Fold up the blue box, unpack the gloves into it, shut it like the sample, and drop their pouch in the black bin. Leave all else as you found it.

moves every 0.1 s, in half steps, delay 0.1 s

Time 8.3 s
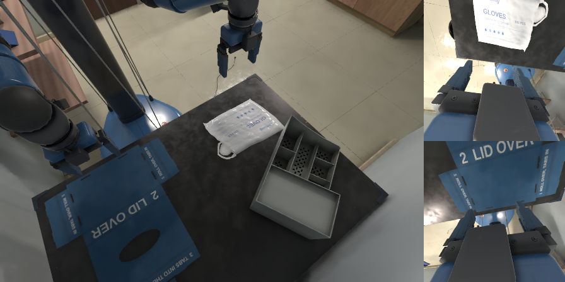C562 R425622300500600500416500446094e367574353 L520608369500600500416500446094e459575415

hold
B502500500
B508501500
B516502500
R503502497 L503502497 B522503500
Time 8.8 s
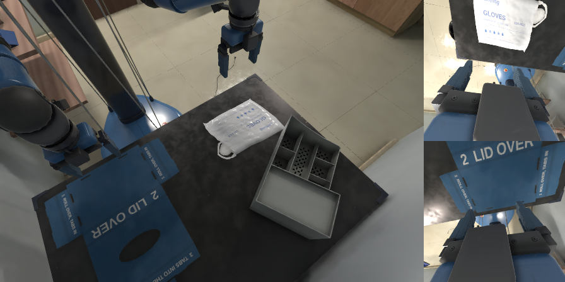C562 R427622298500600500416500446094e369574351 L521608367500600500416500446094e461575412

B527503500
B530503500
B530503500
B527503500
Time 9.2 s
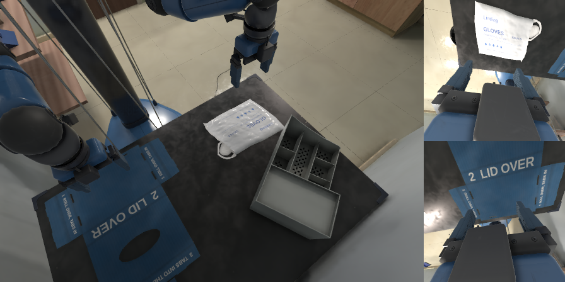C562 R436622287500600500416500446094e377574341 L530609356500600500416500446094e469575402

B523502500
B517502500
B510501500
hold
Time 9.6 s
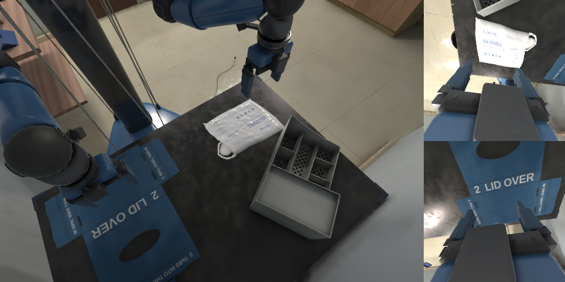C562 R441622280500600500416500446094e382574334 L535609349500600500416500446094e475575396

hold
R475498503500500500460 L475502494496500491460 B500500500
R451502498500498500460 L450508483493498484460
R430506493500498500460 L431514470499498487460
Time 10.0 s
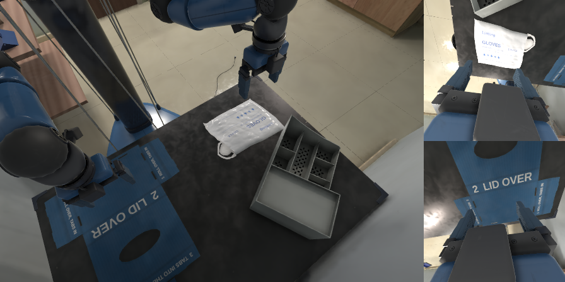C562 R435622281500600500416500446093e379576336 L530609348506600497416504446094e469577398

R414508491500498500500 L416520463503498495500
R407508494500498500472 L408522461507498497460
R409506494500498500500 L406520463506500499460
R417506496 L408518463505500497460
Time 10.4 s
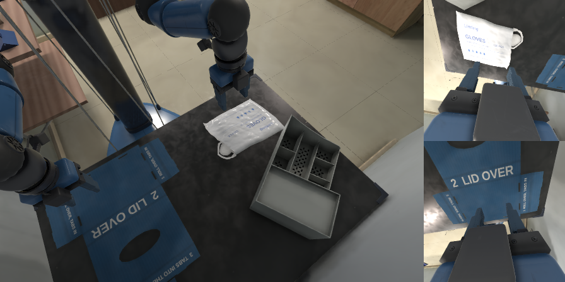C562 R416624279501600500417501444050e368579342 L510614339510600502417509445048e459579400

R427506496498498502500 L410520464503498497460
R442504495 L410522464505498497466
R460504497500498500500 L408522463507498497500
R480502498 L408520461507498497500
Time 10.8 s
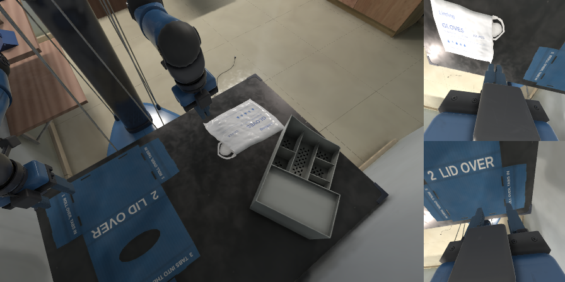C562 R403625278501600500418500443050e363580346 L490619331513599506418514444000e454580400

R494500499 L410520462507500497500
L417518466507500495500
L427516470505498495500
L442512475
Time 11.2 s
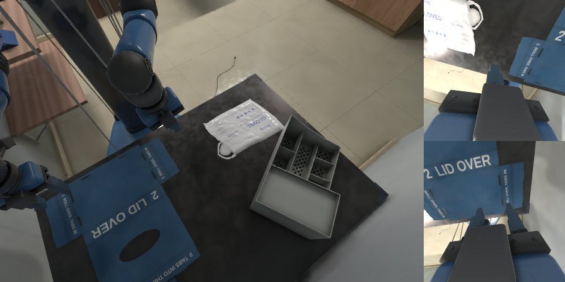C562 R402625278500600500418500443050e363581347 L473622324517598511419520445000e451579396

L461508483500500500500
L479504491
hold
hold
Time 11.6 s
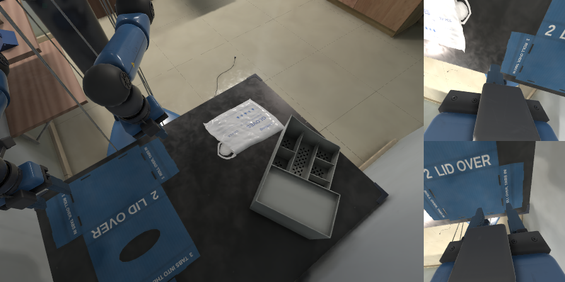C562 R402625278500600500418500443050e363581347 L465624321518598512419521445000e449579393

hold
hold
hold
R500508500e500508500 L500508500e500508500
R500522500e500524500 L500522500e500524500
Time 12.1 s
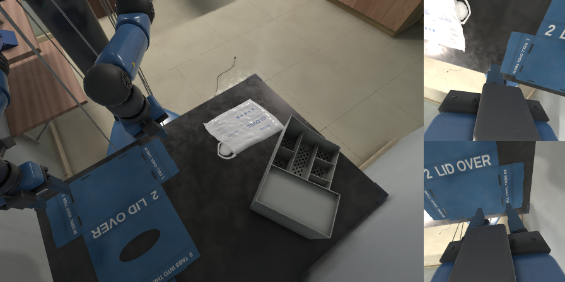C562 R402625278500600500418500443050e363581347 L466624321517598512419521445000e449579393

R500536500e500538500 L500536502e500538500
R500548500e500542500 L500548500e500542502
R500552500e500540502 L500552500e500542502
R500544500e500540500 L500544500e500540500
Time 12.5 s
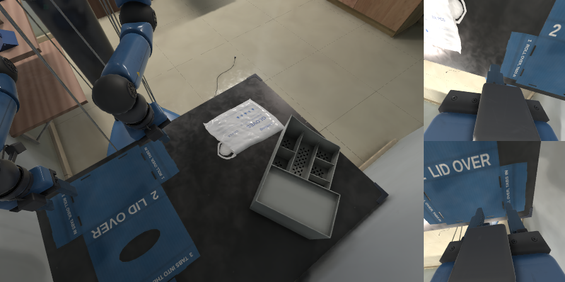C562 R402635278500600500418500443050e363590347 L466634321517598512419521445000e449588393

R500540500e500540500 L500538500e500540500
R500538500e500540500 L500538500e500540500
R500538502e500540500 L500538500e500540500
R500536500e500540500 L500538500e500540500
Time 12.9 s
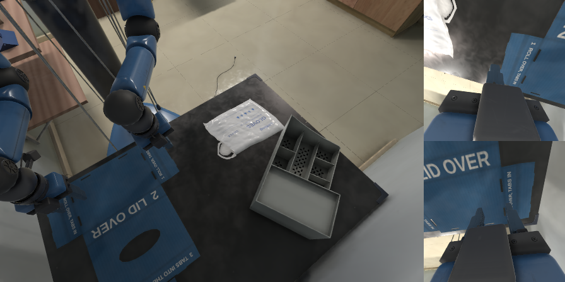C562 R402644278500600500418500443050e363599347 L466643321517598512419521445000e449597394

R500530500e500540498 L500530500e500540498
R500516500e500530498 L500516500e500528498
hold
hold
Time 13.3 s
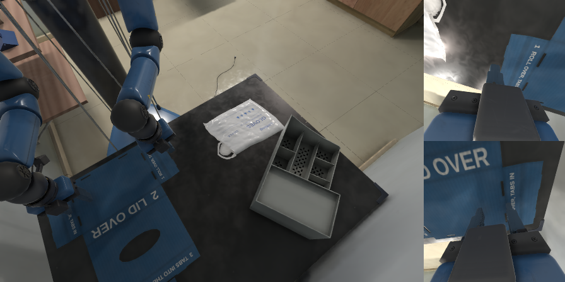C562 R402649278500600500418500443050e363605346 L466648321517598511419521445000e449603393

hold
hold
R499518504 L499518504
R499532506 L499534506
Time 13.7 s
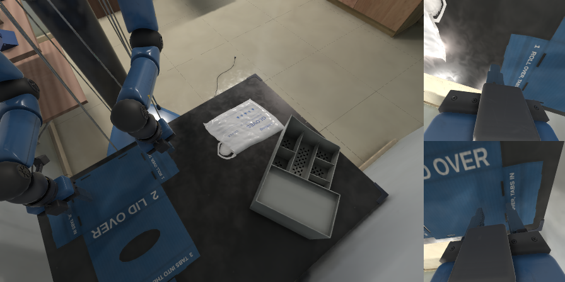C562 R402650278501600500418500443050e363605347 L466649321517598511419521445000e449603394

R499528506 L497528503500498500500
R500520502 L496516499
R498518502 L491506494
R498524502 L486502491
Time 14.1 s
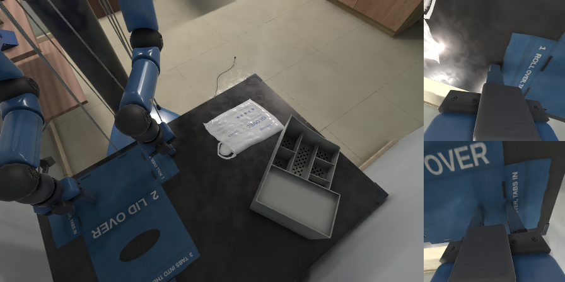C562 R402654279500600499418500443050e362605348 L465654322517598512420521444000e449603394

L490500492
R498526502
R500526502502500500500
hold
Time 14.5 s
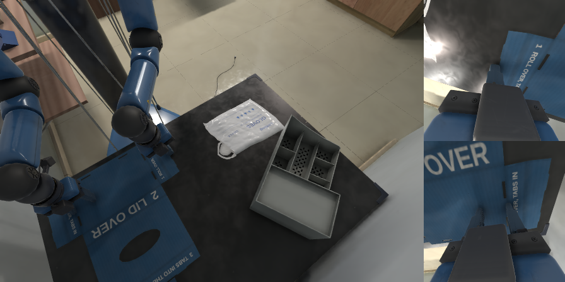C562 R402654279500600499418500443050e362605347 L464654321518598512420521444000e449603393

hold
L497492493
L497484493
L495482493
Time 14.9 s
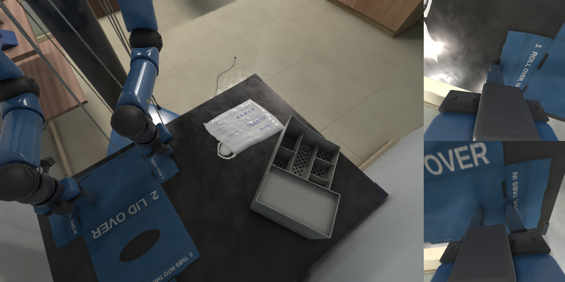C562 R402654279500600499418500443050e363605347 L463652321518598512420521444000e449603393

L493482492
L494482490
L492482490
L490484490
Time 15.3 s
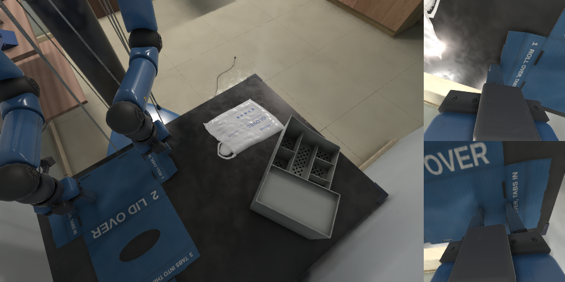C562 R402654279500600499418500443050e363605347 L463648321518598512420521444000e448603392

L490484490
L487486487
L483490484
L481494484
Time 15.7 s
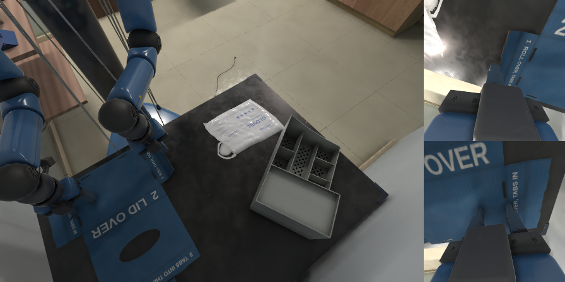C562 R402654279500600499418500443050e363605347 L460645319518598512420521444000e448602390

L481496484
L482500482
L485500484499502504500
L506490499492502510500
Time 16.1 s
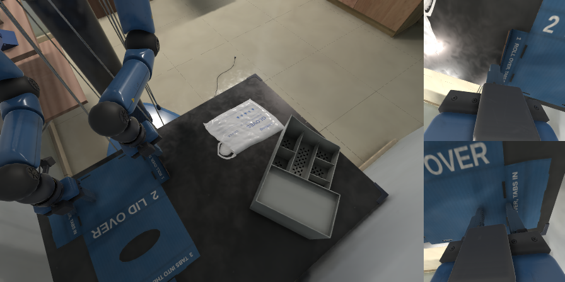C562 R402654279500600500418500443050e363605347 L456644316517598511419520444000e447601388

L528482514484500517540
L520488511485500521540
L501502496489500522540
L492526490495500513540
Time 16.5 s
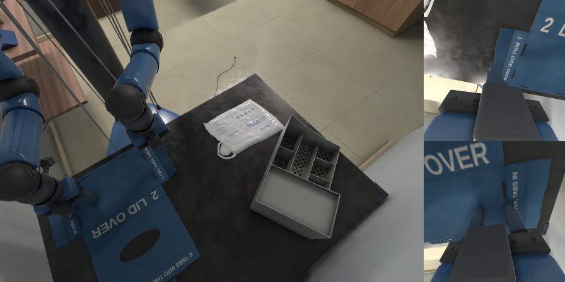C562 R402654279500600499418500443050e363605347 L459642318502600501418502443002e450603394

L490548490499500504540
L493556492500500500528
L493550492
L490522490
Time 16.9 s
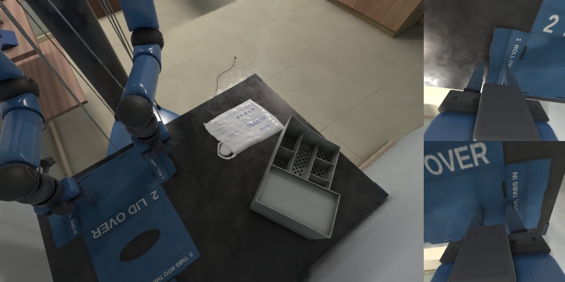C562 R402654279500600500418500443050e363605347 L457653317500600500418500443044e449603396

L485494486
L483484484
L483486484502500500460
L490496490500500502460
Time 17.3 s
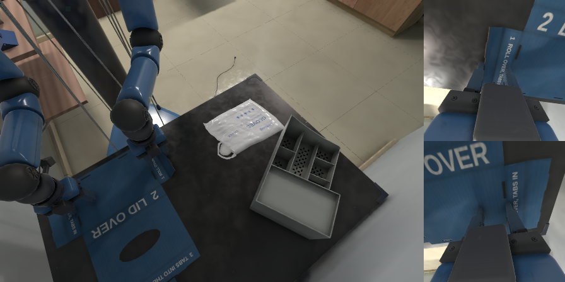C562 R402654279500600499418500443050e363605347 L454650315501600500418501443045e449603393

L499508496500500502460
L504512499
L505510497
L506512499503500497468
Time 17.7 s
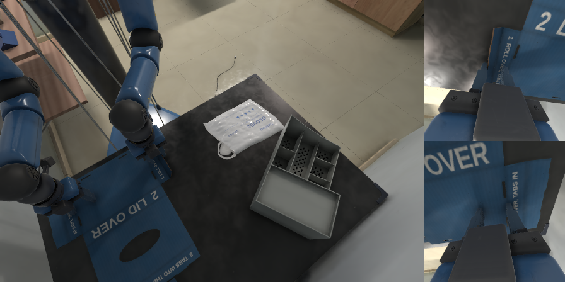C562 R402654278500600499418500443050e363605347 L455651315500600500418500443025e449603393

L510514502506500493500
L510518502509500488500
L511524505512498484500
L510524502509498488500
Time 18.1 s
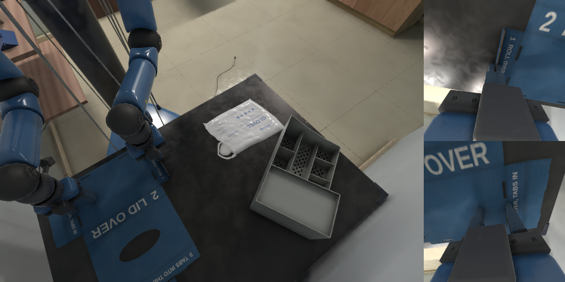C562 R402654279500600499418500443050e363605347 L455652315507600505418509443002e448602391

hold
hold
hold
hold
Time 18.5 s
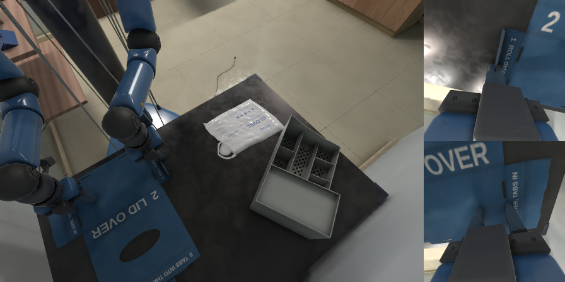C562 R402654279500600499418500443050e363605347 L455653315509599506418511444001e448602391

hold
L501492496506500491500
L490466490512500484500
L476456480510498484500
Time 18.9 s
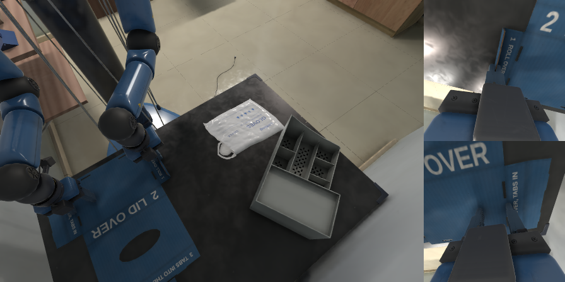C562 R402654279500600500418500443050e363605347 L454649315515598510419518444001e447601388

L465460472507498485500
L458476466503500486500
L456492466501500488500
L467504472500500490500
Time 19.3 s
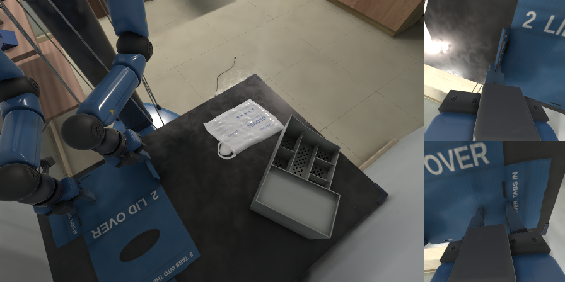C562 R402654279500600500418500443050e363605347 L446643309524596516421529446001e442597378

L480508481500500492526
L490504490497500497500
L497500493494500501500
L502490498488500508500
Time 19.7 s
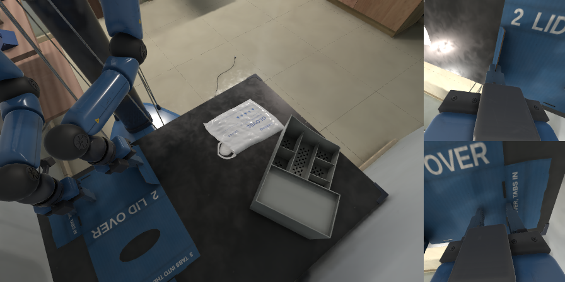C562 R402654279500600500418500443050e363605347 L443643307526595517422531446009e441596375

L508482502483500513500
L512480503483500513500
L515478505484500515500
L524476511485500521500
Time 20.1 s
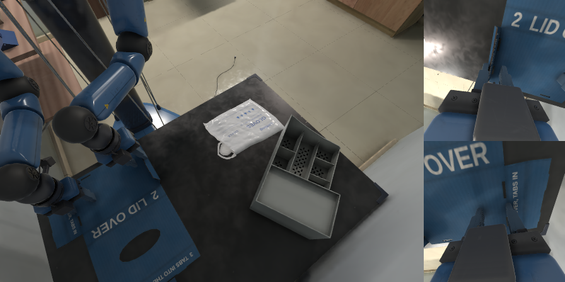C562 R402654279500600500418500443050e363605347 L446638309516599504419515443027e444600383

L535478520486502526500
L551492530490502528500
L562510536492500529500
L542534524488500528500
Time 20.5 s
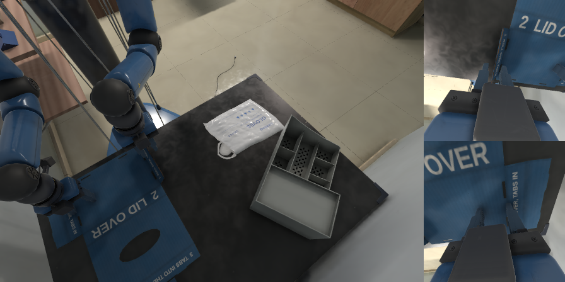C562 R402654279500600500418500443050e363605347 L456636316494600495418492443027e450603394

L511550505483500529500
L485542486482500527500
L470526477485500523500
L467516474491500514500
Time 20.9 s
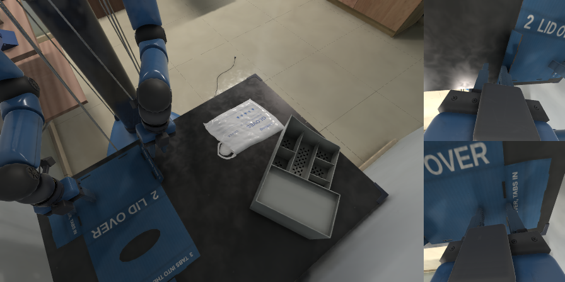C562 R402654279500600499418500443050e363605347 L454644315474595482422468446027e451604401

L469514475
L471516475
L476520480500500500492
L487524487503500497500
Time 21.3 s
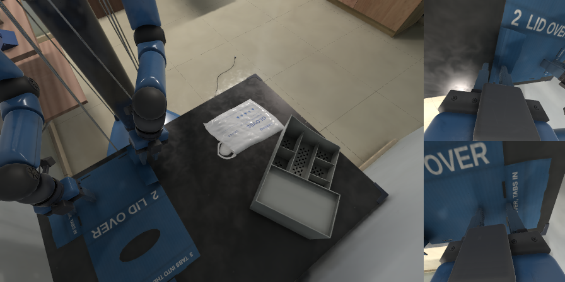C562 R402654279500600499418500443050e363605347 L448646310472594480423465447027e450604399

L495528493508500492487
L501532496511500488500
L502530498511500486500
L502514498512500484500
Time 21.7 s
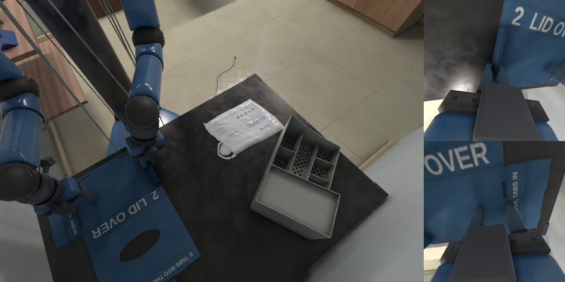C562 R402654279500600500418500443050e363605347 L447652310479597485421474445014e450604397

L504500499512500484500
L506496499512500484500
L508496502511500486500
L508496502509500488500
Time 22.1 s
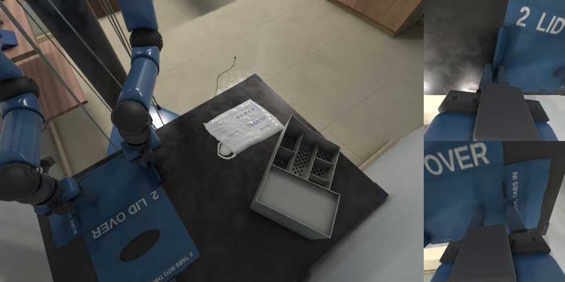C562 R402654279500600500418500443050e363605347 L448651310490599493418488444015e449603393

L506496501509500488500
L506498499506500491500
L504500499505500495493
L501502496
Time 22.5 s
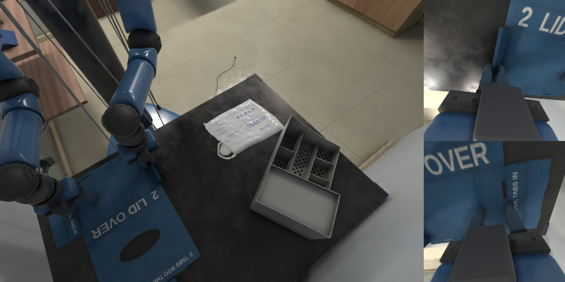C562 R402654279500600500418500443050e363605347 L448651311496600497418495444016e448602391

L495502493503500497500
L493506492506500491500
L497512495509498486500
L497512493509500488500
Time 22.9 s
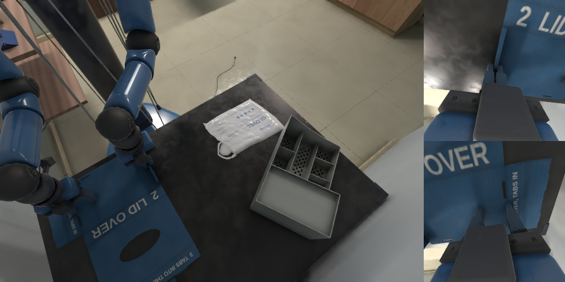C562 R402654279500600499418500443050e363605347 L447652310502600501418502443008e447601388

L499510494506500491500
hold
hold
L501508496502500500500
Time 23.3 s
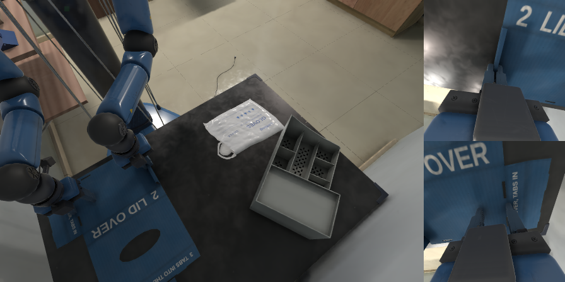C562 R402654279500600499418500443050e363605347 L447652310506600503418507443008e446601387

hold
hold
R500506502502502500460 L501504496496500507519
R496488499502502500460 L501500496491500512500
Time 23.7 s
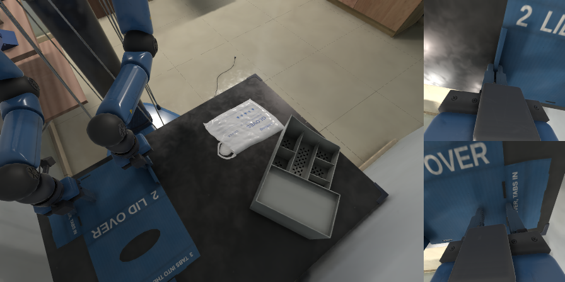C562 R402654279500600500418500443050e363605347 L447652310504600503418505443008e447601387

R479478485497500503460 L502506498494500509500
R459476471494500507500 L502514502
R447486464494500509500 L500524502
R443494459494500511465 L500524500
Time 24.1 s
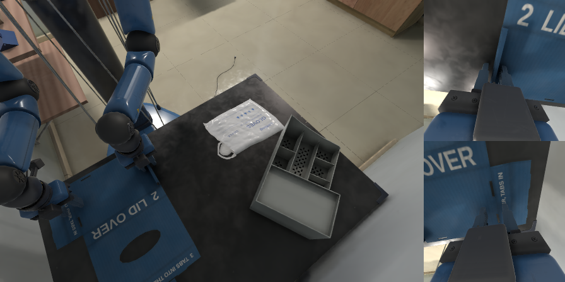C562 R394650273496600497418495443020e362605346 L447654309500600500418500443026e447602389

R442500457494500511500 L500524500
R444502457494500509500
R449504460494500509500
R456508466494500511500
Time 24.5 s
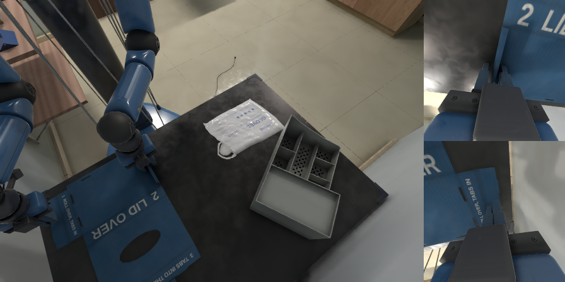C562 R381650265489599492418486444000e362604343 L447654309500600499418499443026e447602389

R472516478494500511500
R488522487494500509500
R497520495
R502516498
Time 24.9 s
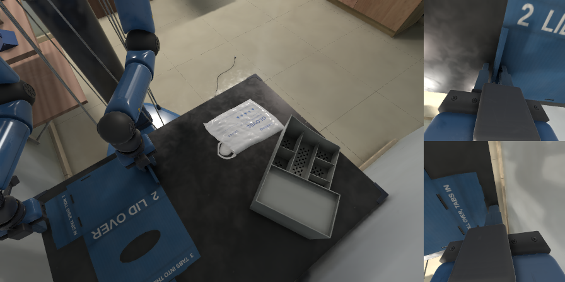C562 R377653262483598488419479445000e361604343 L447654309500600499418499443026e447602389

R510510502
R515504507
R511502505
R506502501500500500500
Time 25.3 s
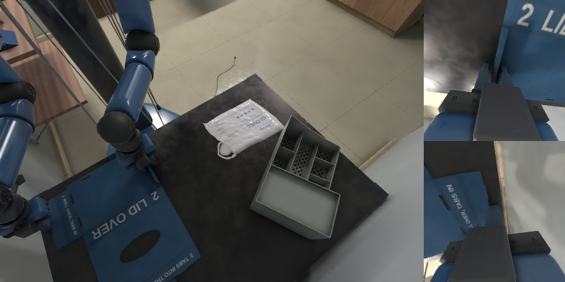C562 R379654263483598488419479445000e362605344 L447654309500600499418499443026e447602389

hold
hold
R506494501
R506486501
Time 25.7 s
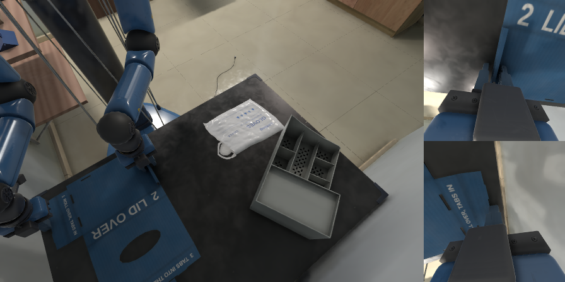C562 R379653263482598487419478445000e362605344 L447654309500600500418500443026e447602389

R508484502
R508484502
R509484504
R509484504
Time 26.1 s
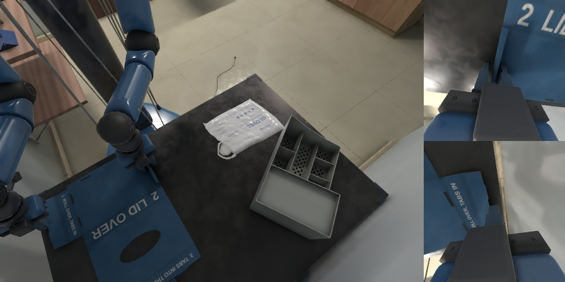C562 R380649264482598487419478445000e362604344 L447654309500600500418500443026e447602389

R511486505
R513488505
R515488507
R518492510
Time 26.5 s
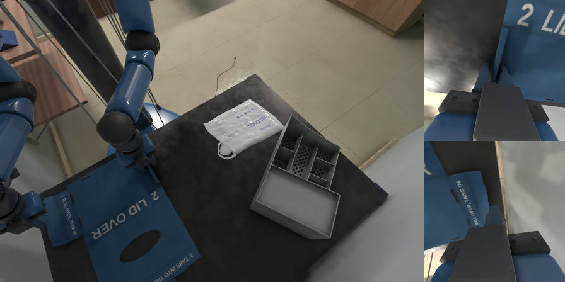C562 R382645265482598487420478445000e362604344 L447654309500600499418499443026e447602389

R520496511
R520498511
R520500511
R517502508502500498500
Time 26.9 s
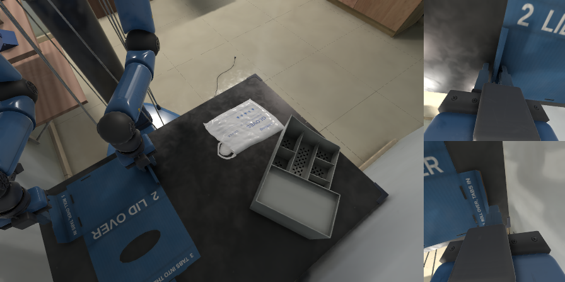C562 R386644268483598488419479445000e363605345 L447654309500600499418499443026e447602389

R495492493508500490500
R476484480514500481540
R483488484515500477540
R503502497515500479540
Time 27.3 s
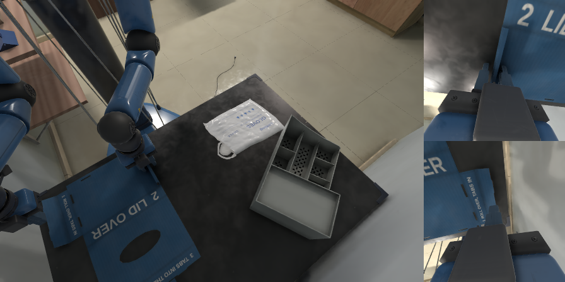C562 R383641266495600496418493444000e362604341 L447654309500600499418499443026e447602389

R510528502509500488540
R510548502503500497540
R508554502500500500534
R508550502
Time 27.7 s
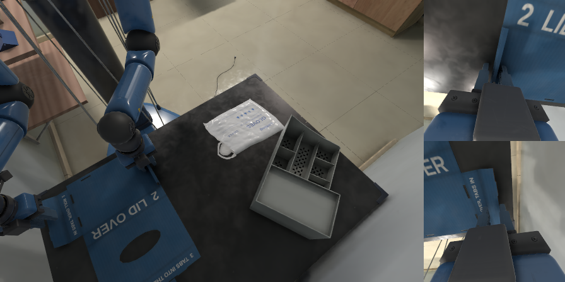C562 R385650267500600500418500443039e361604342 L447654309500600499418499443026e447602389

R511524505
R517496508
R520484511
R518486510502500500460
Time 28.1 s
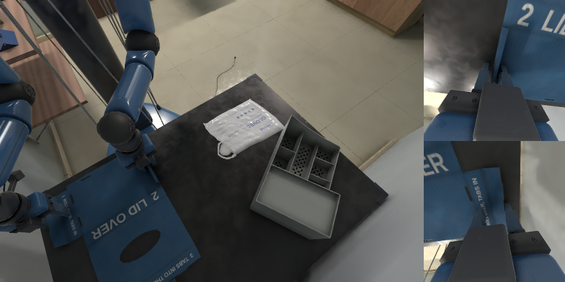C562 R388651269500600499418499443045e362604343 L447654309500600499418499443026e447602389

R509498504502500500460
R500508498502500500460
R497512495
R497510495
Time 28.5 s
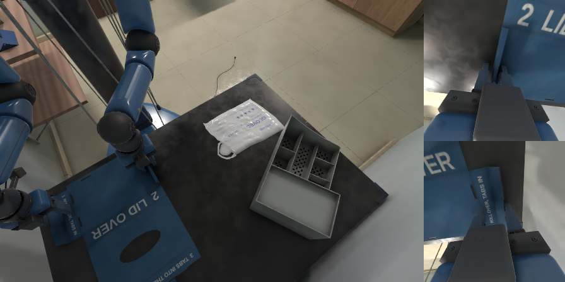C562 R388650270499600500418499443032e362604343 L447654309500600499418499443026e447602389

R495512493498500502468
R492516490494500507500
R492518490493500513500
R492524490490500516500
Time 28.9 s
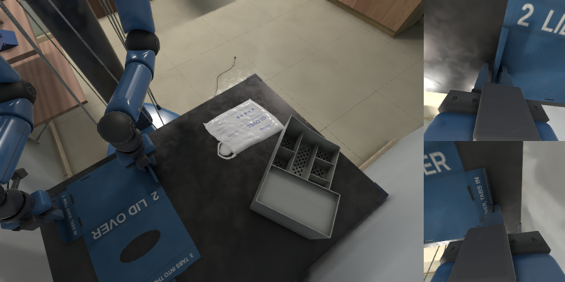C562 R388652269495600496418494443001e362604344 L447654309499600499418499443027e447602389

R494524490493500513500
R493522492
R493520492500500502500
hold
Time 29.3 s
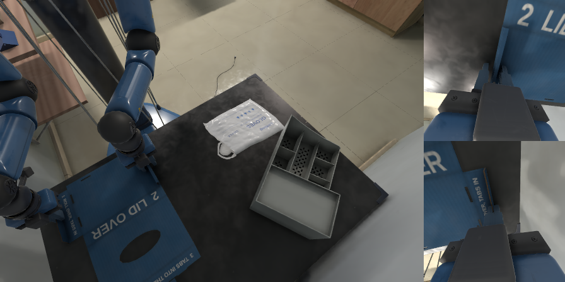C562 R387652269491599493418488444001e362605345 L447654309499600499418499443026e447602389

hold
R502492498496500509500
R513466505491500514500
R528456514490500516500
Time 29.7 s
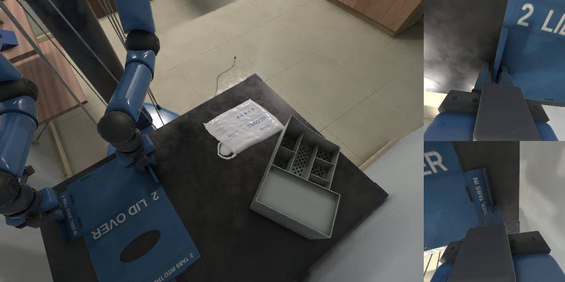C562 R388649269485598490419482444001e362605346 L447654309500600500418499443026e447602389

R538460523490500516500
R545476526491500514500
R543494526491500512500
R533504519494500509500
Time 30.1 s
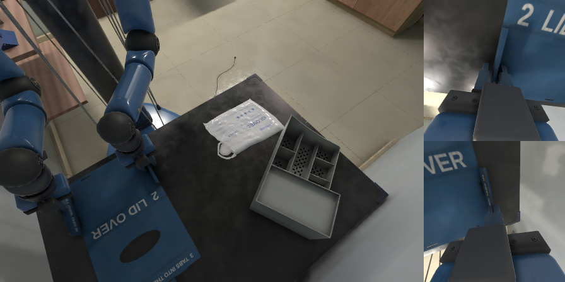C562 R397643275473595481422467447001e365605347 L447654309500600499418499443026e447602389

R522508511499500504526
R511504505502500498500
R504496499505500495500
R493480492512500484500
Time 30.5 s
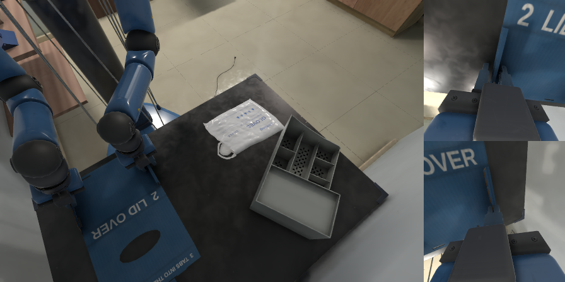C562 R399643277473594481422467447001e365605348 L447654309500600500418499443026e447602389

R485464484518500473500
R475464476515500469500
R463474471512500466500
R449490462513498468500
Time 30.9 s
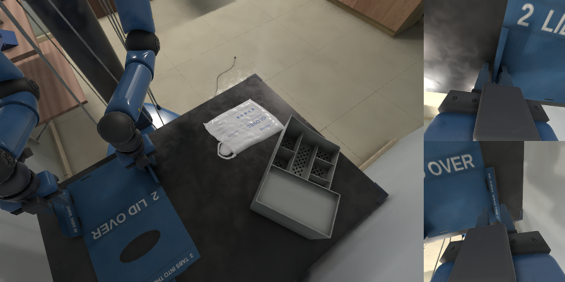C562 R395636274492599490418488444027e364605345 L447654309499600499418499443026e447602389

R442506457514498472500
R460520469517500479500
R487530487518500485500
R501532496517498489500
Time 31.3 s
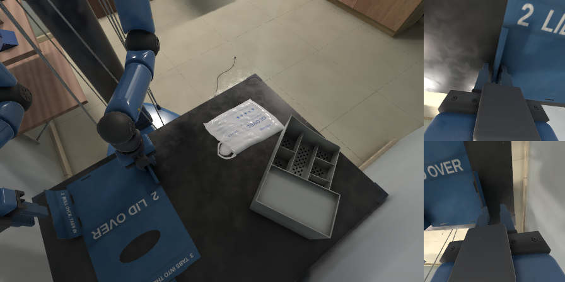C562 R385639267514599504419514444027e361604339 L447654309500600499418499443026e447602389

R504530499515498487500
R517526508516500481500
R531520517517500479500
R535516520513500488500
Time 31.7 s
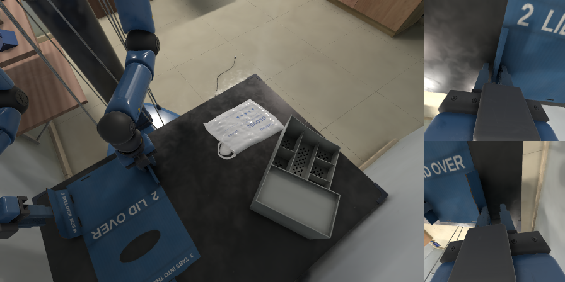C562 R388644270527595516422531446027e360603337 L447654309500600499418499443026e447602389

R533514519507500497500
R531516517
R526520514502500500492
R515524507499500504500
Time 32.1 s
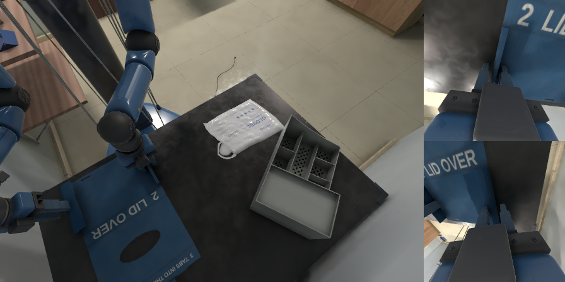C562 R395646274528594519423534447027e361604339 L447654309500600499418499443026e447602389

R506528501496500507487
R502532498494500511500
R501528496491500514500
R499514496488500516500
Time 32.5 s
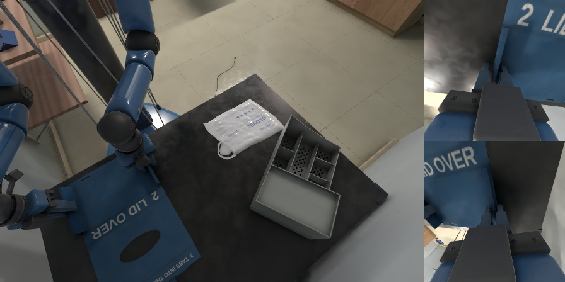C562 R396652275521597515420526445014e361604342 L447654309500600499418499443026e447602389

R497500495488500516500
R495496493490500516500
R493496492491500514500
R495498493491500512500
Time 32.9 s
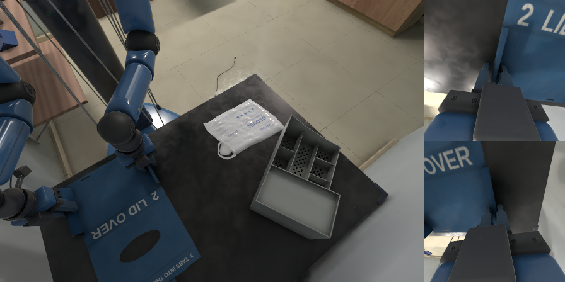C562 R395651274510599507418512444014e362604344 L447654309500600499418499443026e447602389

R497498493491500512500
R497500493494500509500
R499502494497500505494
R503504497
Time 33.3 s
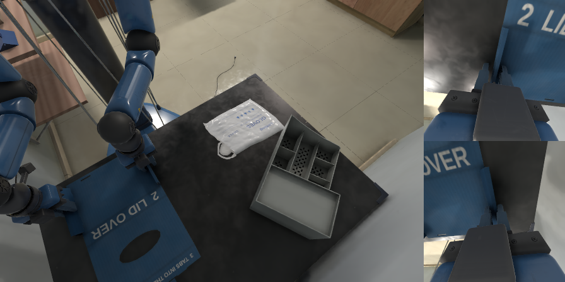C562 R395651274503600502418504443015e362605345 L447654309499600499418499443026e447602389

R508504502500500502494
R510508502496500507500
R508512502492500510500
R502516498491500512497
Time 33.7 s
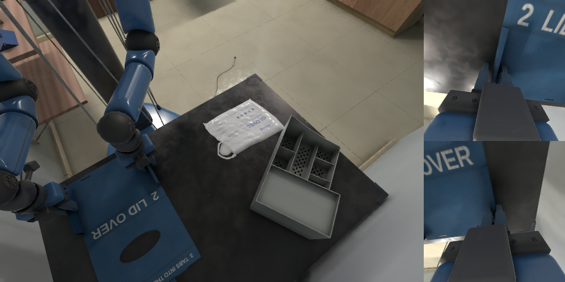C562 R396651275499600498418498444010e362605346 L447654309500600499418499443026e447602389

R502518498496500509500
R501518496499500506500
hold
hold
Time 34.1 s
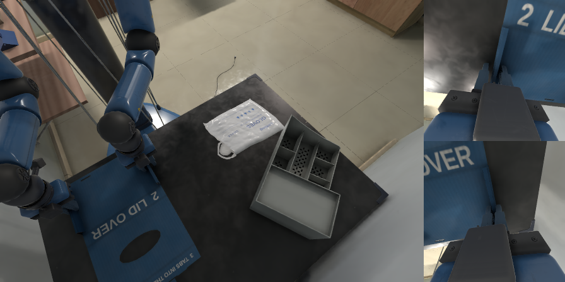C562 R396651275495600496418493444009e363605346 L447654309500600499418499443026e447602389

hold
R499512496508500490505
R497506495515500479500
R497504495517500477500
R497504495514500483500
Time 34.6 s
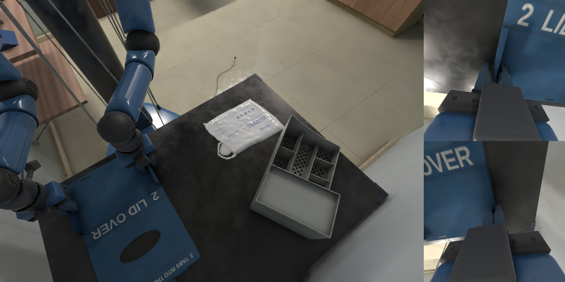C562 R396651275505600503418506443014e362605345 L447654309500600499418499443026e447602389

R495502493506500493500
R495502493499500504500
R495500493494500509500
R497500493492500510500
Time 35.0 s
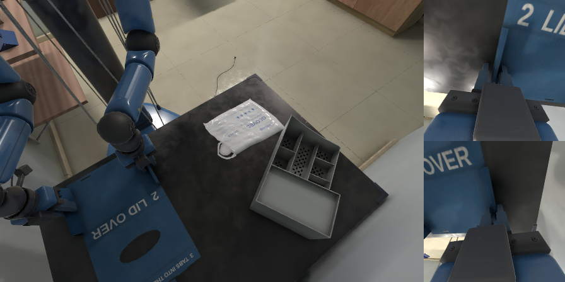C562 R395651274508600506418510444014e362605344 L447654309499600499418499443026e447602389

R499500496494500507500
R501502496497500505495
R504504499
R510506502500500502495
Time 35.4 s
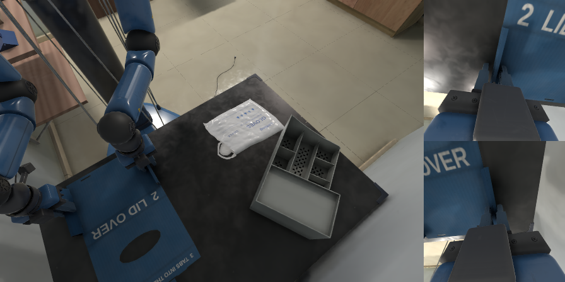C562 R394651274503600501418503443014e362605345 L447654309500600499418499443026e447602389

R509510504497500505500
R508512502494500511500
R506512501494500511497
R504510499494500509500
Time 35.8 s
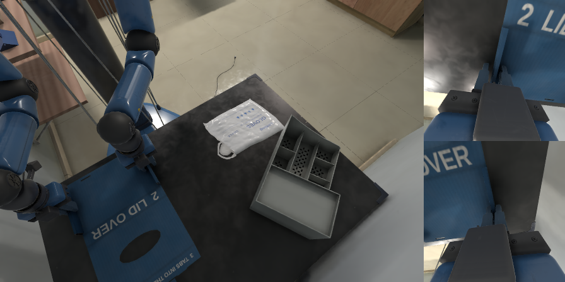C562 R396652275497600498418496443006e362605346 L447654309500600499418499443026e447602389

R504510499497500503503
R504510499500500500500
hold
hold
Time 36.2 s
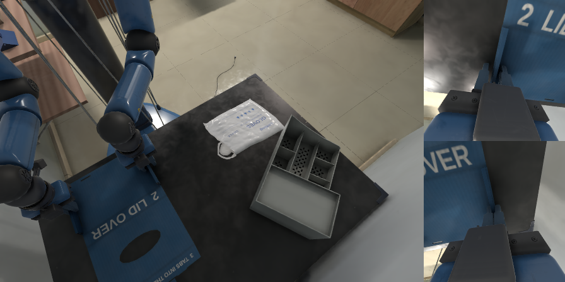C562 R396652275493600495418492444005e363605347 L447654309500600499418499443026e447602389

hold
hold
hold
R503504495506500493518 L500516498
R502502492511500488500 L501508496
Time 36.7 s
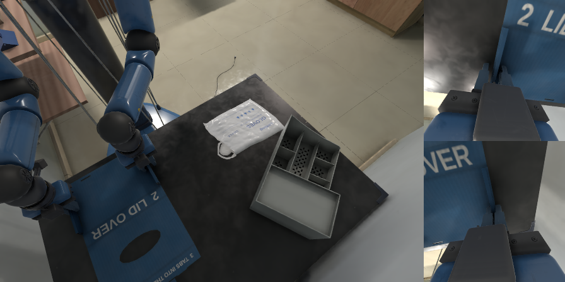C562 R396652275495600496418493443015e362605346 L447654309500600499418499443026e447602389

R500504492508500492500
R501512496
R500514500
R502512502 L504508501
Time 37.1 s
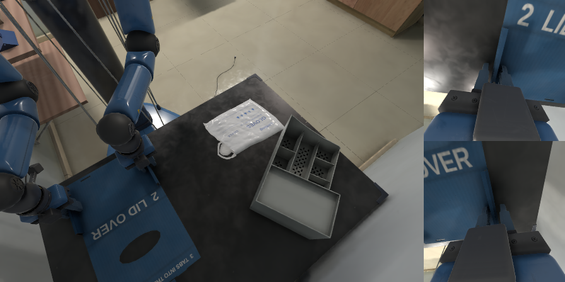C562 R396654274500600500418500443026e363605345 L447654309500600500418500443026e447602388

R515508518 L515508518500498500500
R529508535500500500500 L529508535
R545510545 L545508545
R560510546500498500500 L559508548
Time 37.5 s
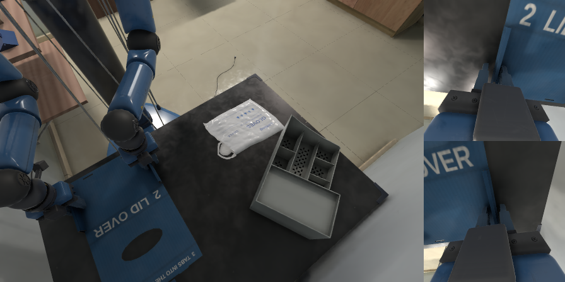C562 R400654278500600500418500443025e362605348 L451654313499600500418499443027e448603394

R565510547 L565508549
R564510543 L563508547502498498500
R555510539 L555508541
R545504530 L545502530
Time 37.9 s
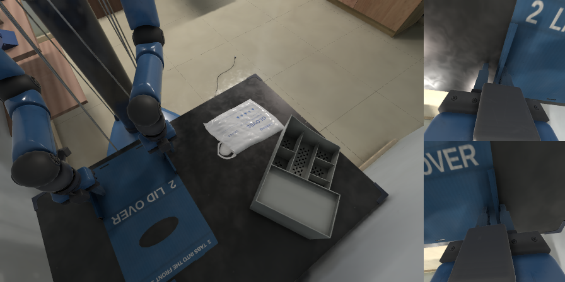C562 R413654287500600500418499442025e364605349 L464654323499600500419499442027e450605402

R529478519 L528478521
R513446507500498498500 L513446507498498498500
R515426505495498493500 L518424504493500496500
R526426510490498490500 L533424509489500495500
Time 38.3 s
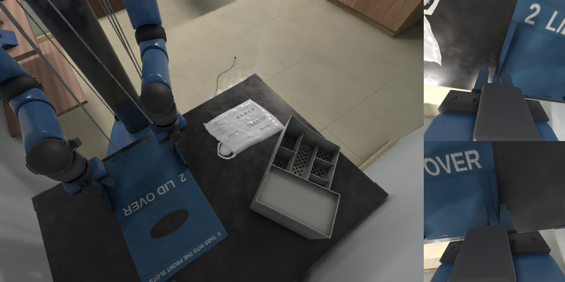C562 R419646291501600499419500442026e365605348 L469646327500600498419499442027e451605403

R553454522493492492500 L562454518493500496500
R579484530500484498526 L587488523499500496474
R592500530506468501500 L599504524497500493500
R592504530506456501500 L599508524493500492500
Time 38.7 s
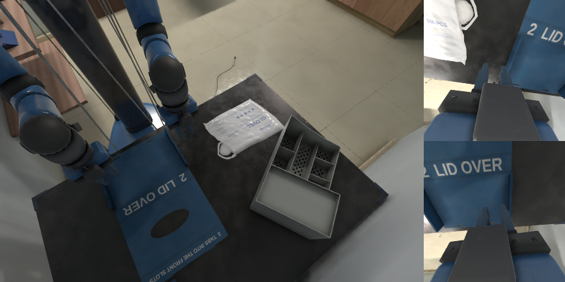C562 R432638296505600497425502434026e372603345 L484638331503600493419499442027e453605404

R587502531503450497500 L597506525492500492500
R587500533500448492500 L596504527488500489500
R588502536498448489500 L596502527485500486500
R589502534498450489500 L597504525485500486500
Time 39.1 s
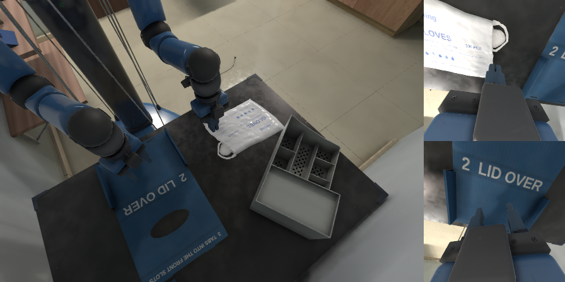C562 R453638303508600501456504411052e383600342 L506639336510598485419499442000e455605406

R589502532500450490500 L599506524486500489500
R587502531500450490500 L599506524486498489500
R587502531499448487500 L599504526486498489500
R589500532499448487500 L599502526484500488500
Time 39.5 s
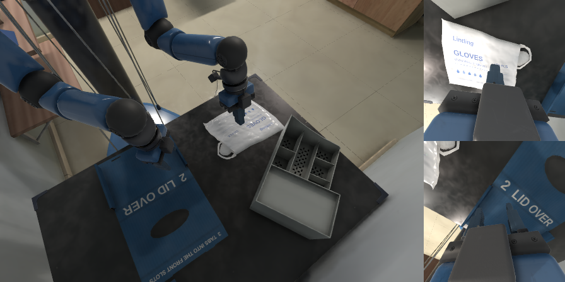C562 R472639310515599505494506400052e394596341 L528640342518595475419500442000e459604406

R587500531500450490500 L597502525485500486500
R587500533500450490500 L595506523486500489500
R589502532498450489500 L587518515
R587504531498450489500 L574528506498500498500
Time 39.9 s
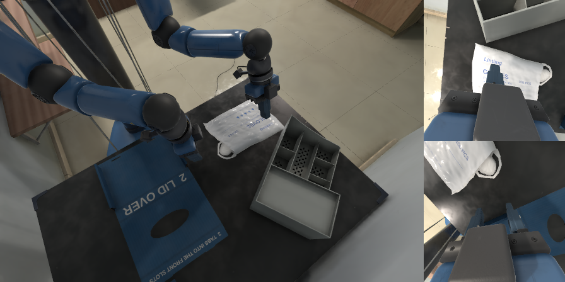C562 R492639318519597511534504406052e408587339 L550641347525590465419499442000e468603405

R574514526498452489500 L553530499
R559526521500458490500 L533526497
R534532512499474494500 L515514497
R512532503
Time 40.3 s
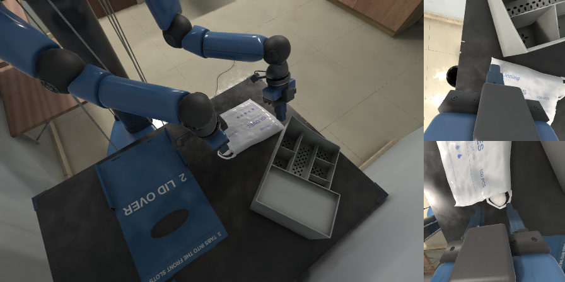C562 R508644323521596518563501423052e421576337 L560648347525590465419500442000e474601403

R500520500
hold
R498500500
hold
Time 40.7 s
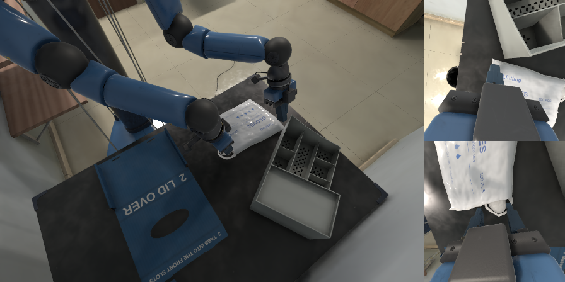C562 R508647324521596518564500423052e421575337 L560648347525590465419500442000e474601403

R500502498 L500502498
R502514490 L504512491
R503526484 L510524482
R502530490 L509524486
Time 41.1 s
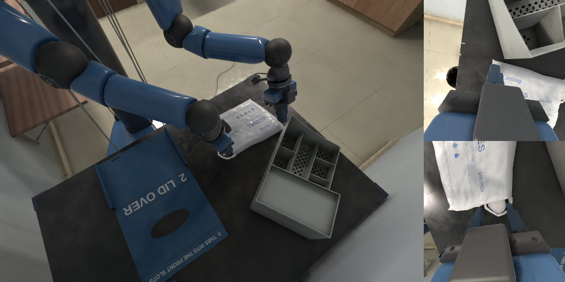C562 R508649322521596518564500423052e423573336 L561650346525590465419500442000e475600402

R503524497500500500460 L503520495
R500516500500500500460 L500514502
R498506502500500500460 L497510503
R498506502 L498512502
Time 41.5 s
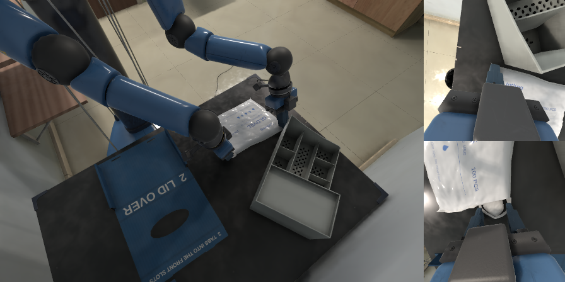C562 R509654321521596518564500423051e426569335 L562653344526590464419500442000e476600401

R500506498500500500460
R503506497500500500490
R500506498500500500492
R496510501500500502495
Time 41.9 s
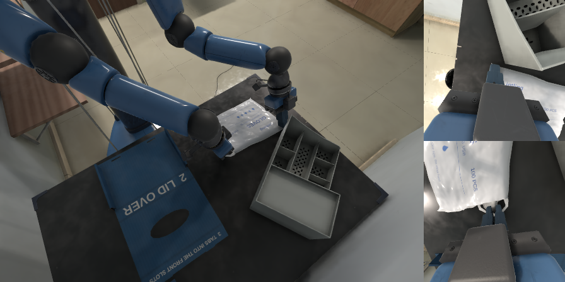C562 R509653321522596518564499423003e425569335 L562653344526590464419500442000e476600401

hold
hold
hold
hold
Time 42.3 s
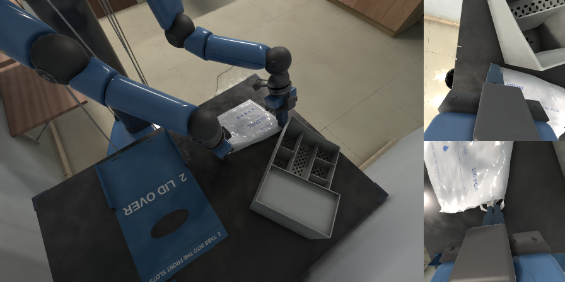C562 R509653321522596517564499423003e425569335 L562653344526590464419500442000e476600401

hold
R498496500
R495482497
R490468490
R487464487
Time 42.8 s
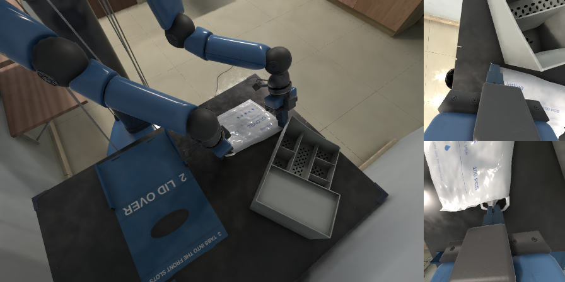C562 R508651321521596517564500423003e422574335 L562653344526590464419500442000e476600401

R492478490
hold
hold
hold
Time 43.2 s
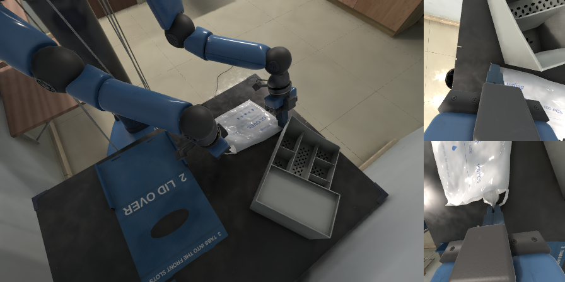C562 R506647319521596517564500423003e420576335 L562653344526590464419500442000e476600401

hold
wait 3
R492486492499502504500
R479470485496504507500
R463456484494504509500
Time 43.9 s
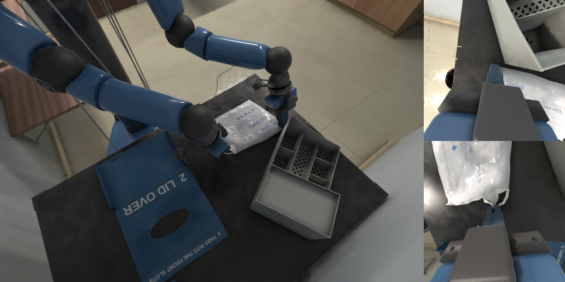C562 R505644318520597516563500423003e418578335 L562653344526590464419500442000e476600401

R447448488494506509500
R437450498492506510500
R430458509493506513500
R429464517493506513500
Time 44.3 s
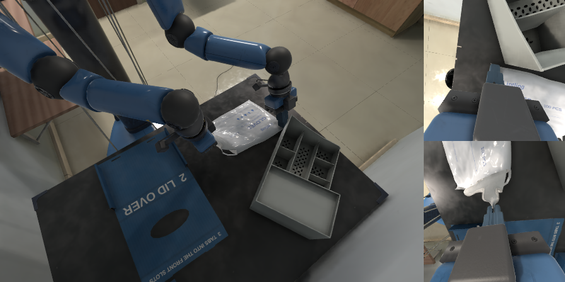C562 R492633317514599510560500420003e409587339 L562653344526590464419500442000e476600401

R429468523492506510500
R433472524491506502500
R442476520489506494500 L498508502
R456482515488508491500 L497490503
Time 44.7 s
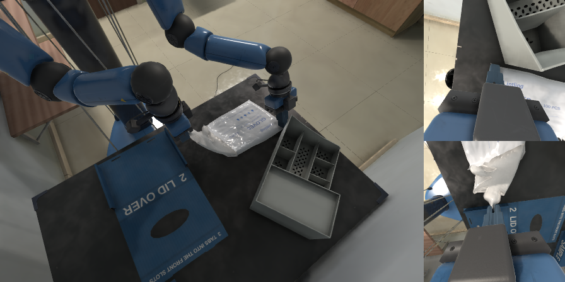C562 R476626321511599503556496417003e397595345 L562653344526590464419500442000e476600401

R467486511488508491500 L493468505
R478490505 L470446497
R484496499497500497500 L442440485
R487498495498500498500 L430456462
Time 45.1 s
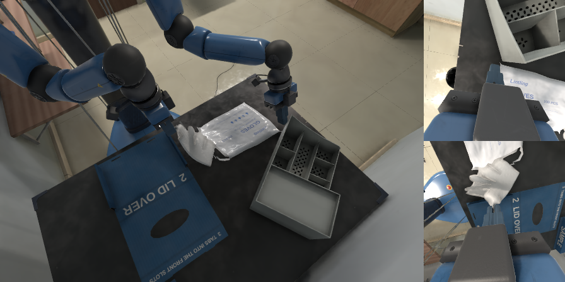C562 R470623323516599495552487416003e390599348 L557645344525590465419500442000e471602403

R487496495499500496500 L429476439
R489496495499500496500 L431488430500500502500
R489498495498500498500 L432492426497502503500
R489498495498500498500 L432494426496506509500
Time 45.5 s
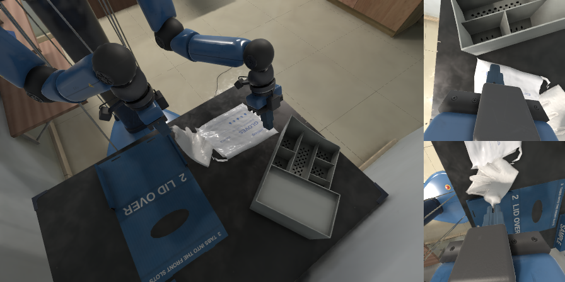C562 R467623322519598494552485416003e387600348 L542639331525590465419499442000e466603400

R488498497 L434494428497508516500
R488496497498502498500 L434492426496508518500
R489496495497502497500 L432492426496508518500
R489496495498500498500 L435494424494510519500
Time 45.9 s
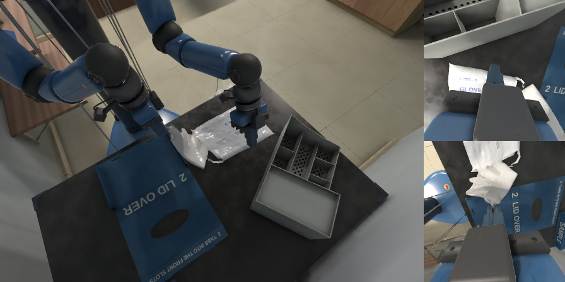C562 R464622321521598493551483416003e384601349 L527638314513591461416489446000e467601394

R486496497 L437496425494510519500
R486498497498500498500 L437498423496508518500
R489498495 L437500423496508518500
R489496495498500498500 L437502423494508517500
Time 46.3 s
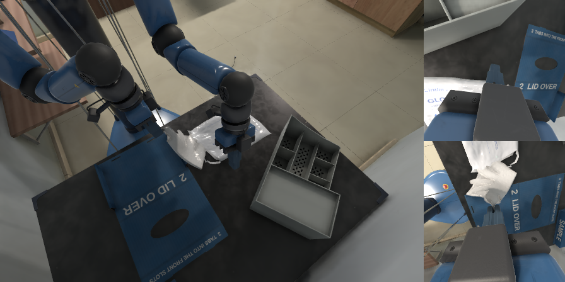C562 R462621321522597492551481416003e382602349 L512637297498591458415476452000e469598385

R489496495 L439502421494508517500
R486496497498500498500 L441506422496508518500
R486496497498500498500 L447512425496508518500
R489496495 L460532438495508515500
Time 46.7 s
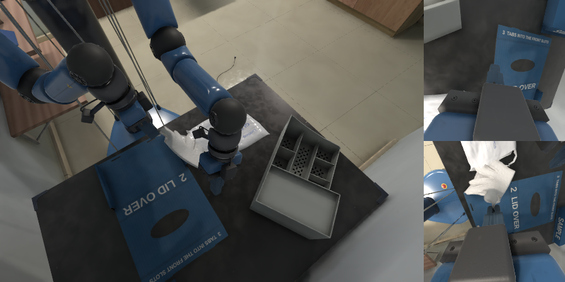C562 R459621320524597491551480416003e379602349 L499639279483588456417463459000e470592374

R489496495498500500500 L479550455495508513500
R488498497498500498500 L495552474496504509500
R487498495497500497500 L505542489
R472498490496496499500 L505530497
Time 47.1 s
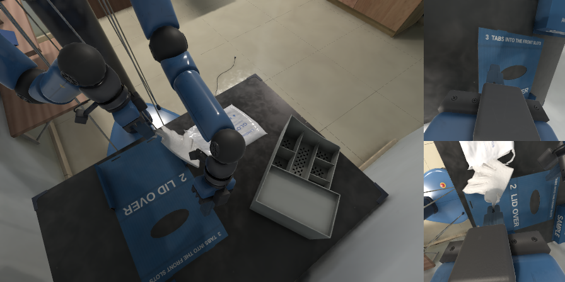C562 R457620319525596491551479417003e377603350 L494648271473585455419455463000e473588368

R457498482494490501500 L502518500
R442508467493488505500 L500510500
R433520452494488509500
R439534442497488514500
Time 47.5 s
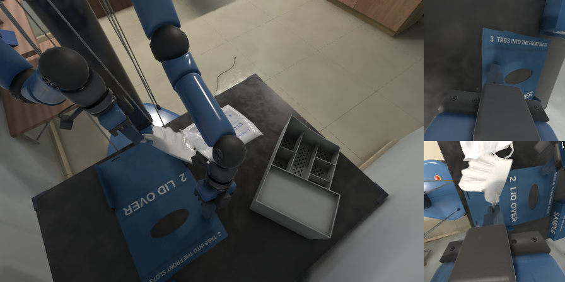C562 R446621313524596488557476422003e369605351 L495652270474585454419455463000e474586366

R451544436500488518500
R457550433502486519500
R461552434504486517500
R463554435510488521500
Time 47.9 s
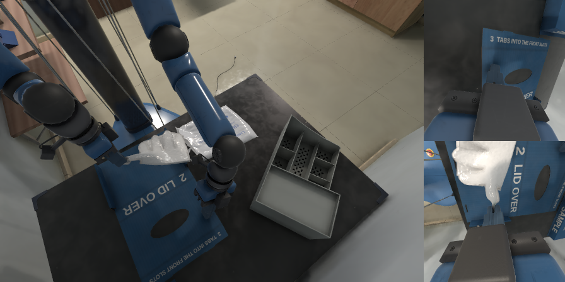C562 R435631299512599491568485428003e369604348 L495652270474585454419455463000e474586366

R468558440512486521500
R486562462509486514500
R505562487505488507500
R509552498 L500502502
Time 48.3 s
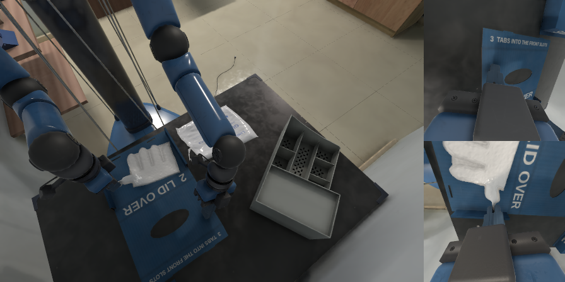C562 R430645288500600500575500434003e373603342 L495652270474585454419455463000e474586366

R504540501500498500500
R502522502
hold
hold
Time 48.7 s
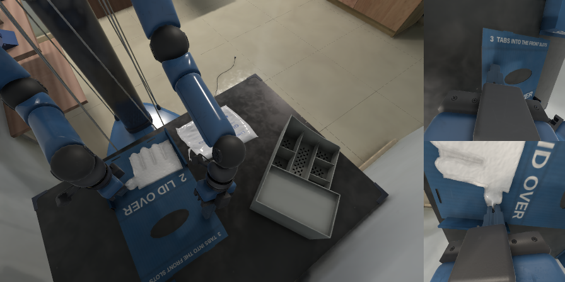C562 R431652288500600500577500436003e373603342 L495652270474585454419455463000e474586366

hold
hold
hold
R498498500
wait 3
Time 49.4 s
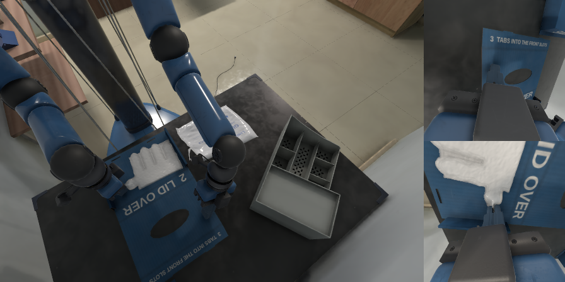C562 R430652288500600500577500436003e373603343 L495652270474585454419455463000e474586366

R500498500500500500540
R500498500500500500540
R500498500500498500540
R500496500500498500540
R502486500500500500540
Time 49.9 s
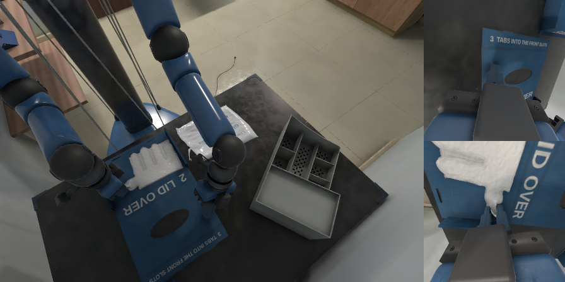C562 R430651288500600500577500436028e373603343 L495652270474585454419455463000e474586366

R502474500500500500527
R499464504500502500500
R498456510500508498500
R497460522499530487500
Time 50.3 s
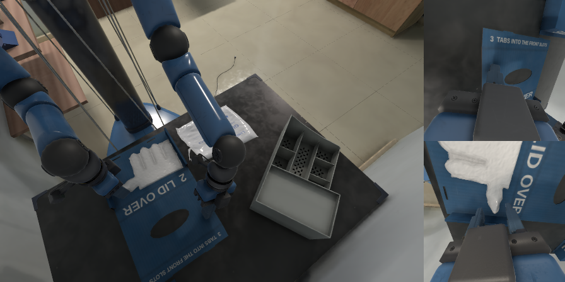C562 R430644289501600500575499434055e373603342 L495652270474585454419455463000e474586366

R494472536499554475529 L500500502
R490486545498564471500 L500490502
R489494549498566471500 L500480502502500498500
R491498551499566469500 L498478502514498493500
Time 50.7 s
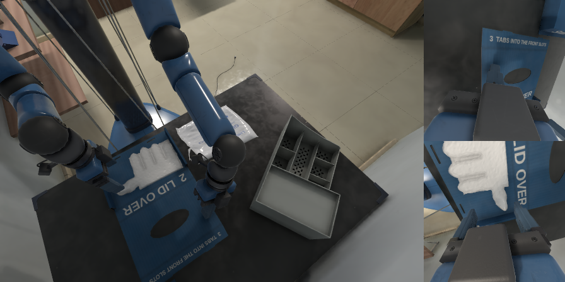C562 R429640298520598493537486408084e361606354 L495650270474585455419455463000e473587367

R491500549499566469500 L493482505526498485540
R491500549498566471500 L486488509532496483540
R491502549498566471500 L480496516532496483540
R492510547499564469500 L479500520532496483540
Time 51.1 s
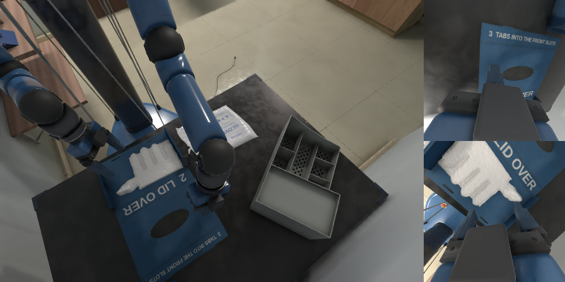C562 R427640310534591477483482403084e343604367 L492648272486596474415475453003e470584361

R493518543499564469500 L479504520532496483540
R495526532501564469500 L482508517530496484540
R496532518500564471500 L485512513528496486540
R498530508498564471500 L490512506519498490540
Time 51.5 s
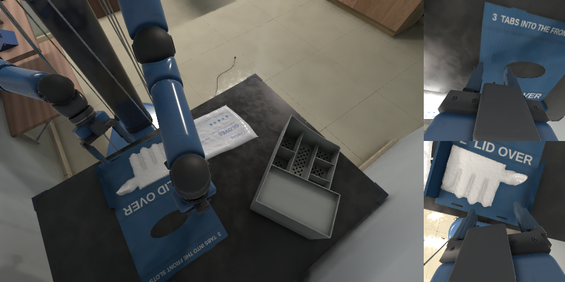C562 R426645317538582457436490424084e328601368 L488650276499600497415497447061e466579354

R502524502498562471500 L496512501507500497532
R500512502500540482500 L500508502
R500502502502516492500 L502500502500500500500
hold
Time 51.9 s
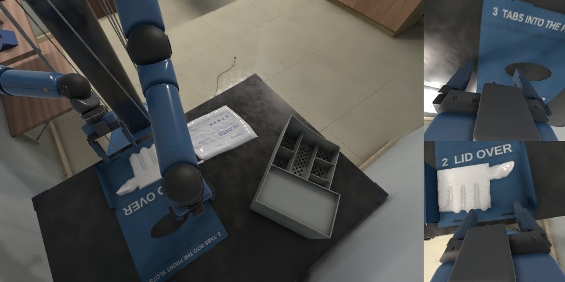C562 R426648317534577446415500447084e327601363 L488651277500600500415500447093e466577352

R500500500500500500500
hold
R500502500 L500502500
R500510500 L500510500
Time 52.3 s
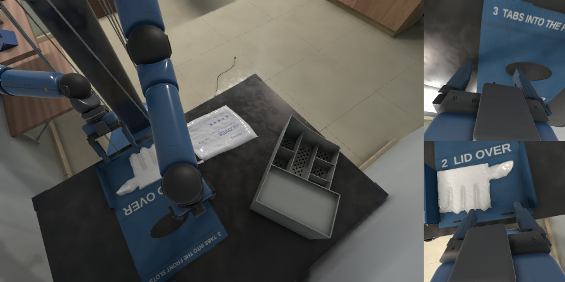C562 R426648317534576445415500447084e327601363 L487651277500600500415500447093e466577352

R500520500 L500520502
R500520500 L500518500
R500518500 L500510500500500500476
R500514500 L500504500
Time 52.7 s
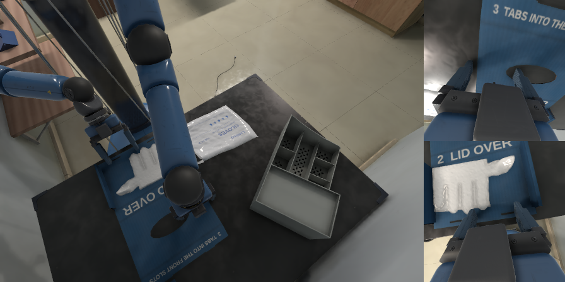C562 R426652317534576445415500447084e327601363 L487655277500600500415500447093e466576351

R500518502 L500504500
R500520502
L502502498500500500500
L502496498495502497500
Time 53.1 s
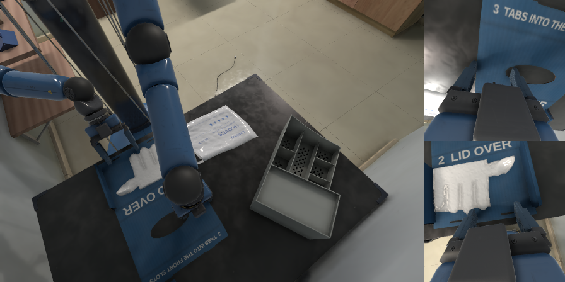C562 R426652317535575444415501447084e327601363 L487655277500600500417500445074e466576351

L500486500488504491500
L498474502479506485500
L497466503473506482500
L496464507470504479505
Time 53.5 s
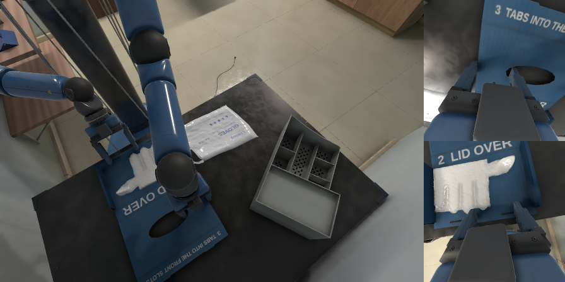C562 R426652317535575445415501447084e327601363 L487649277510598484417500445074e461588363

L494464509470504479500
L494464511472504479500
L491466514474504480500
L488466516472504479500
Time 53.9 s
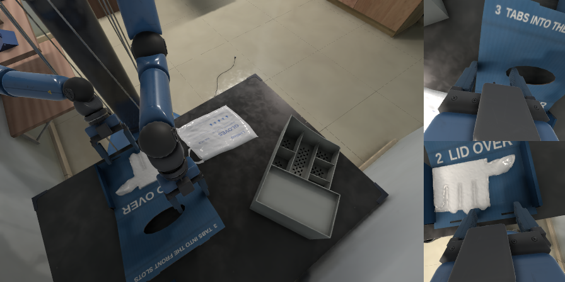C562 R426652317535575445415501447084e327601363 L486641279525588460417499445074e455598380

L487468520472504478500
L485470521472504478500
L485472521472504479500
L485474521474504480500
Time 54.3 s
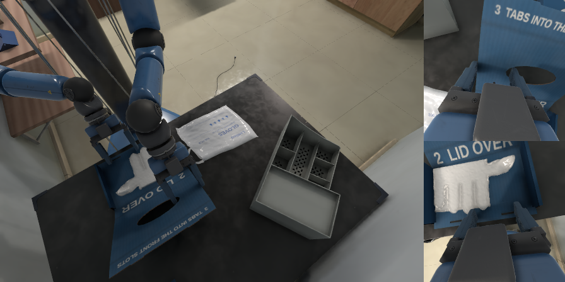C562 R426652317535575445415501447084e327601363 L483634284538571441416499445074e450604397

L487478522476502480500
L488484516483502486500
L492490510490504490513
hold
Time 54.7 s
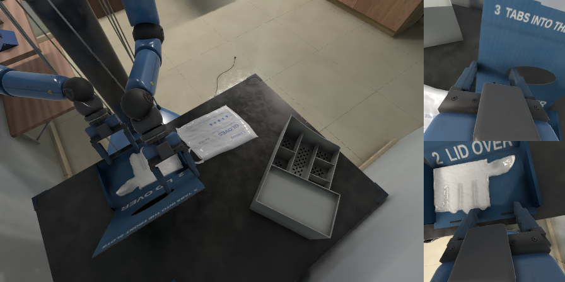C562 R426652317535575445415501447084e327601363 L481630287544557430416499445073e448605407

L500500500504504499500
L513500505510510512500
L528500512511516525460
L547500519512518529460
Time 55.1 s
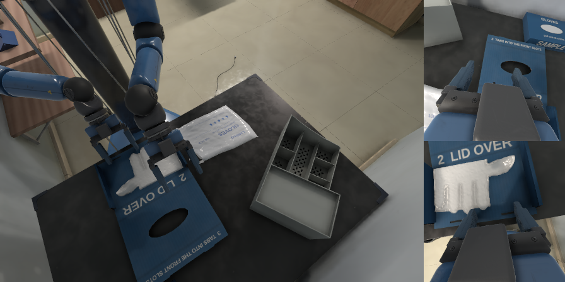C562 R426652317535575445415501447084e327601363 L484630289534563431413493451087e449605407

L559502521512518531460
L557514510512518531460
L551528493510518531460
L540538478510518531460
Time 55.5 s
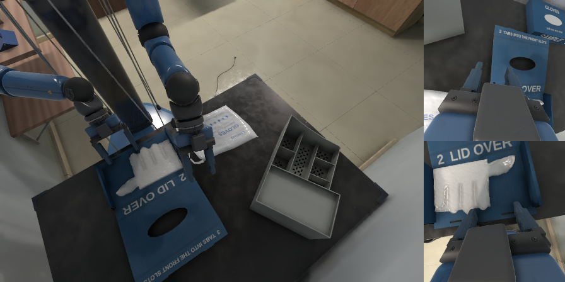C562 R426652317535575445415501447084e327601363 L496633291508574433411475462042e455604400

L527540471512518531460
L516532473512518531472
L511524480510516529500
L506512489506510520500
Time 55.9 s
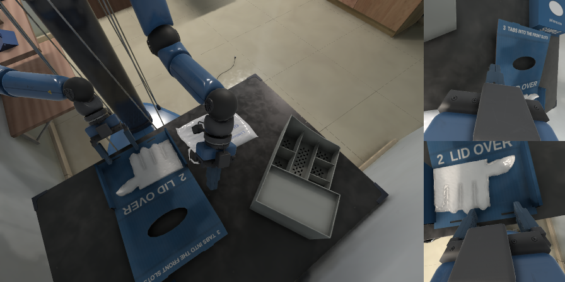C562 R426652317535575445415501447084e327601363 L500640286482578440414457471000e466599387

L503504497503504507500
hold
hold
hold
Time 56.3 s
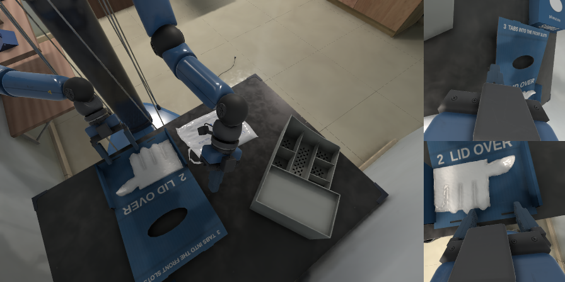C562 R426652317535575445415501447084e327601363 L500640286478578441415455472000e468598386

hold
L502502498
hold
L503502497
hold
L502502498
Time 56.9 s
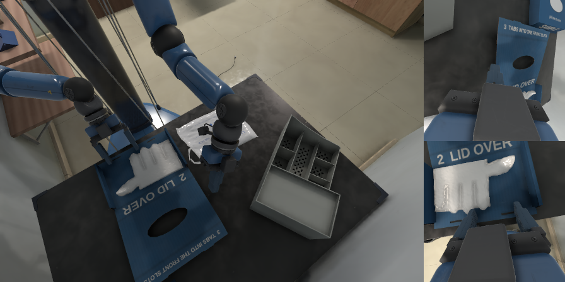C562 R426652317535575445415501447084e327601363 L500641285478578441415455472000e468598386

hold
L502520492505500505500
L501556478514502511500
L499568469519502514500
L487540475519500514500
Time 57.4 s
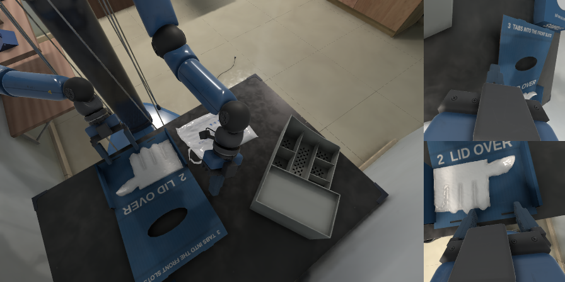C562 R426652317535575444415501447084e327601363 L500648282473580447417452470000e473593378

L481504486510500512500
R498518500 L482476496492504510500
L484456509477508511500
L477440522474510515500
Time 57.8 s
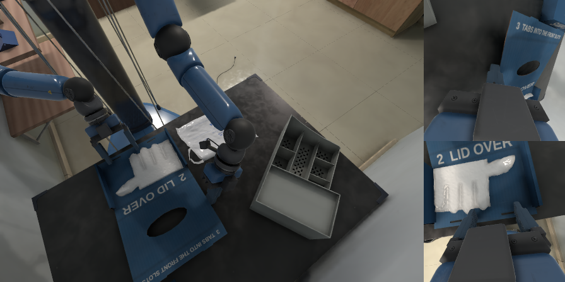C562 R426652317535575445415501447084e327601363 L497647280465578448421445471000e473593378

L466434532478510516500
L460442540482510515500
L455456547491508514500
L448470552501504515500
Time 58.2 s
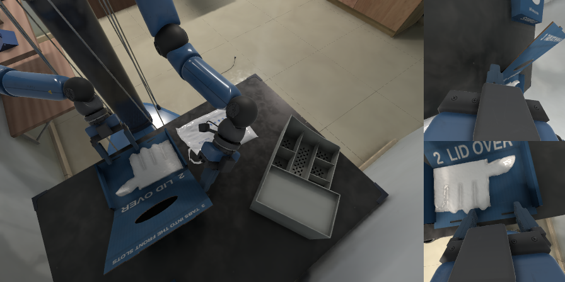C562 R426652317535575444415501448084e327601363 L491634288454565439426434485000e469599388

L442484557507502514500
L439500562510502510500
L439506564511502506500
L441500563512500501500
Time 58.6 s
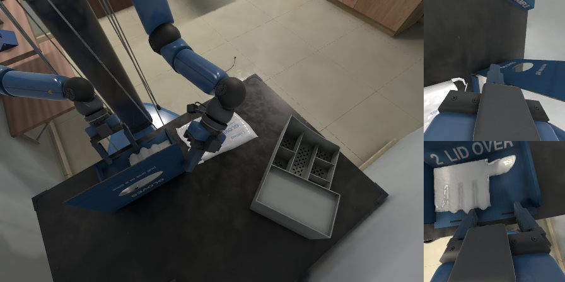C562 R426652317535575444415501448084e327601363 L479631301448564444432429482000e460603399

L437498554512496492500
L420520546516494483500
R500514500 L427526533514496481500
R498498500 L459518518508498490500
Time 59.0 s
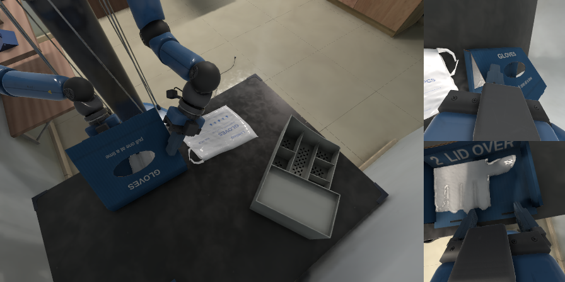C562 R426652317535576445415501448084e327601363 L465633312457574448426438473000e450606411

R492488507505498505500 L489510506
R482488525512498509500 L500512502502500500500
R468496542520500513500 L499516504
R463498547522500513500 L497518505
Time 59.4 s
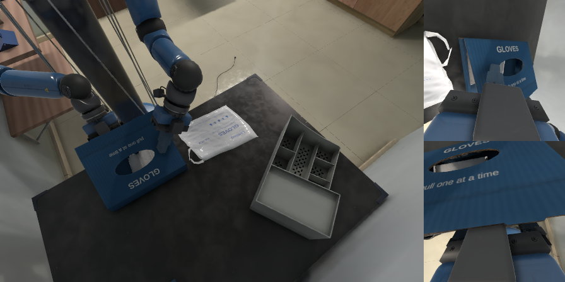C562 R423650321531581450415500447084e325600363 L462636314459576450425441471000e449606413

R462498551527500516500 L497520505
R458494562540500525500 L497522505
R465478558545500528500 L499524504
R483450531534500522500 L499524504
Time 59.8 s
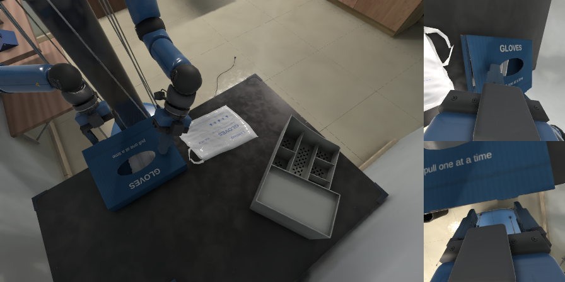C562 R414649333518594472415500447084e326600364 L461640315459576450425441471000e448606415

R503442503521490517500 L500520502
R523464487510462512500 L500514502
R539486480502440511500 L500508500
R542496476498434510500
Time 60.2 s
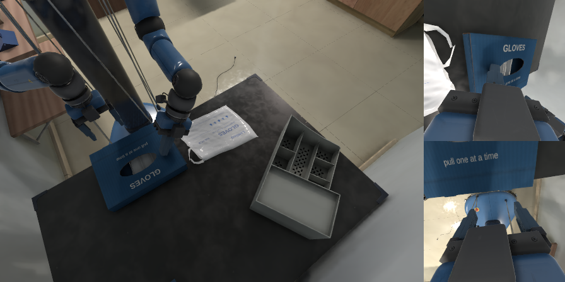C562 R416640334510599487427498431084e338604364 L461643315459576450425440472000e448606415

R542498476498434508500
R540498476500434508500
R540498474500434510500
R539500474498432510500
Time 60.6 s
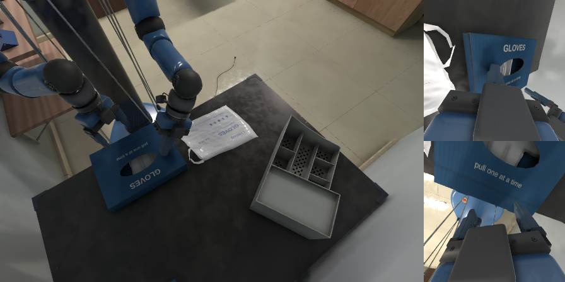C562 R425639329508599492471494405084e351606360 L461643315459576450425440472000e448606415

R535504473498432508500
R529508472500434508500
R524508475500434508500
R516506481498432508500
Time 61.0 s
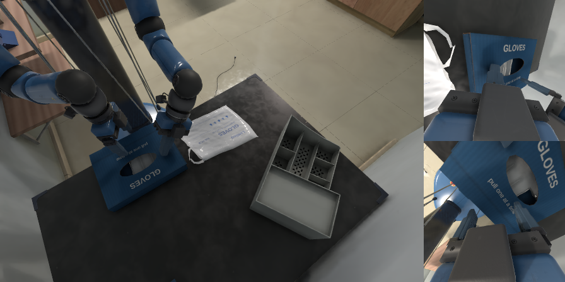C562 R432640323505600495523494403084e360606356 L461643315459576450425440472000e448606415

R509504486499444506500
R504502493499470504500
hold
hold
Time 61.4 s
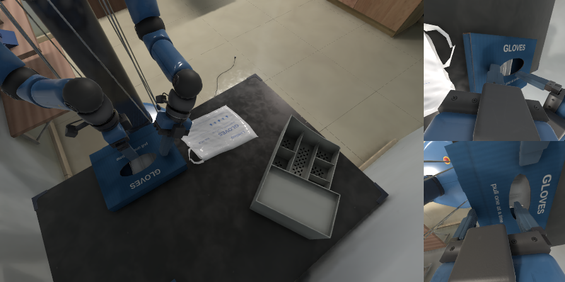C562 R434641320503600496553495416084e363605355 L461643315459576450425440472000e448606415

R498514500502500500500
R498526498504500501495
R498530498503500503500
R500528498503500503483
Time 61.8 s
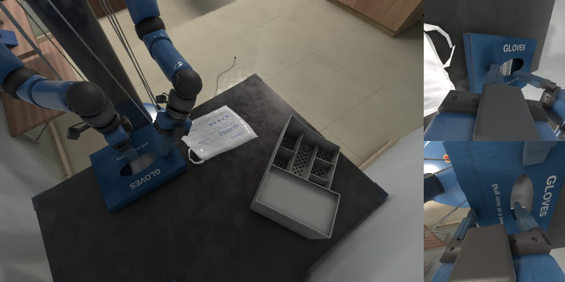C562 R434645320502600497553497416083e363605355 L461643315459576450425440472000e448606415

R503524497
R500530500 L500504498
R500528500 L505494489
R498522500 L514484474
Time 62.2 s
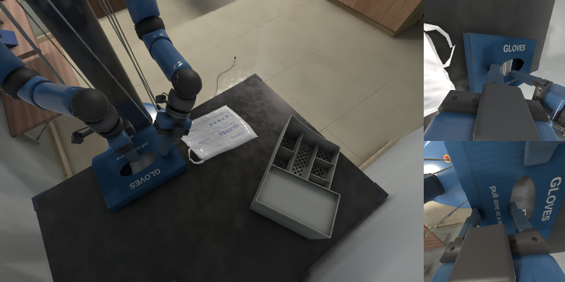C562 R434648319501600498553498415068e363605355 L461643315459576450425441471000e448606414

R498518500500500500497 L533488442
L548500422
R498508502 L538512441
R498506502502500502500 L518514475
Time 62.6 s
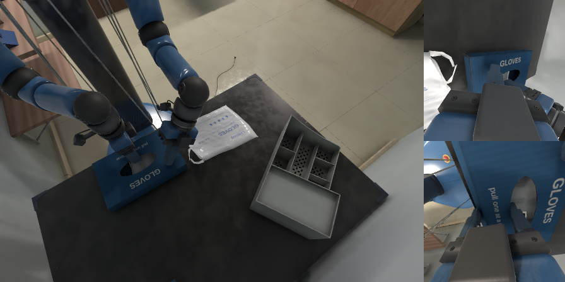C562 R434649319501600498553498415066e363605355 L468642302459576450425440472000e455604401

L505506495
R500500500498500500500 L500498502500500500500
hold
R500500500
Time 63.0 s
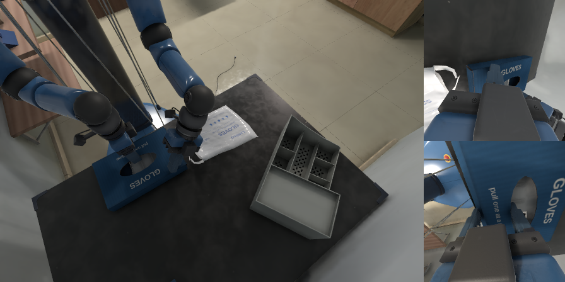C562 R434649319501600499553499415066e363605355 L469643301458576450425440472000e456604400

hold
hold
R500496500502500500500 L500504498498498498500
R498492500504498501500 L503508497
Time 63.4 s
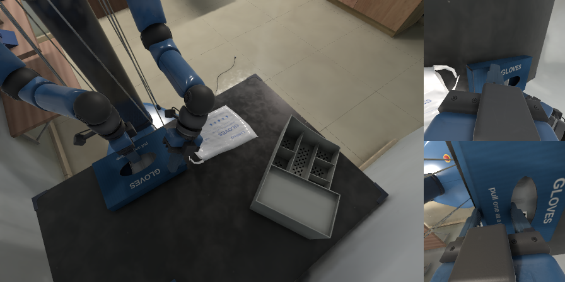C562 R434648319500600500553500415066e364605354 L469643301459576450425440471000e455604401

R500492500
R500494500500500500490 L503506497
R503496497498500500490
R504498493498498500490
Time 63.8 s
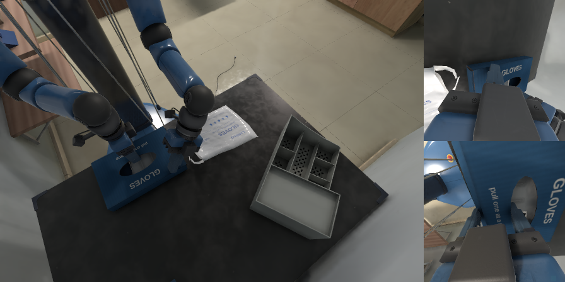C562 R434648319499600502553502415066e365605354 L469643301459576450425440471000e456604401

hold
R500500500500498500492
hold
hold
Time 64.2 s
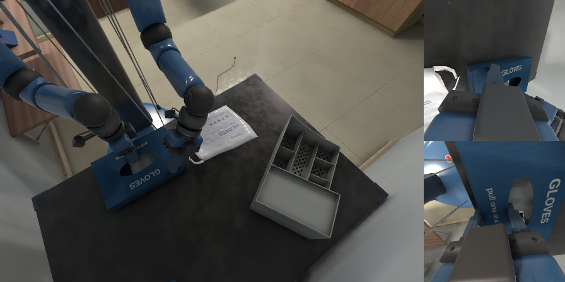C562 R435647318500600501553500415056e365605353 L469643301459576450425440471000e456604401

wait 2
R498508502497498497500
R498514502493498496500 L502504498
R498514502493498496500 L502490498
R498516502 L506474501501498496500
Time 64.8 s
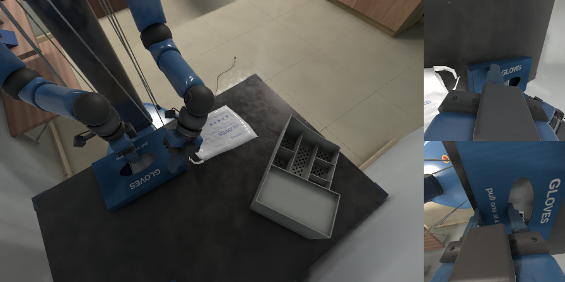C562 R435648318502600497553497415056e363605355 L469643301459576450425440471000e456604400

R498522502498498500500 L527460518508496493500
R498526502502498500500 L551456538515496489540
R498530502503498503500 L565468549519496488540
R498532502505498503500 L568484556521494488540
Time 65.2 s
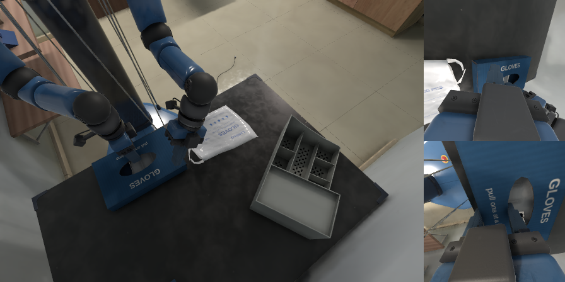C562 R435649318502600497553496415056e364605354 L477634307465582454422448465000e457604400

L569496558521494488540
L569502560519494488540
L566504562519494486540
R498532502503498503500 L566504564521494486531
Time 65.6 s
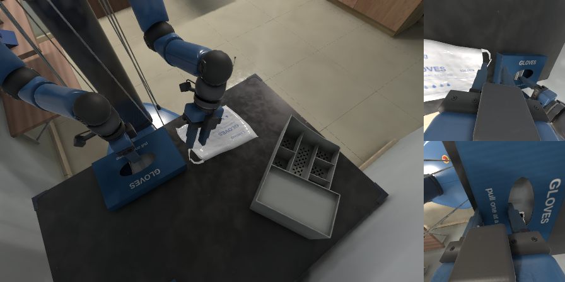C562 R435649318502600498553497415056e364605354 L491633321475590465420461455046e459604401

L568506564519494486500
L568506562518494485500
L566510562516494483500
L565518557516494481500
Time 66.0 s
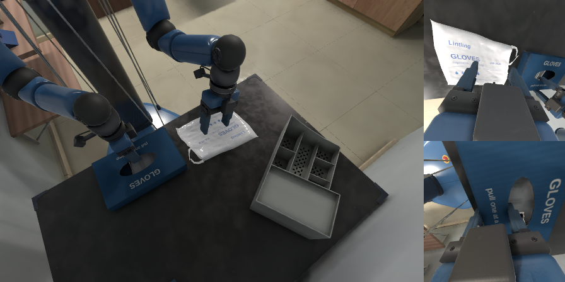C562 R435649318502600498553498415056e364605354 L506634335487596477419476447070e461604403

L553536546521494488500
L538548533526494493500
L521548517526494491500
L509538504521496490500
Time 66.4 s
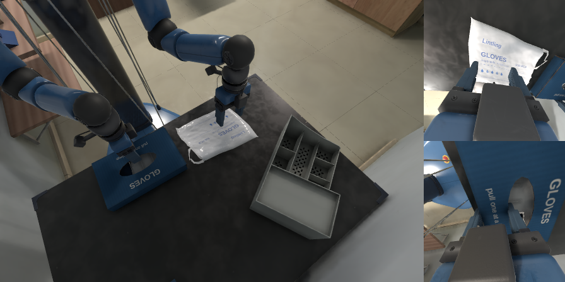C562 R435649318502600498553498415056e364605354 L515642345496600493420493440070e462604402

L504522499512498492500
hold
hold
hold
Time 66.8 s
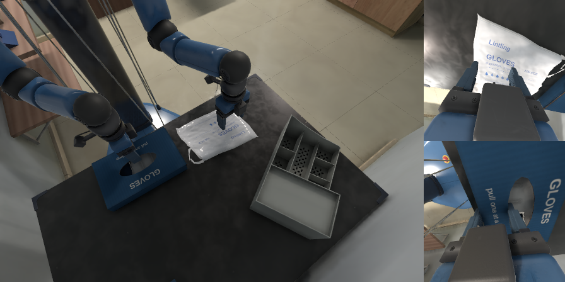C562 R435649318502600498553498415056e364605354 L516645346501600500421501439070e461603401

R498516502502500502500
R498502502
R500500502503500503500
R500500502505500505500
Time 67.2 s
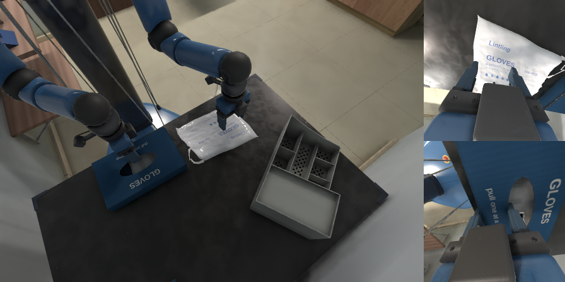C562 R435648318501600499553498415056e364606354 L516646345501600500421501439070e461604401

R498506502
R498512502
R498518502
R497522503
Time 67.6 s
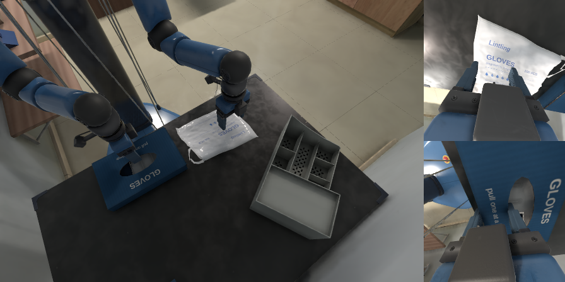C562 R435649318502600499553498415056e364605354 L516645346501600500421501439070e461603402

R497522503
R498522502503500503500
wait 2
R495516503505500505500
R495512503509500506500
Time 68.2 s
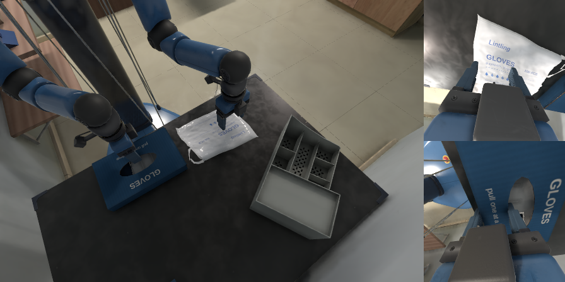C562 R435649318502600499553498415056e364605354 L516646346501600500421501439070e461604402

R497512503510500508500
R497510503512500509500
R495510503512500509500
R495510503512500509500
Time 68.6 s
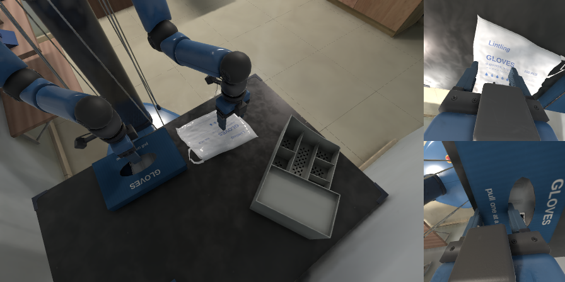C562 R435649318499600503553503415056e366605353 L516646345501600500421501439070e461604401

R497510503
hold
hold
hold
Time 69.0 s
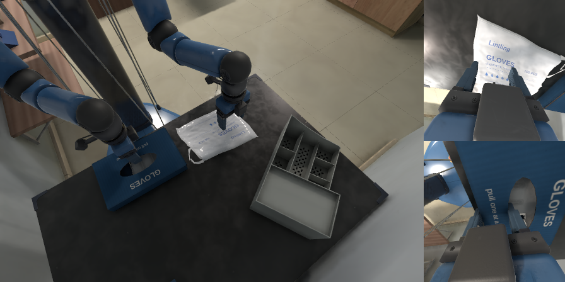C562 R435649318498600505553505415056e367605352 L516646345501600500421501439070e461604401

R495514503
R495520503503500505500
R495522503503498503500
R495526503502498502500
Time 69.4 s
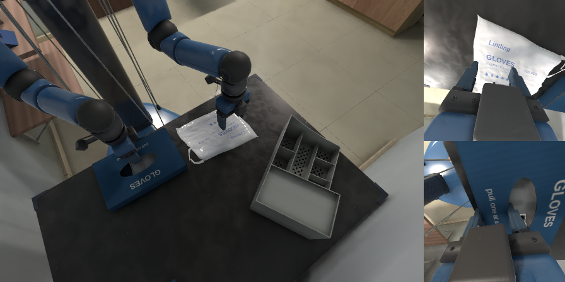C562 R435650318498600505553506415056e367605352 L516646346501600500421501439070e461603401

hold
hold
hold
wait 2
R495514503500500500516 L500524498
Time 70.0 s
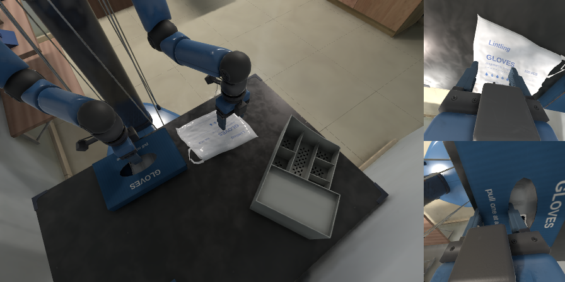C562 R435650318497600506553506415056e368605352 L516646346501600500421501439070e461604402

R495504503 L500546498
R497502503 L500542498
R498500502 L500526500
L498514502
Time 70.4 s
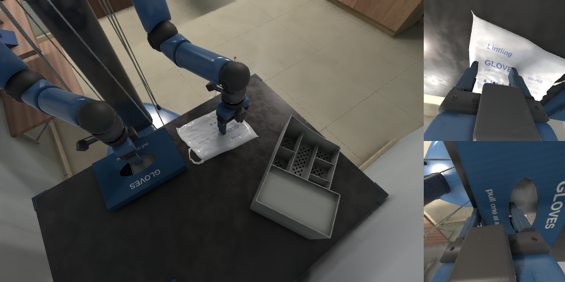C562 R435650318497600506553506415072e367605352 L516654345501600500421501439070e461604402

R500496500 L500508502500498500460
R500494500 L500506500500498500490
R500490500 L500506500500500500490
R500478500 L500506502500500500490
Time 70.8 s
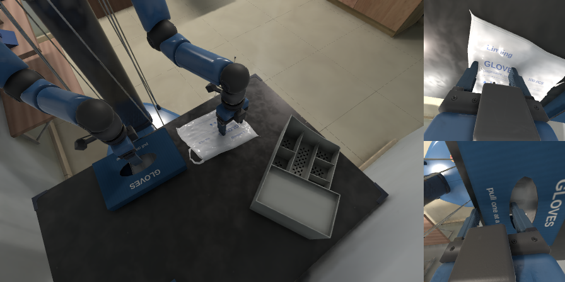C562 R434649319497600506553506415072e367605352 L516654345500600500421500439060e461604402

R502462500498500500500 L500506502500500500490
R502454500494500490500 L500506502500500500490
R500456500491500484500 L500506502502500500490
R500456500490500479500 L500506502502500500490
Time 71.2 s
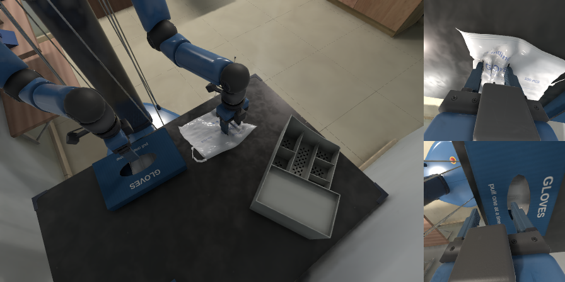C562 R434641319502600502553501415072e366605353 L516654345500600500421500439050e460604402

R502452498489500477500 L500506500500500500490
R503438495487500477500 L500506502500500500490
R507422487485500474500 L500504502
R515416479485500476500 L500492502
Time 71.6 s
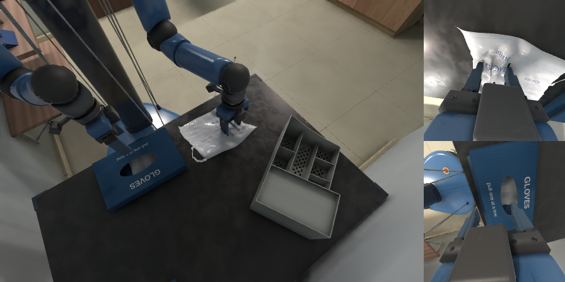C562 R435625317523597491551480416072e360606356 L516654345500600500421500439040e461604402

R521418472484500478500 L500474500500500500490
R522420466484500478500 L500452498500500500490
R522422466484500478500 L500438500498500498467
R522420466486500481500 L500434500493500492500
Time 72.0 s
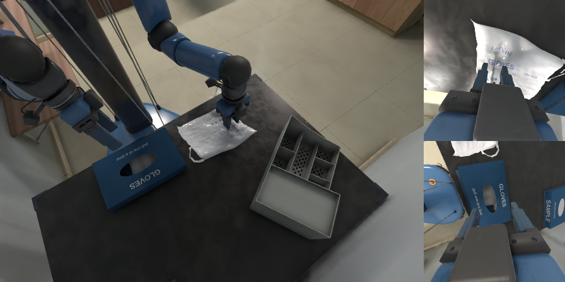C562 R440607310539590480546462420072e364605353 L516645345501600499421500439030e461604402

R522420466486500481500 L498438500488500489500
R522420466484502480500 L498462500492500492500
R521422468484502480500 L500488502
R521428470485502482500
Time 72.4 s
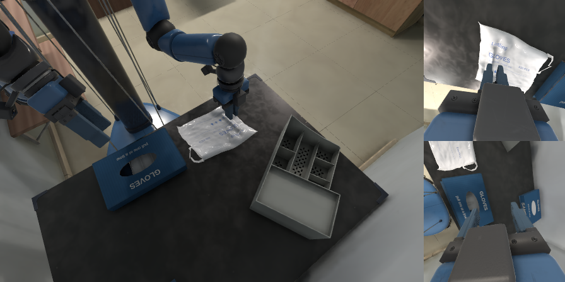C562 R444589303552580470539447425072e372604348 L516636345507600494421501439000e460604403

R519436471487500485500
R513450476490500490500
R509464486493502492500
R506482493
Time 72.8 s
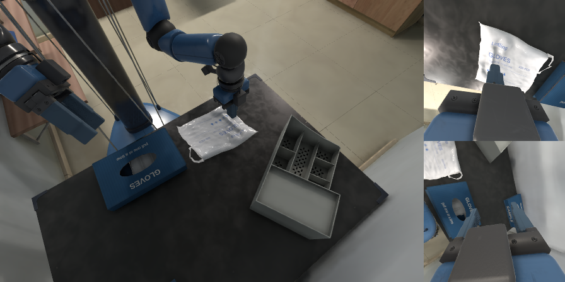C562 R448578298558573464533438429072e378602343 L516636345506600494421501439000e460604403

R500494498498500498500
hold
hold
hold
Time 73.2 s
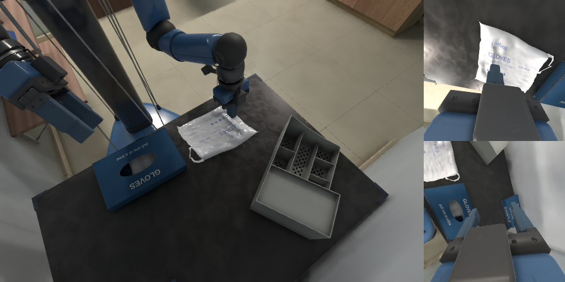C562 R448577297559572463532437429072e378602343 L516636345506600494421501439000e460604403

hold
hold
L500498502
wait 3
L496510499502500502540
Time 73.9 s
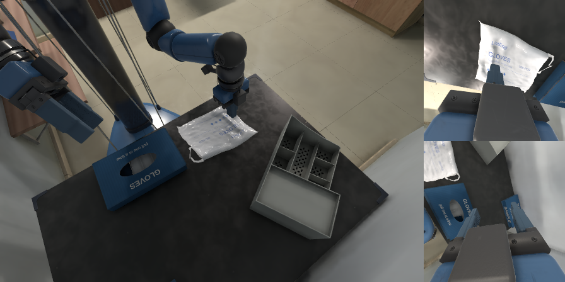C562 R448577297559572463532437429072e378602343 L516636346506600494421501439000e460604403

L494520501503500503540
L494526501503500503540
L492534500503500503540
L492536498503500505540
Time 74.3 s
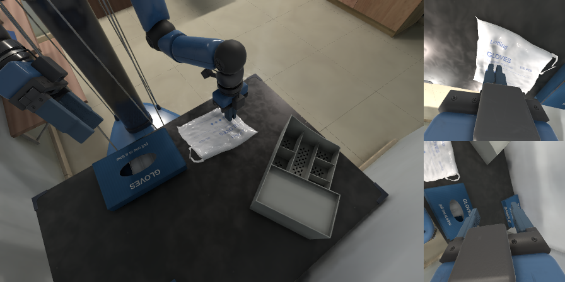C562 R448577297559572463532437429072e378602343 L514642346504600497421501439021e459604404

L492536500505500505540
L492536500503500503540
L492536500503500503531
L496532499
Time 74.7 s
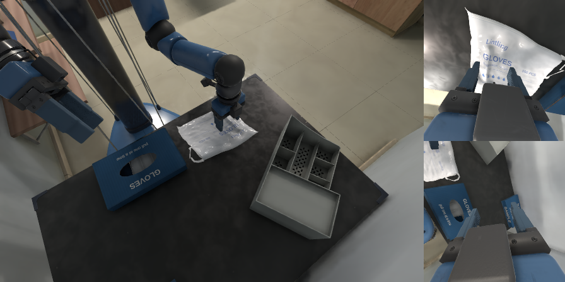C562 R448577297559572463532437429072e378602343 L513650346501600500421501439078e459604404

L498526500
L500520500
L500512500
L500508502
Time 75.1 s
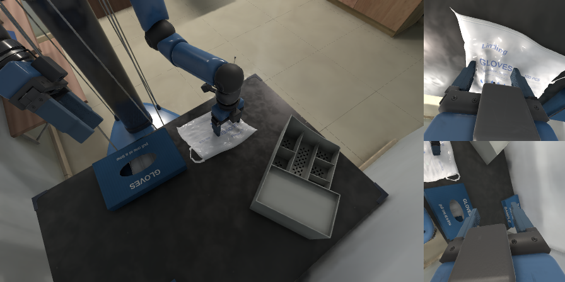C562 R448577297559572463532437429072e378602343 L512654345500600500421500439080e458604404

L500508502500500500490
L500508502500500500490
L500508502502500500490
R502500500
hold
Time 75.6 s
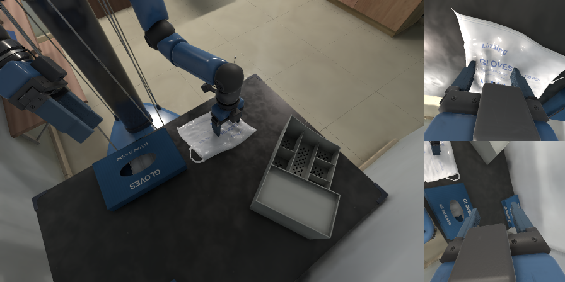C562 R448577297559572463532437429072e378602343 L512654345500600500421500439074e459604404

L500508502500500500490
hold
L500508502500500500497
hold
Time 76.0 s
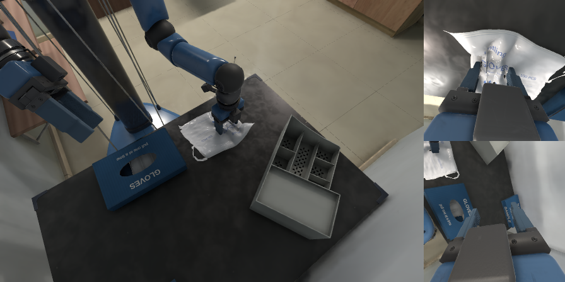C562 R448577297559572463532437429072e378602343 L512654345500600500421500439058e458604404

hold
L500508502500500500490
L500508502500500500490
L500508500500500500492
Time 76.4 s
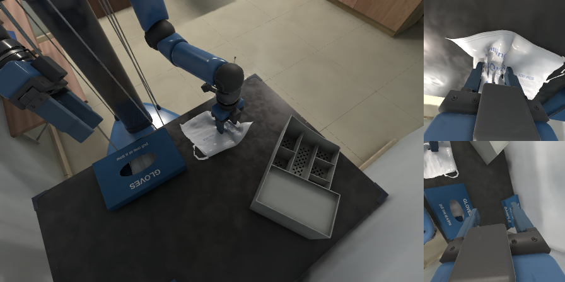C562 R448577297559572463532437429072e378602343 L512654345500600499421500439048e458604404

hold
hold
hold
L500508502
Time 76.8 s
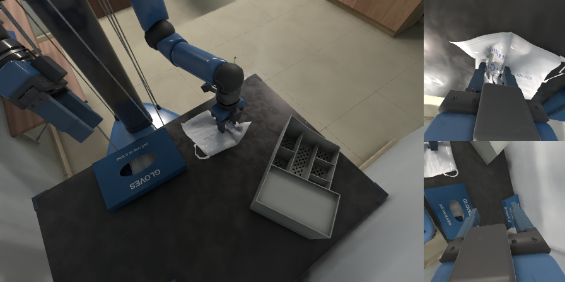C562 R448577297559572463532437429072e378602343 L512654345500600499421500439040e458604404

hold
L500508502502500500490
L500508502502500500490
L500508502500500500490
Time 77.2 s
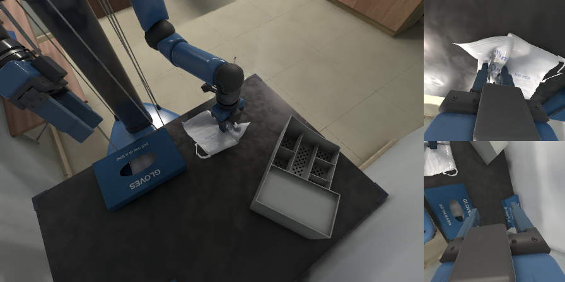C562 R448577297559572463532437429072e378602343 L512654345500600500421500439030e459604404

hold
hold
hold
L500508502500500500490
L500508502500500500490
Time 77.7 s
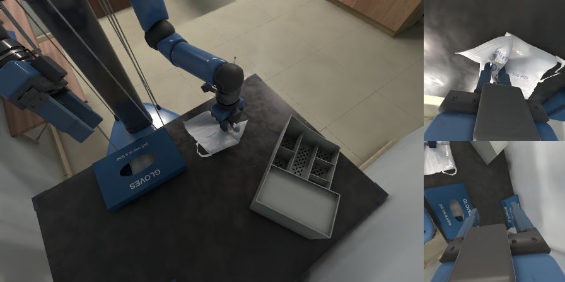C562 R448577297559572463532437429072e378602343 L512654345500600500421500439014e458604404

L500508502500500500495
L500508502502500500495
hold
L500508500500500500500
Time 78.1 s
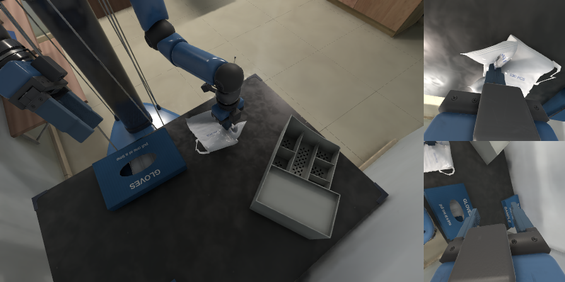C562 R448577297559572463532437429072e378602343 L512654345500600500421500439002e459604404

hold
hold
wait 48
L500490502
L497470503
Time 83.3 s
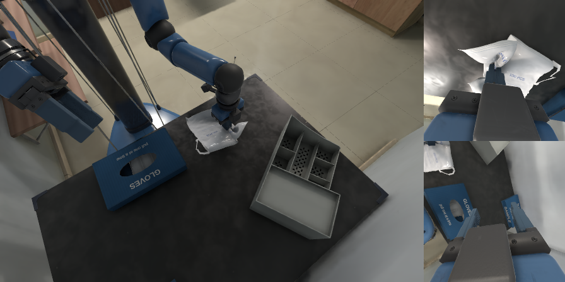C562 R448577297559572463532437429072e378602343 L512654345500600500421500439002e459604404

L502452502501508496500
L508442508500514492500
L527434526497516487500
L547432547496516483500
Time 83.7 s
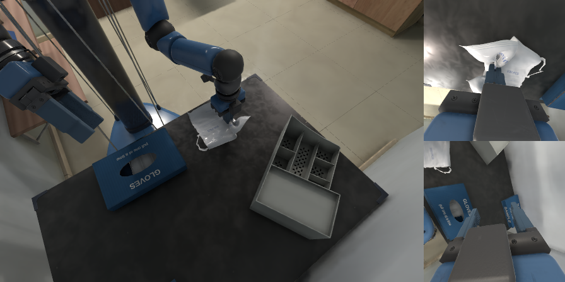C562 R448577297559572463532437429072e378602343 L515641348507600499416505446002e458604405

L560446560497516485500
L571464569502516490500
L576478574506516493500
L575488576507516495500
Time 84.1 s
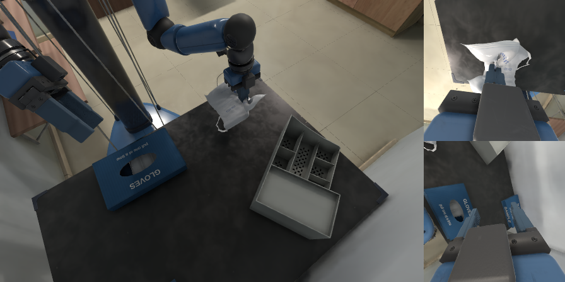C562 R448577297559572463532437429072e378602343 L530632363515599497411512457002e461604407

L575494576507516495500
L575494576505516495500
L577494578504516493500
L577496576502516490500
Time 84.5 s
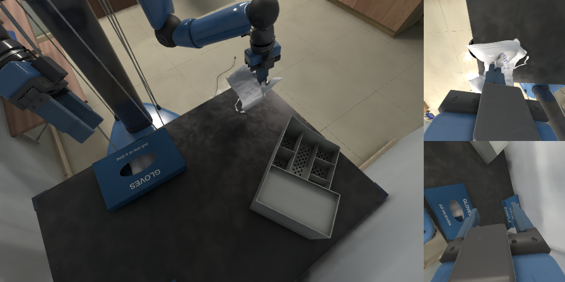C562 R448577297559572463532437429072e378602343 L547630380518598499407517469002e468603408

L577496576502516490500
L577494576502516490500
L577494576502516490500
L577496576502516490500
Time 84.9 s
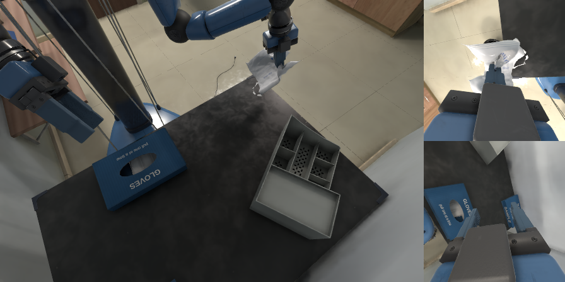C562 R448577297559572463532437429072e378602343 L564629398525597497405524481002e476601411

L577496576502516490500
L575496576502516490500
L575502576502516490500
L575510576502516490500
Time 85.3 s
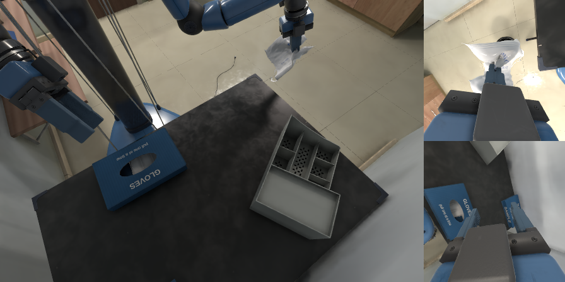C562 R448577297559572463532437429072e378602343 L581629415531595494405530494002e487597417

L569530570502516490500
L560552562500516490500
L543576546500516490500
L526594530502516490500
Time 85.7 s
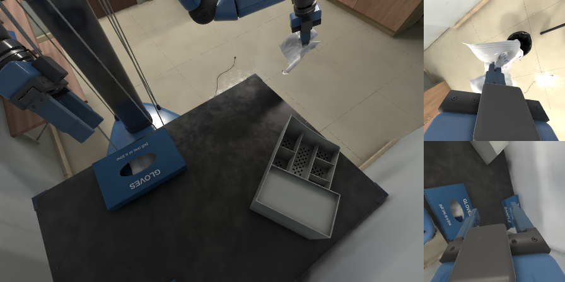C562 R448577297559572463532437429072e378602343 L595640429536593491407537506002e494592423

L506604511502516490500
L492608498500516490500
L484610490502516490500
L481606486502516490500
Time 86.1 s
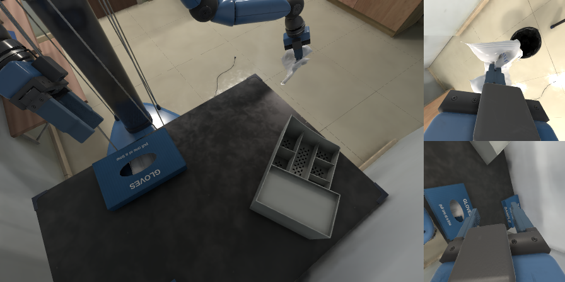C562 R448577297559572463532437429072e378602343 L594663430541590487411543518002e493593424

R500500500 L479598483500516492500
L482588488500516492500
L486568491502516490500
L489546494502514490500
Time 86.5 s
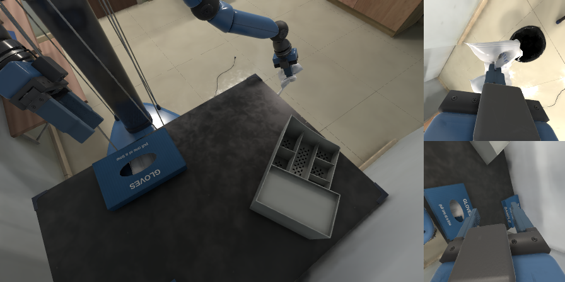C562 R448577297559572463532437429072e378602343 L591683427545587482418549529002e496591425

L495524497
hold
L500498498500502500500
hold
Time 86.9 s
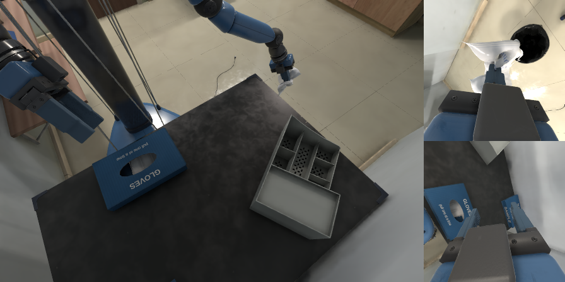C562 R448577297559572463532437429072e378602343 L590686427547586481420550533002e498590426

hold
hold
R500504500 L500504500e500506500
R500514500e502514498 L500514500e500516500
R500526500e502526498 L500526500e498528500
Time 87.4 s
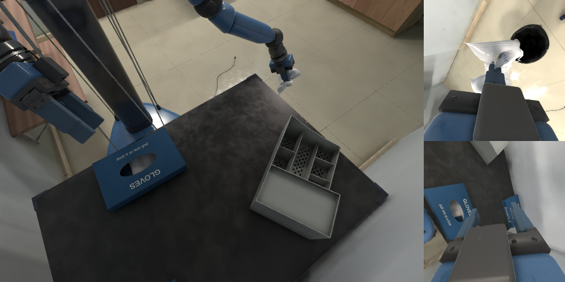C562 R448579297559572463532437429072e378604343 L590687427546586481420550533002e498591426

R500534500e502536498 L500534500e498536500
R500542500e498540502 L500542500e504536501
R500550500e490544506 L500552500e516528503
R498550500e493542505 L500550500e514530503
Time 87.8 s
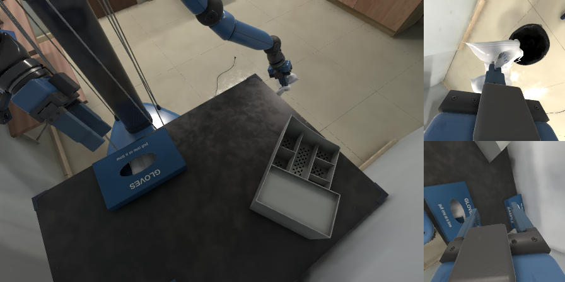C562 R448588297559572463532437429072e377612344 L590697427546586481420550533002e500599426

R498542500e500540500 L500540500e502540500
R500538500e502540498 L500536500e498542500
R500538500e502540500 L500540500e500540500
R500540500e502540500 L500542500e502540500
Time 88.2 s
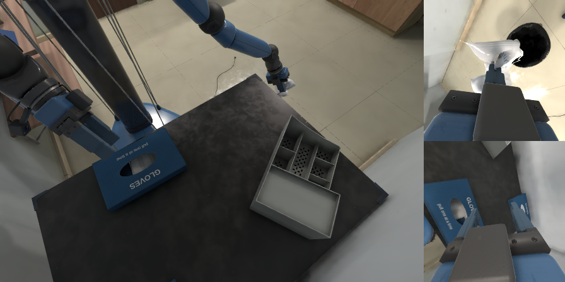C562 R448598297559572463532437429072e376622344 L590706427546586481420550533002e500607426

R500540502e500540500 L500540500e502540500
R500538502e502538498 L500538500e498542500
R500538500e502540498 L500538502e498542500
R500540500e500540500 L500540500e500540500
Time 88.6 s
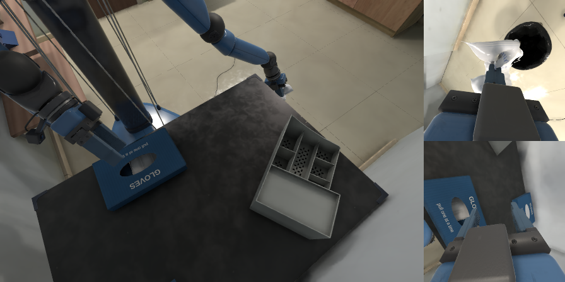C562 R448607297559572463532437429072e376631344 L590716427546586481420550533002e500617426

R500542500e500540500 L500540500e502540500
R500540500e500540500 L500540500e500540500
R500538500e502540498 L500538500e498542500
R498538500e502540498 L500538500e498542500
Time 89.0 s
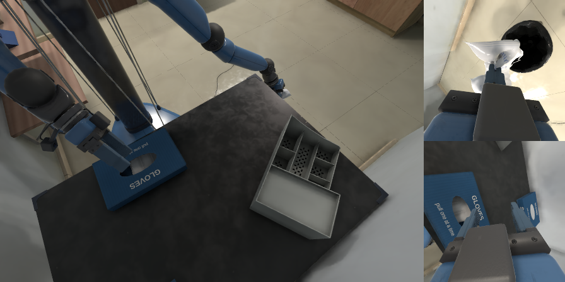C562 R448616297559572463532437429072e376640344 L590725427546586481420550533002e500626426

R498538500e502540498 L500540500e498542500
R500540500e502540500 L500542500e500542500
R500542500e500540500 L500540500e500542500
R500538500e505538497 L500536500e494546499
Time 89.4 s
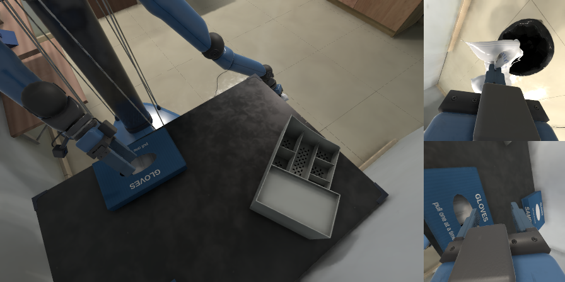C562 R448625297559572463532437429072e376649344 L590734427546586481420550533002e500635426

R500528500e512536492 L500528500e480554496
R500516500e510524494 L500516500e486538497
hold
hold
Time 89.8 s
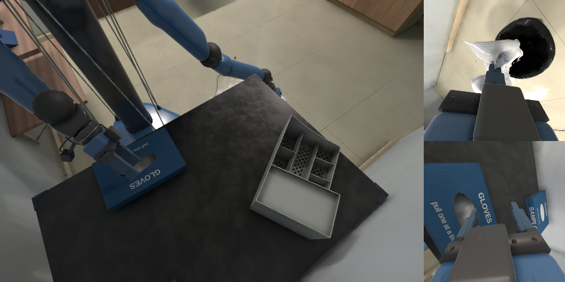C562 R448629297559572463532437429072e378655343 L590738427546586481420550533002e497643426

hold
hold
hold
L490516498
L485528495500500500540
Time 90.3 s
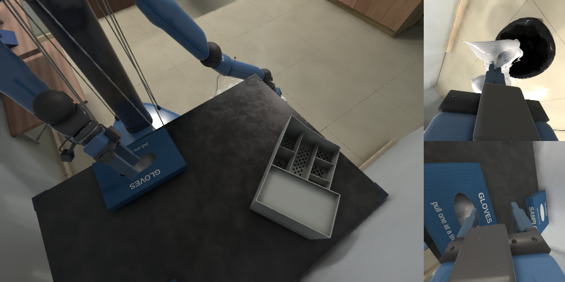C562 R448629297559572463532437429072e378654343 L590738427546586481420550533002e498643426

L489520495500500500540
L496504499500500500540
L498500502500500500540
L498500500500500500540
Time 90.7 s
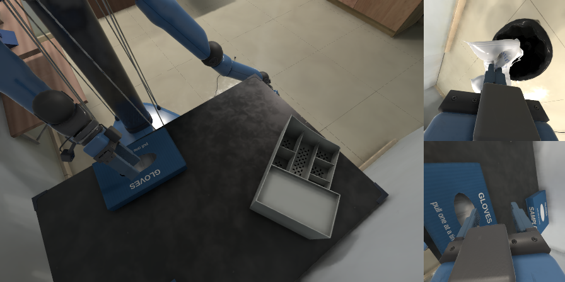C562 R448629297559572463532437429072e378654343 L588742426546586481420550533019e498642426

L498500500500500500539
L500500500
hold
hold
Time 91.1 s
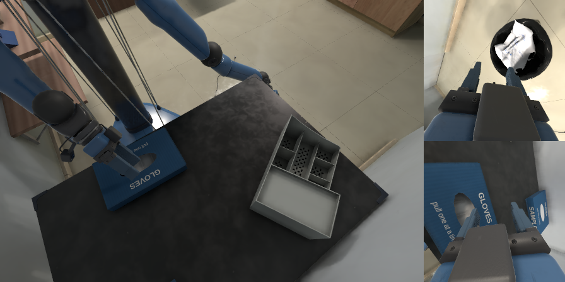C562 R448629297559572463532437429072e378654343 L588742426546586481420550533065e498642426

hold
hold
hold
R500498500
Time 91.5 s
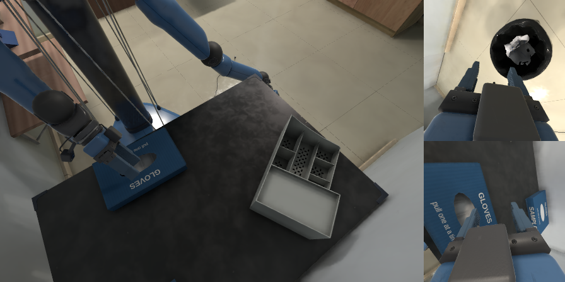C562 R448629297559572463532437429072e378654343 L588742426546586481420550533065e498642426

R503488495498500500500
R507476487497500497500 L500496500
R510466482497500495500 L501474504
R513462480495500493500 L500450510
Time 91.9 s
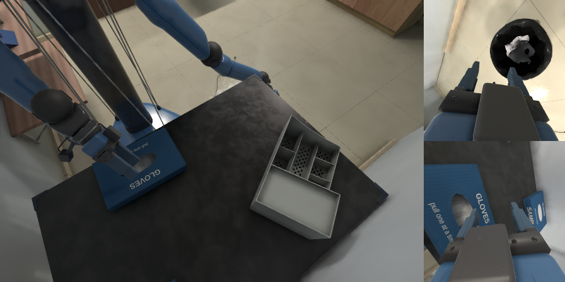C562 R449626295560570462531436430072e382653340 L588741426546586480420550533065e495644425

R510468482 L499428516
R507476487497500495500 L500420518
L501432515
R500496498 L500452510
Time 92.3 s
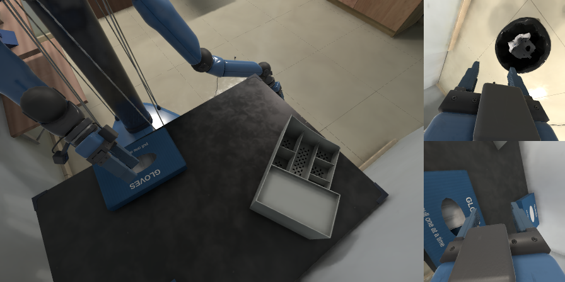C562 R451620292563567460529433432072e385651337 L588725430547586481420550533065e486649425

R500498500 L499476506
hold
hold
L502498498
hold
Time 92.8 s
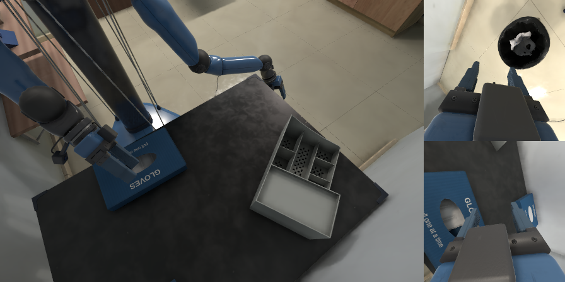C562 R451619292563567460529433432072e385651337 L588721431546586481420550533065e485650425

hold
hold
hold
hold
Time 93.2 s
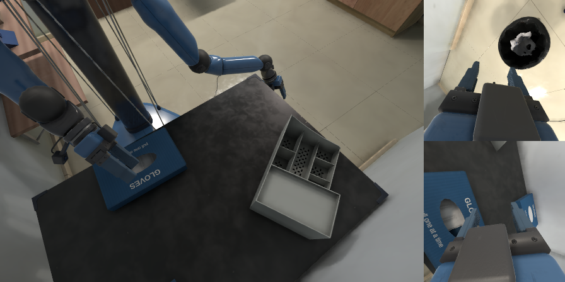C562 R451619292563567460529433432072e385651337 L588720431546586481420550533065e485650425

hold
hold
hold
hold
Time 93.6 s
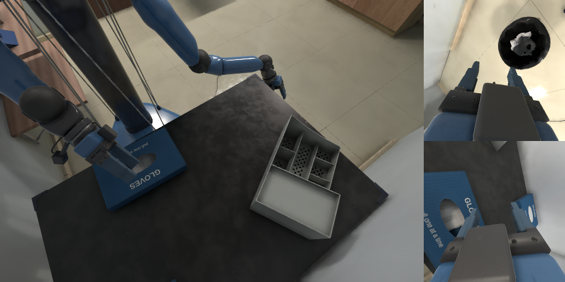C562 R451619292563567460529433432072e385651337 L588721431546586481420550533065e485650425

done
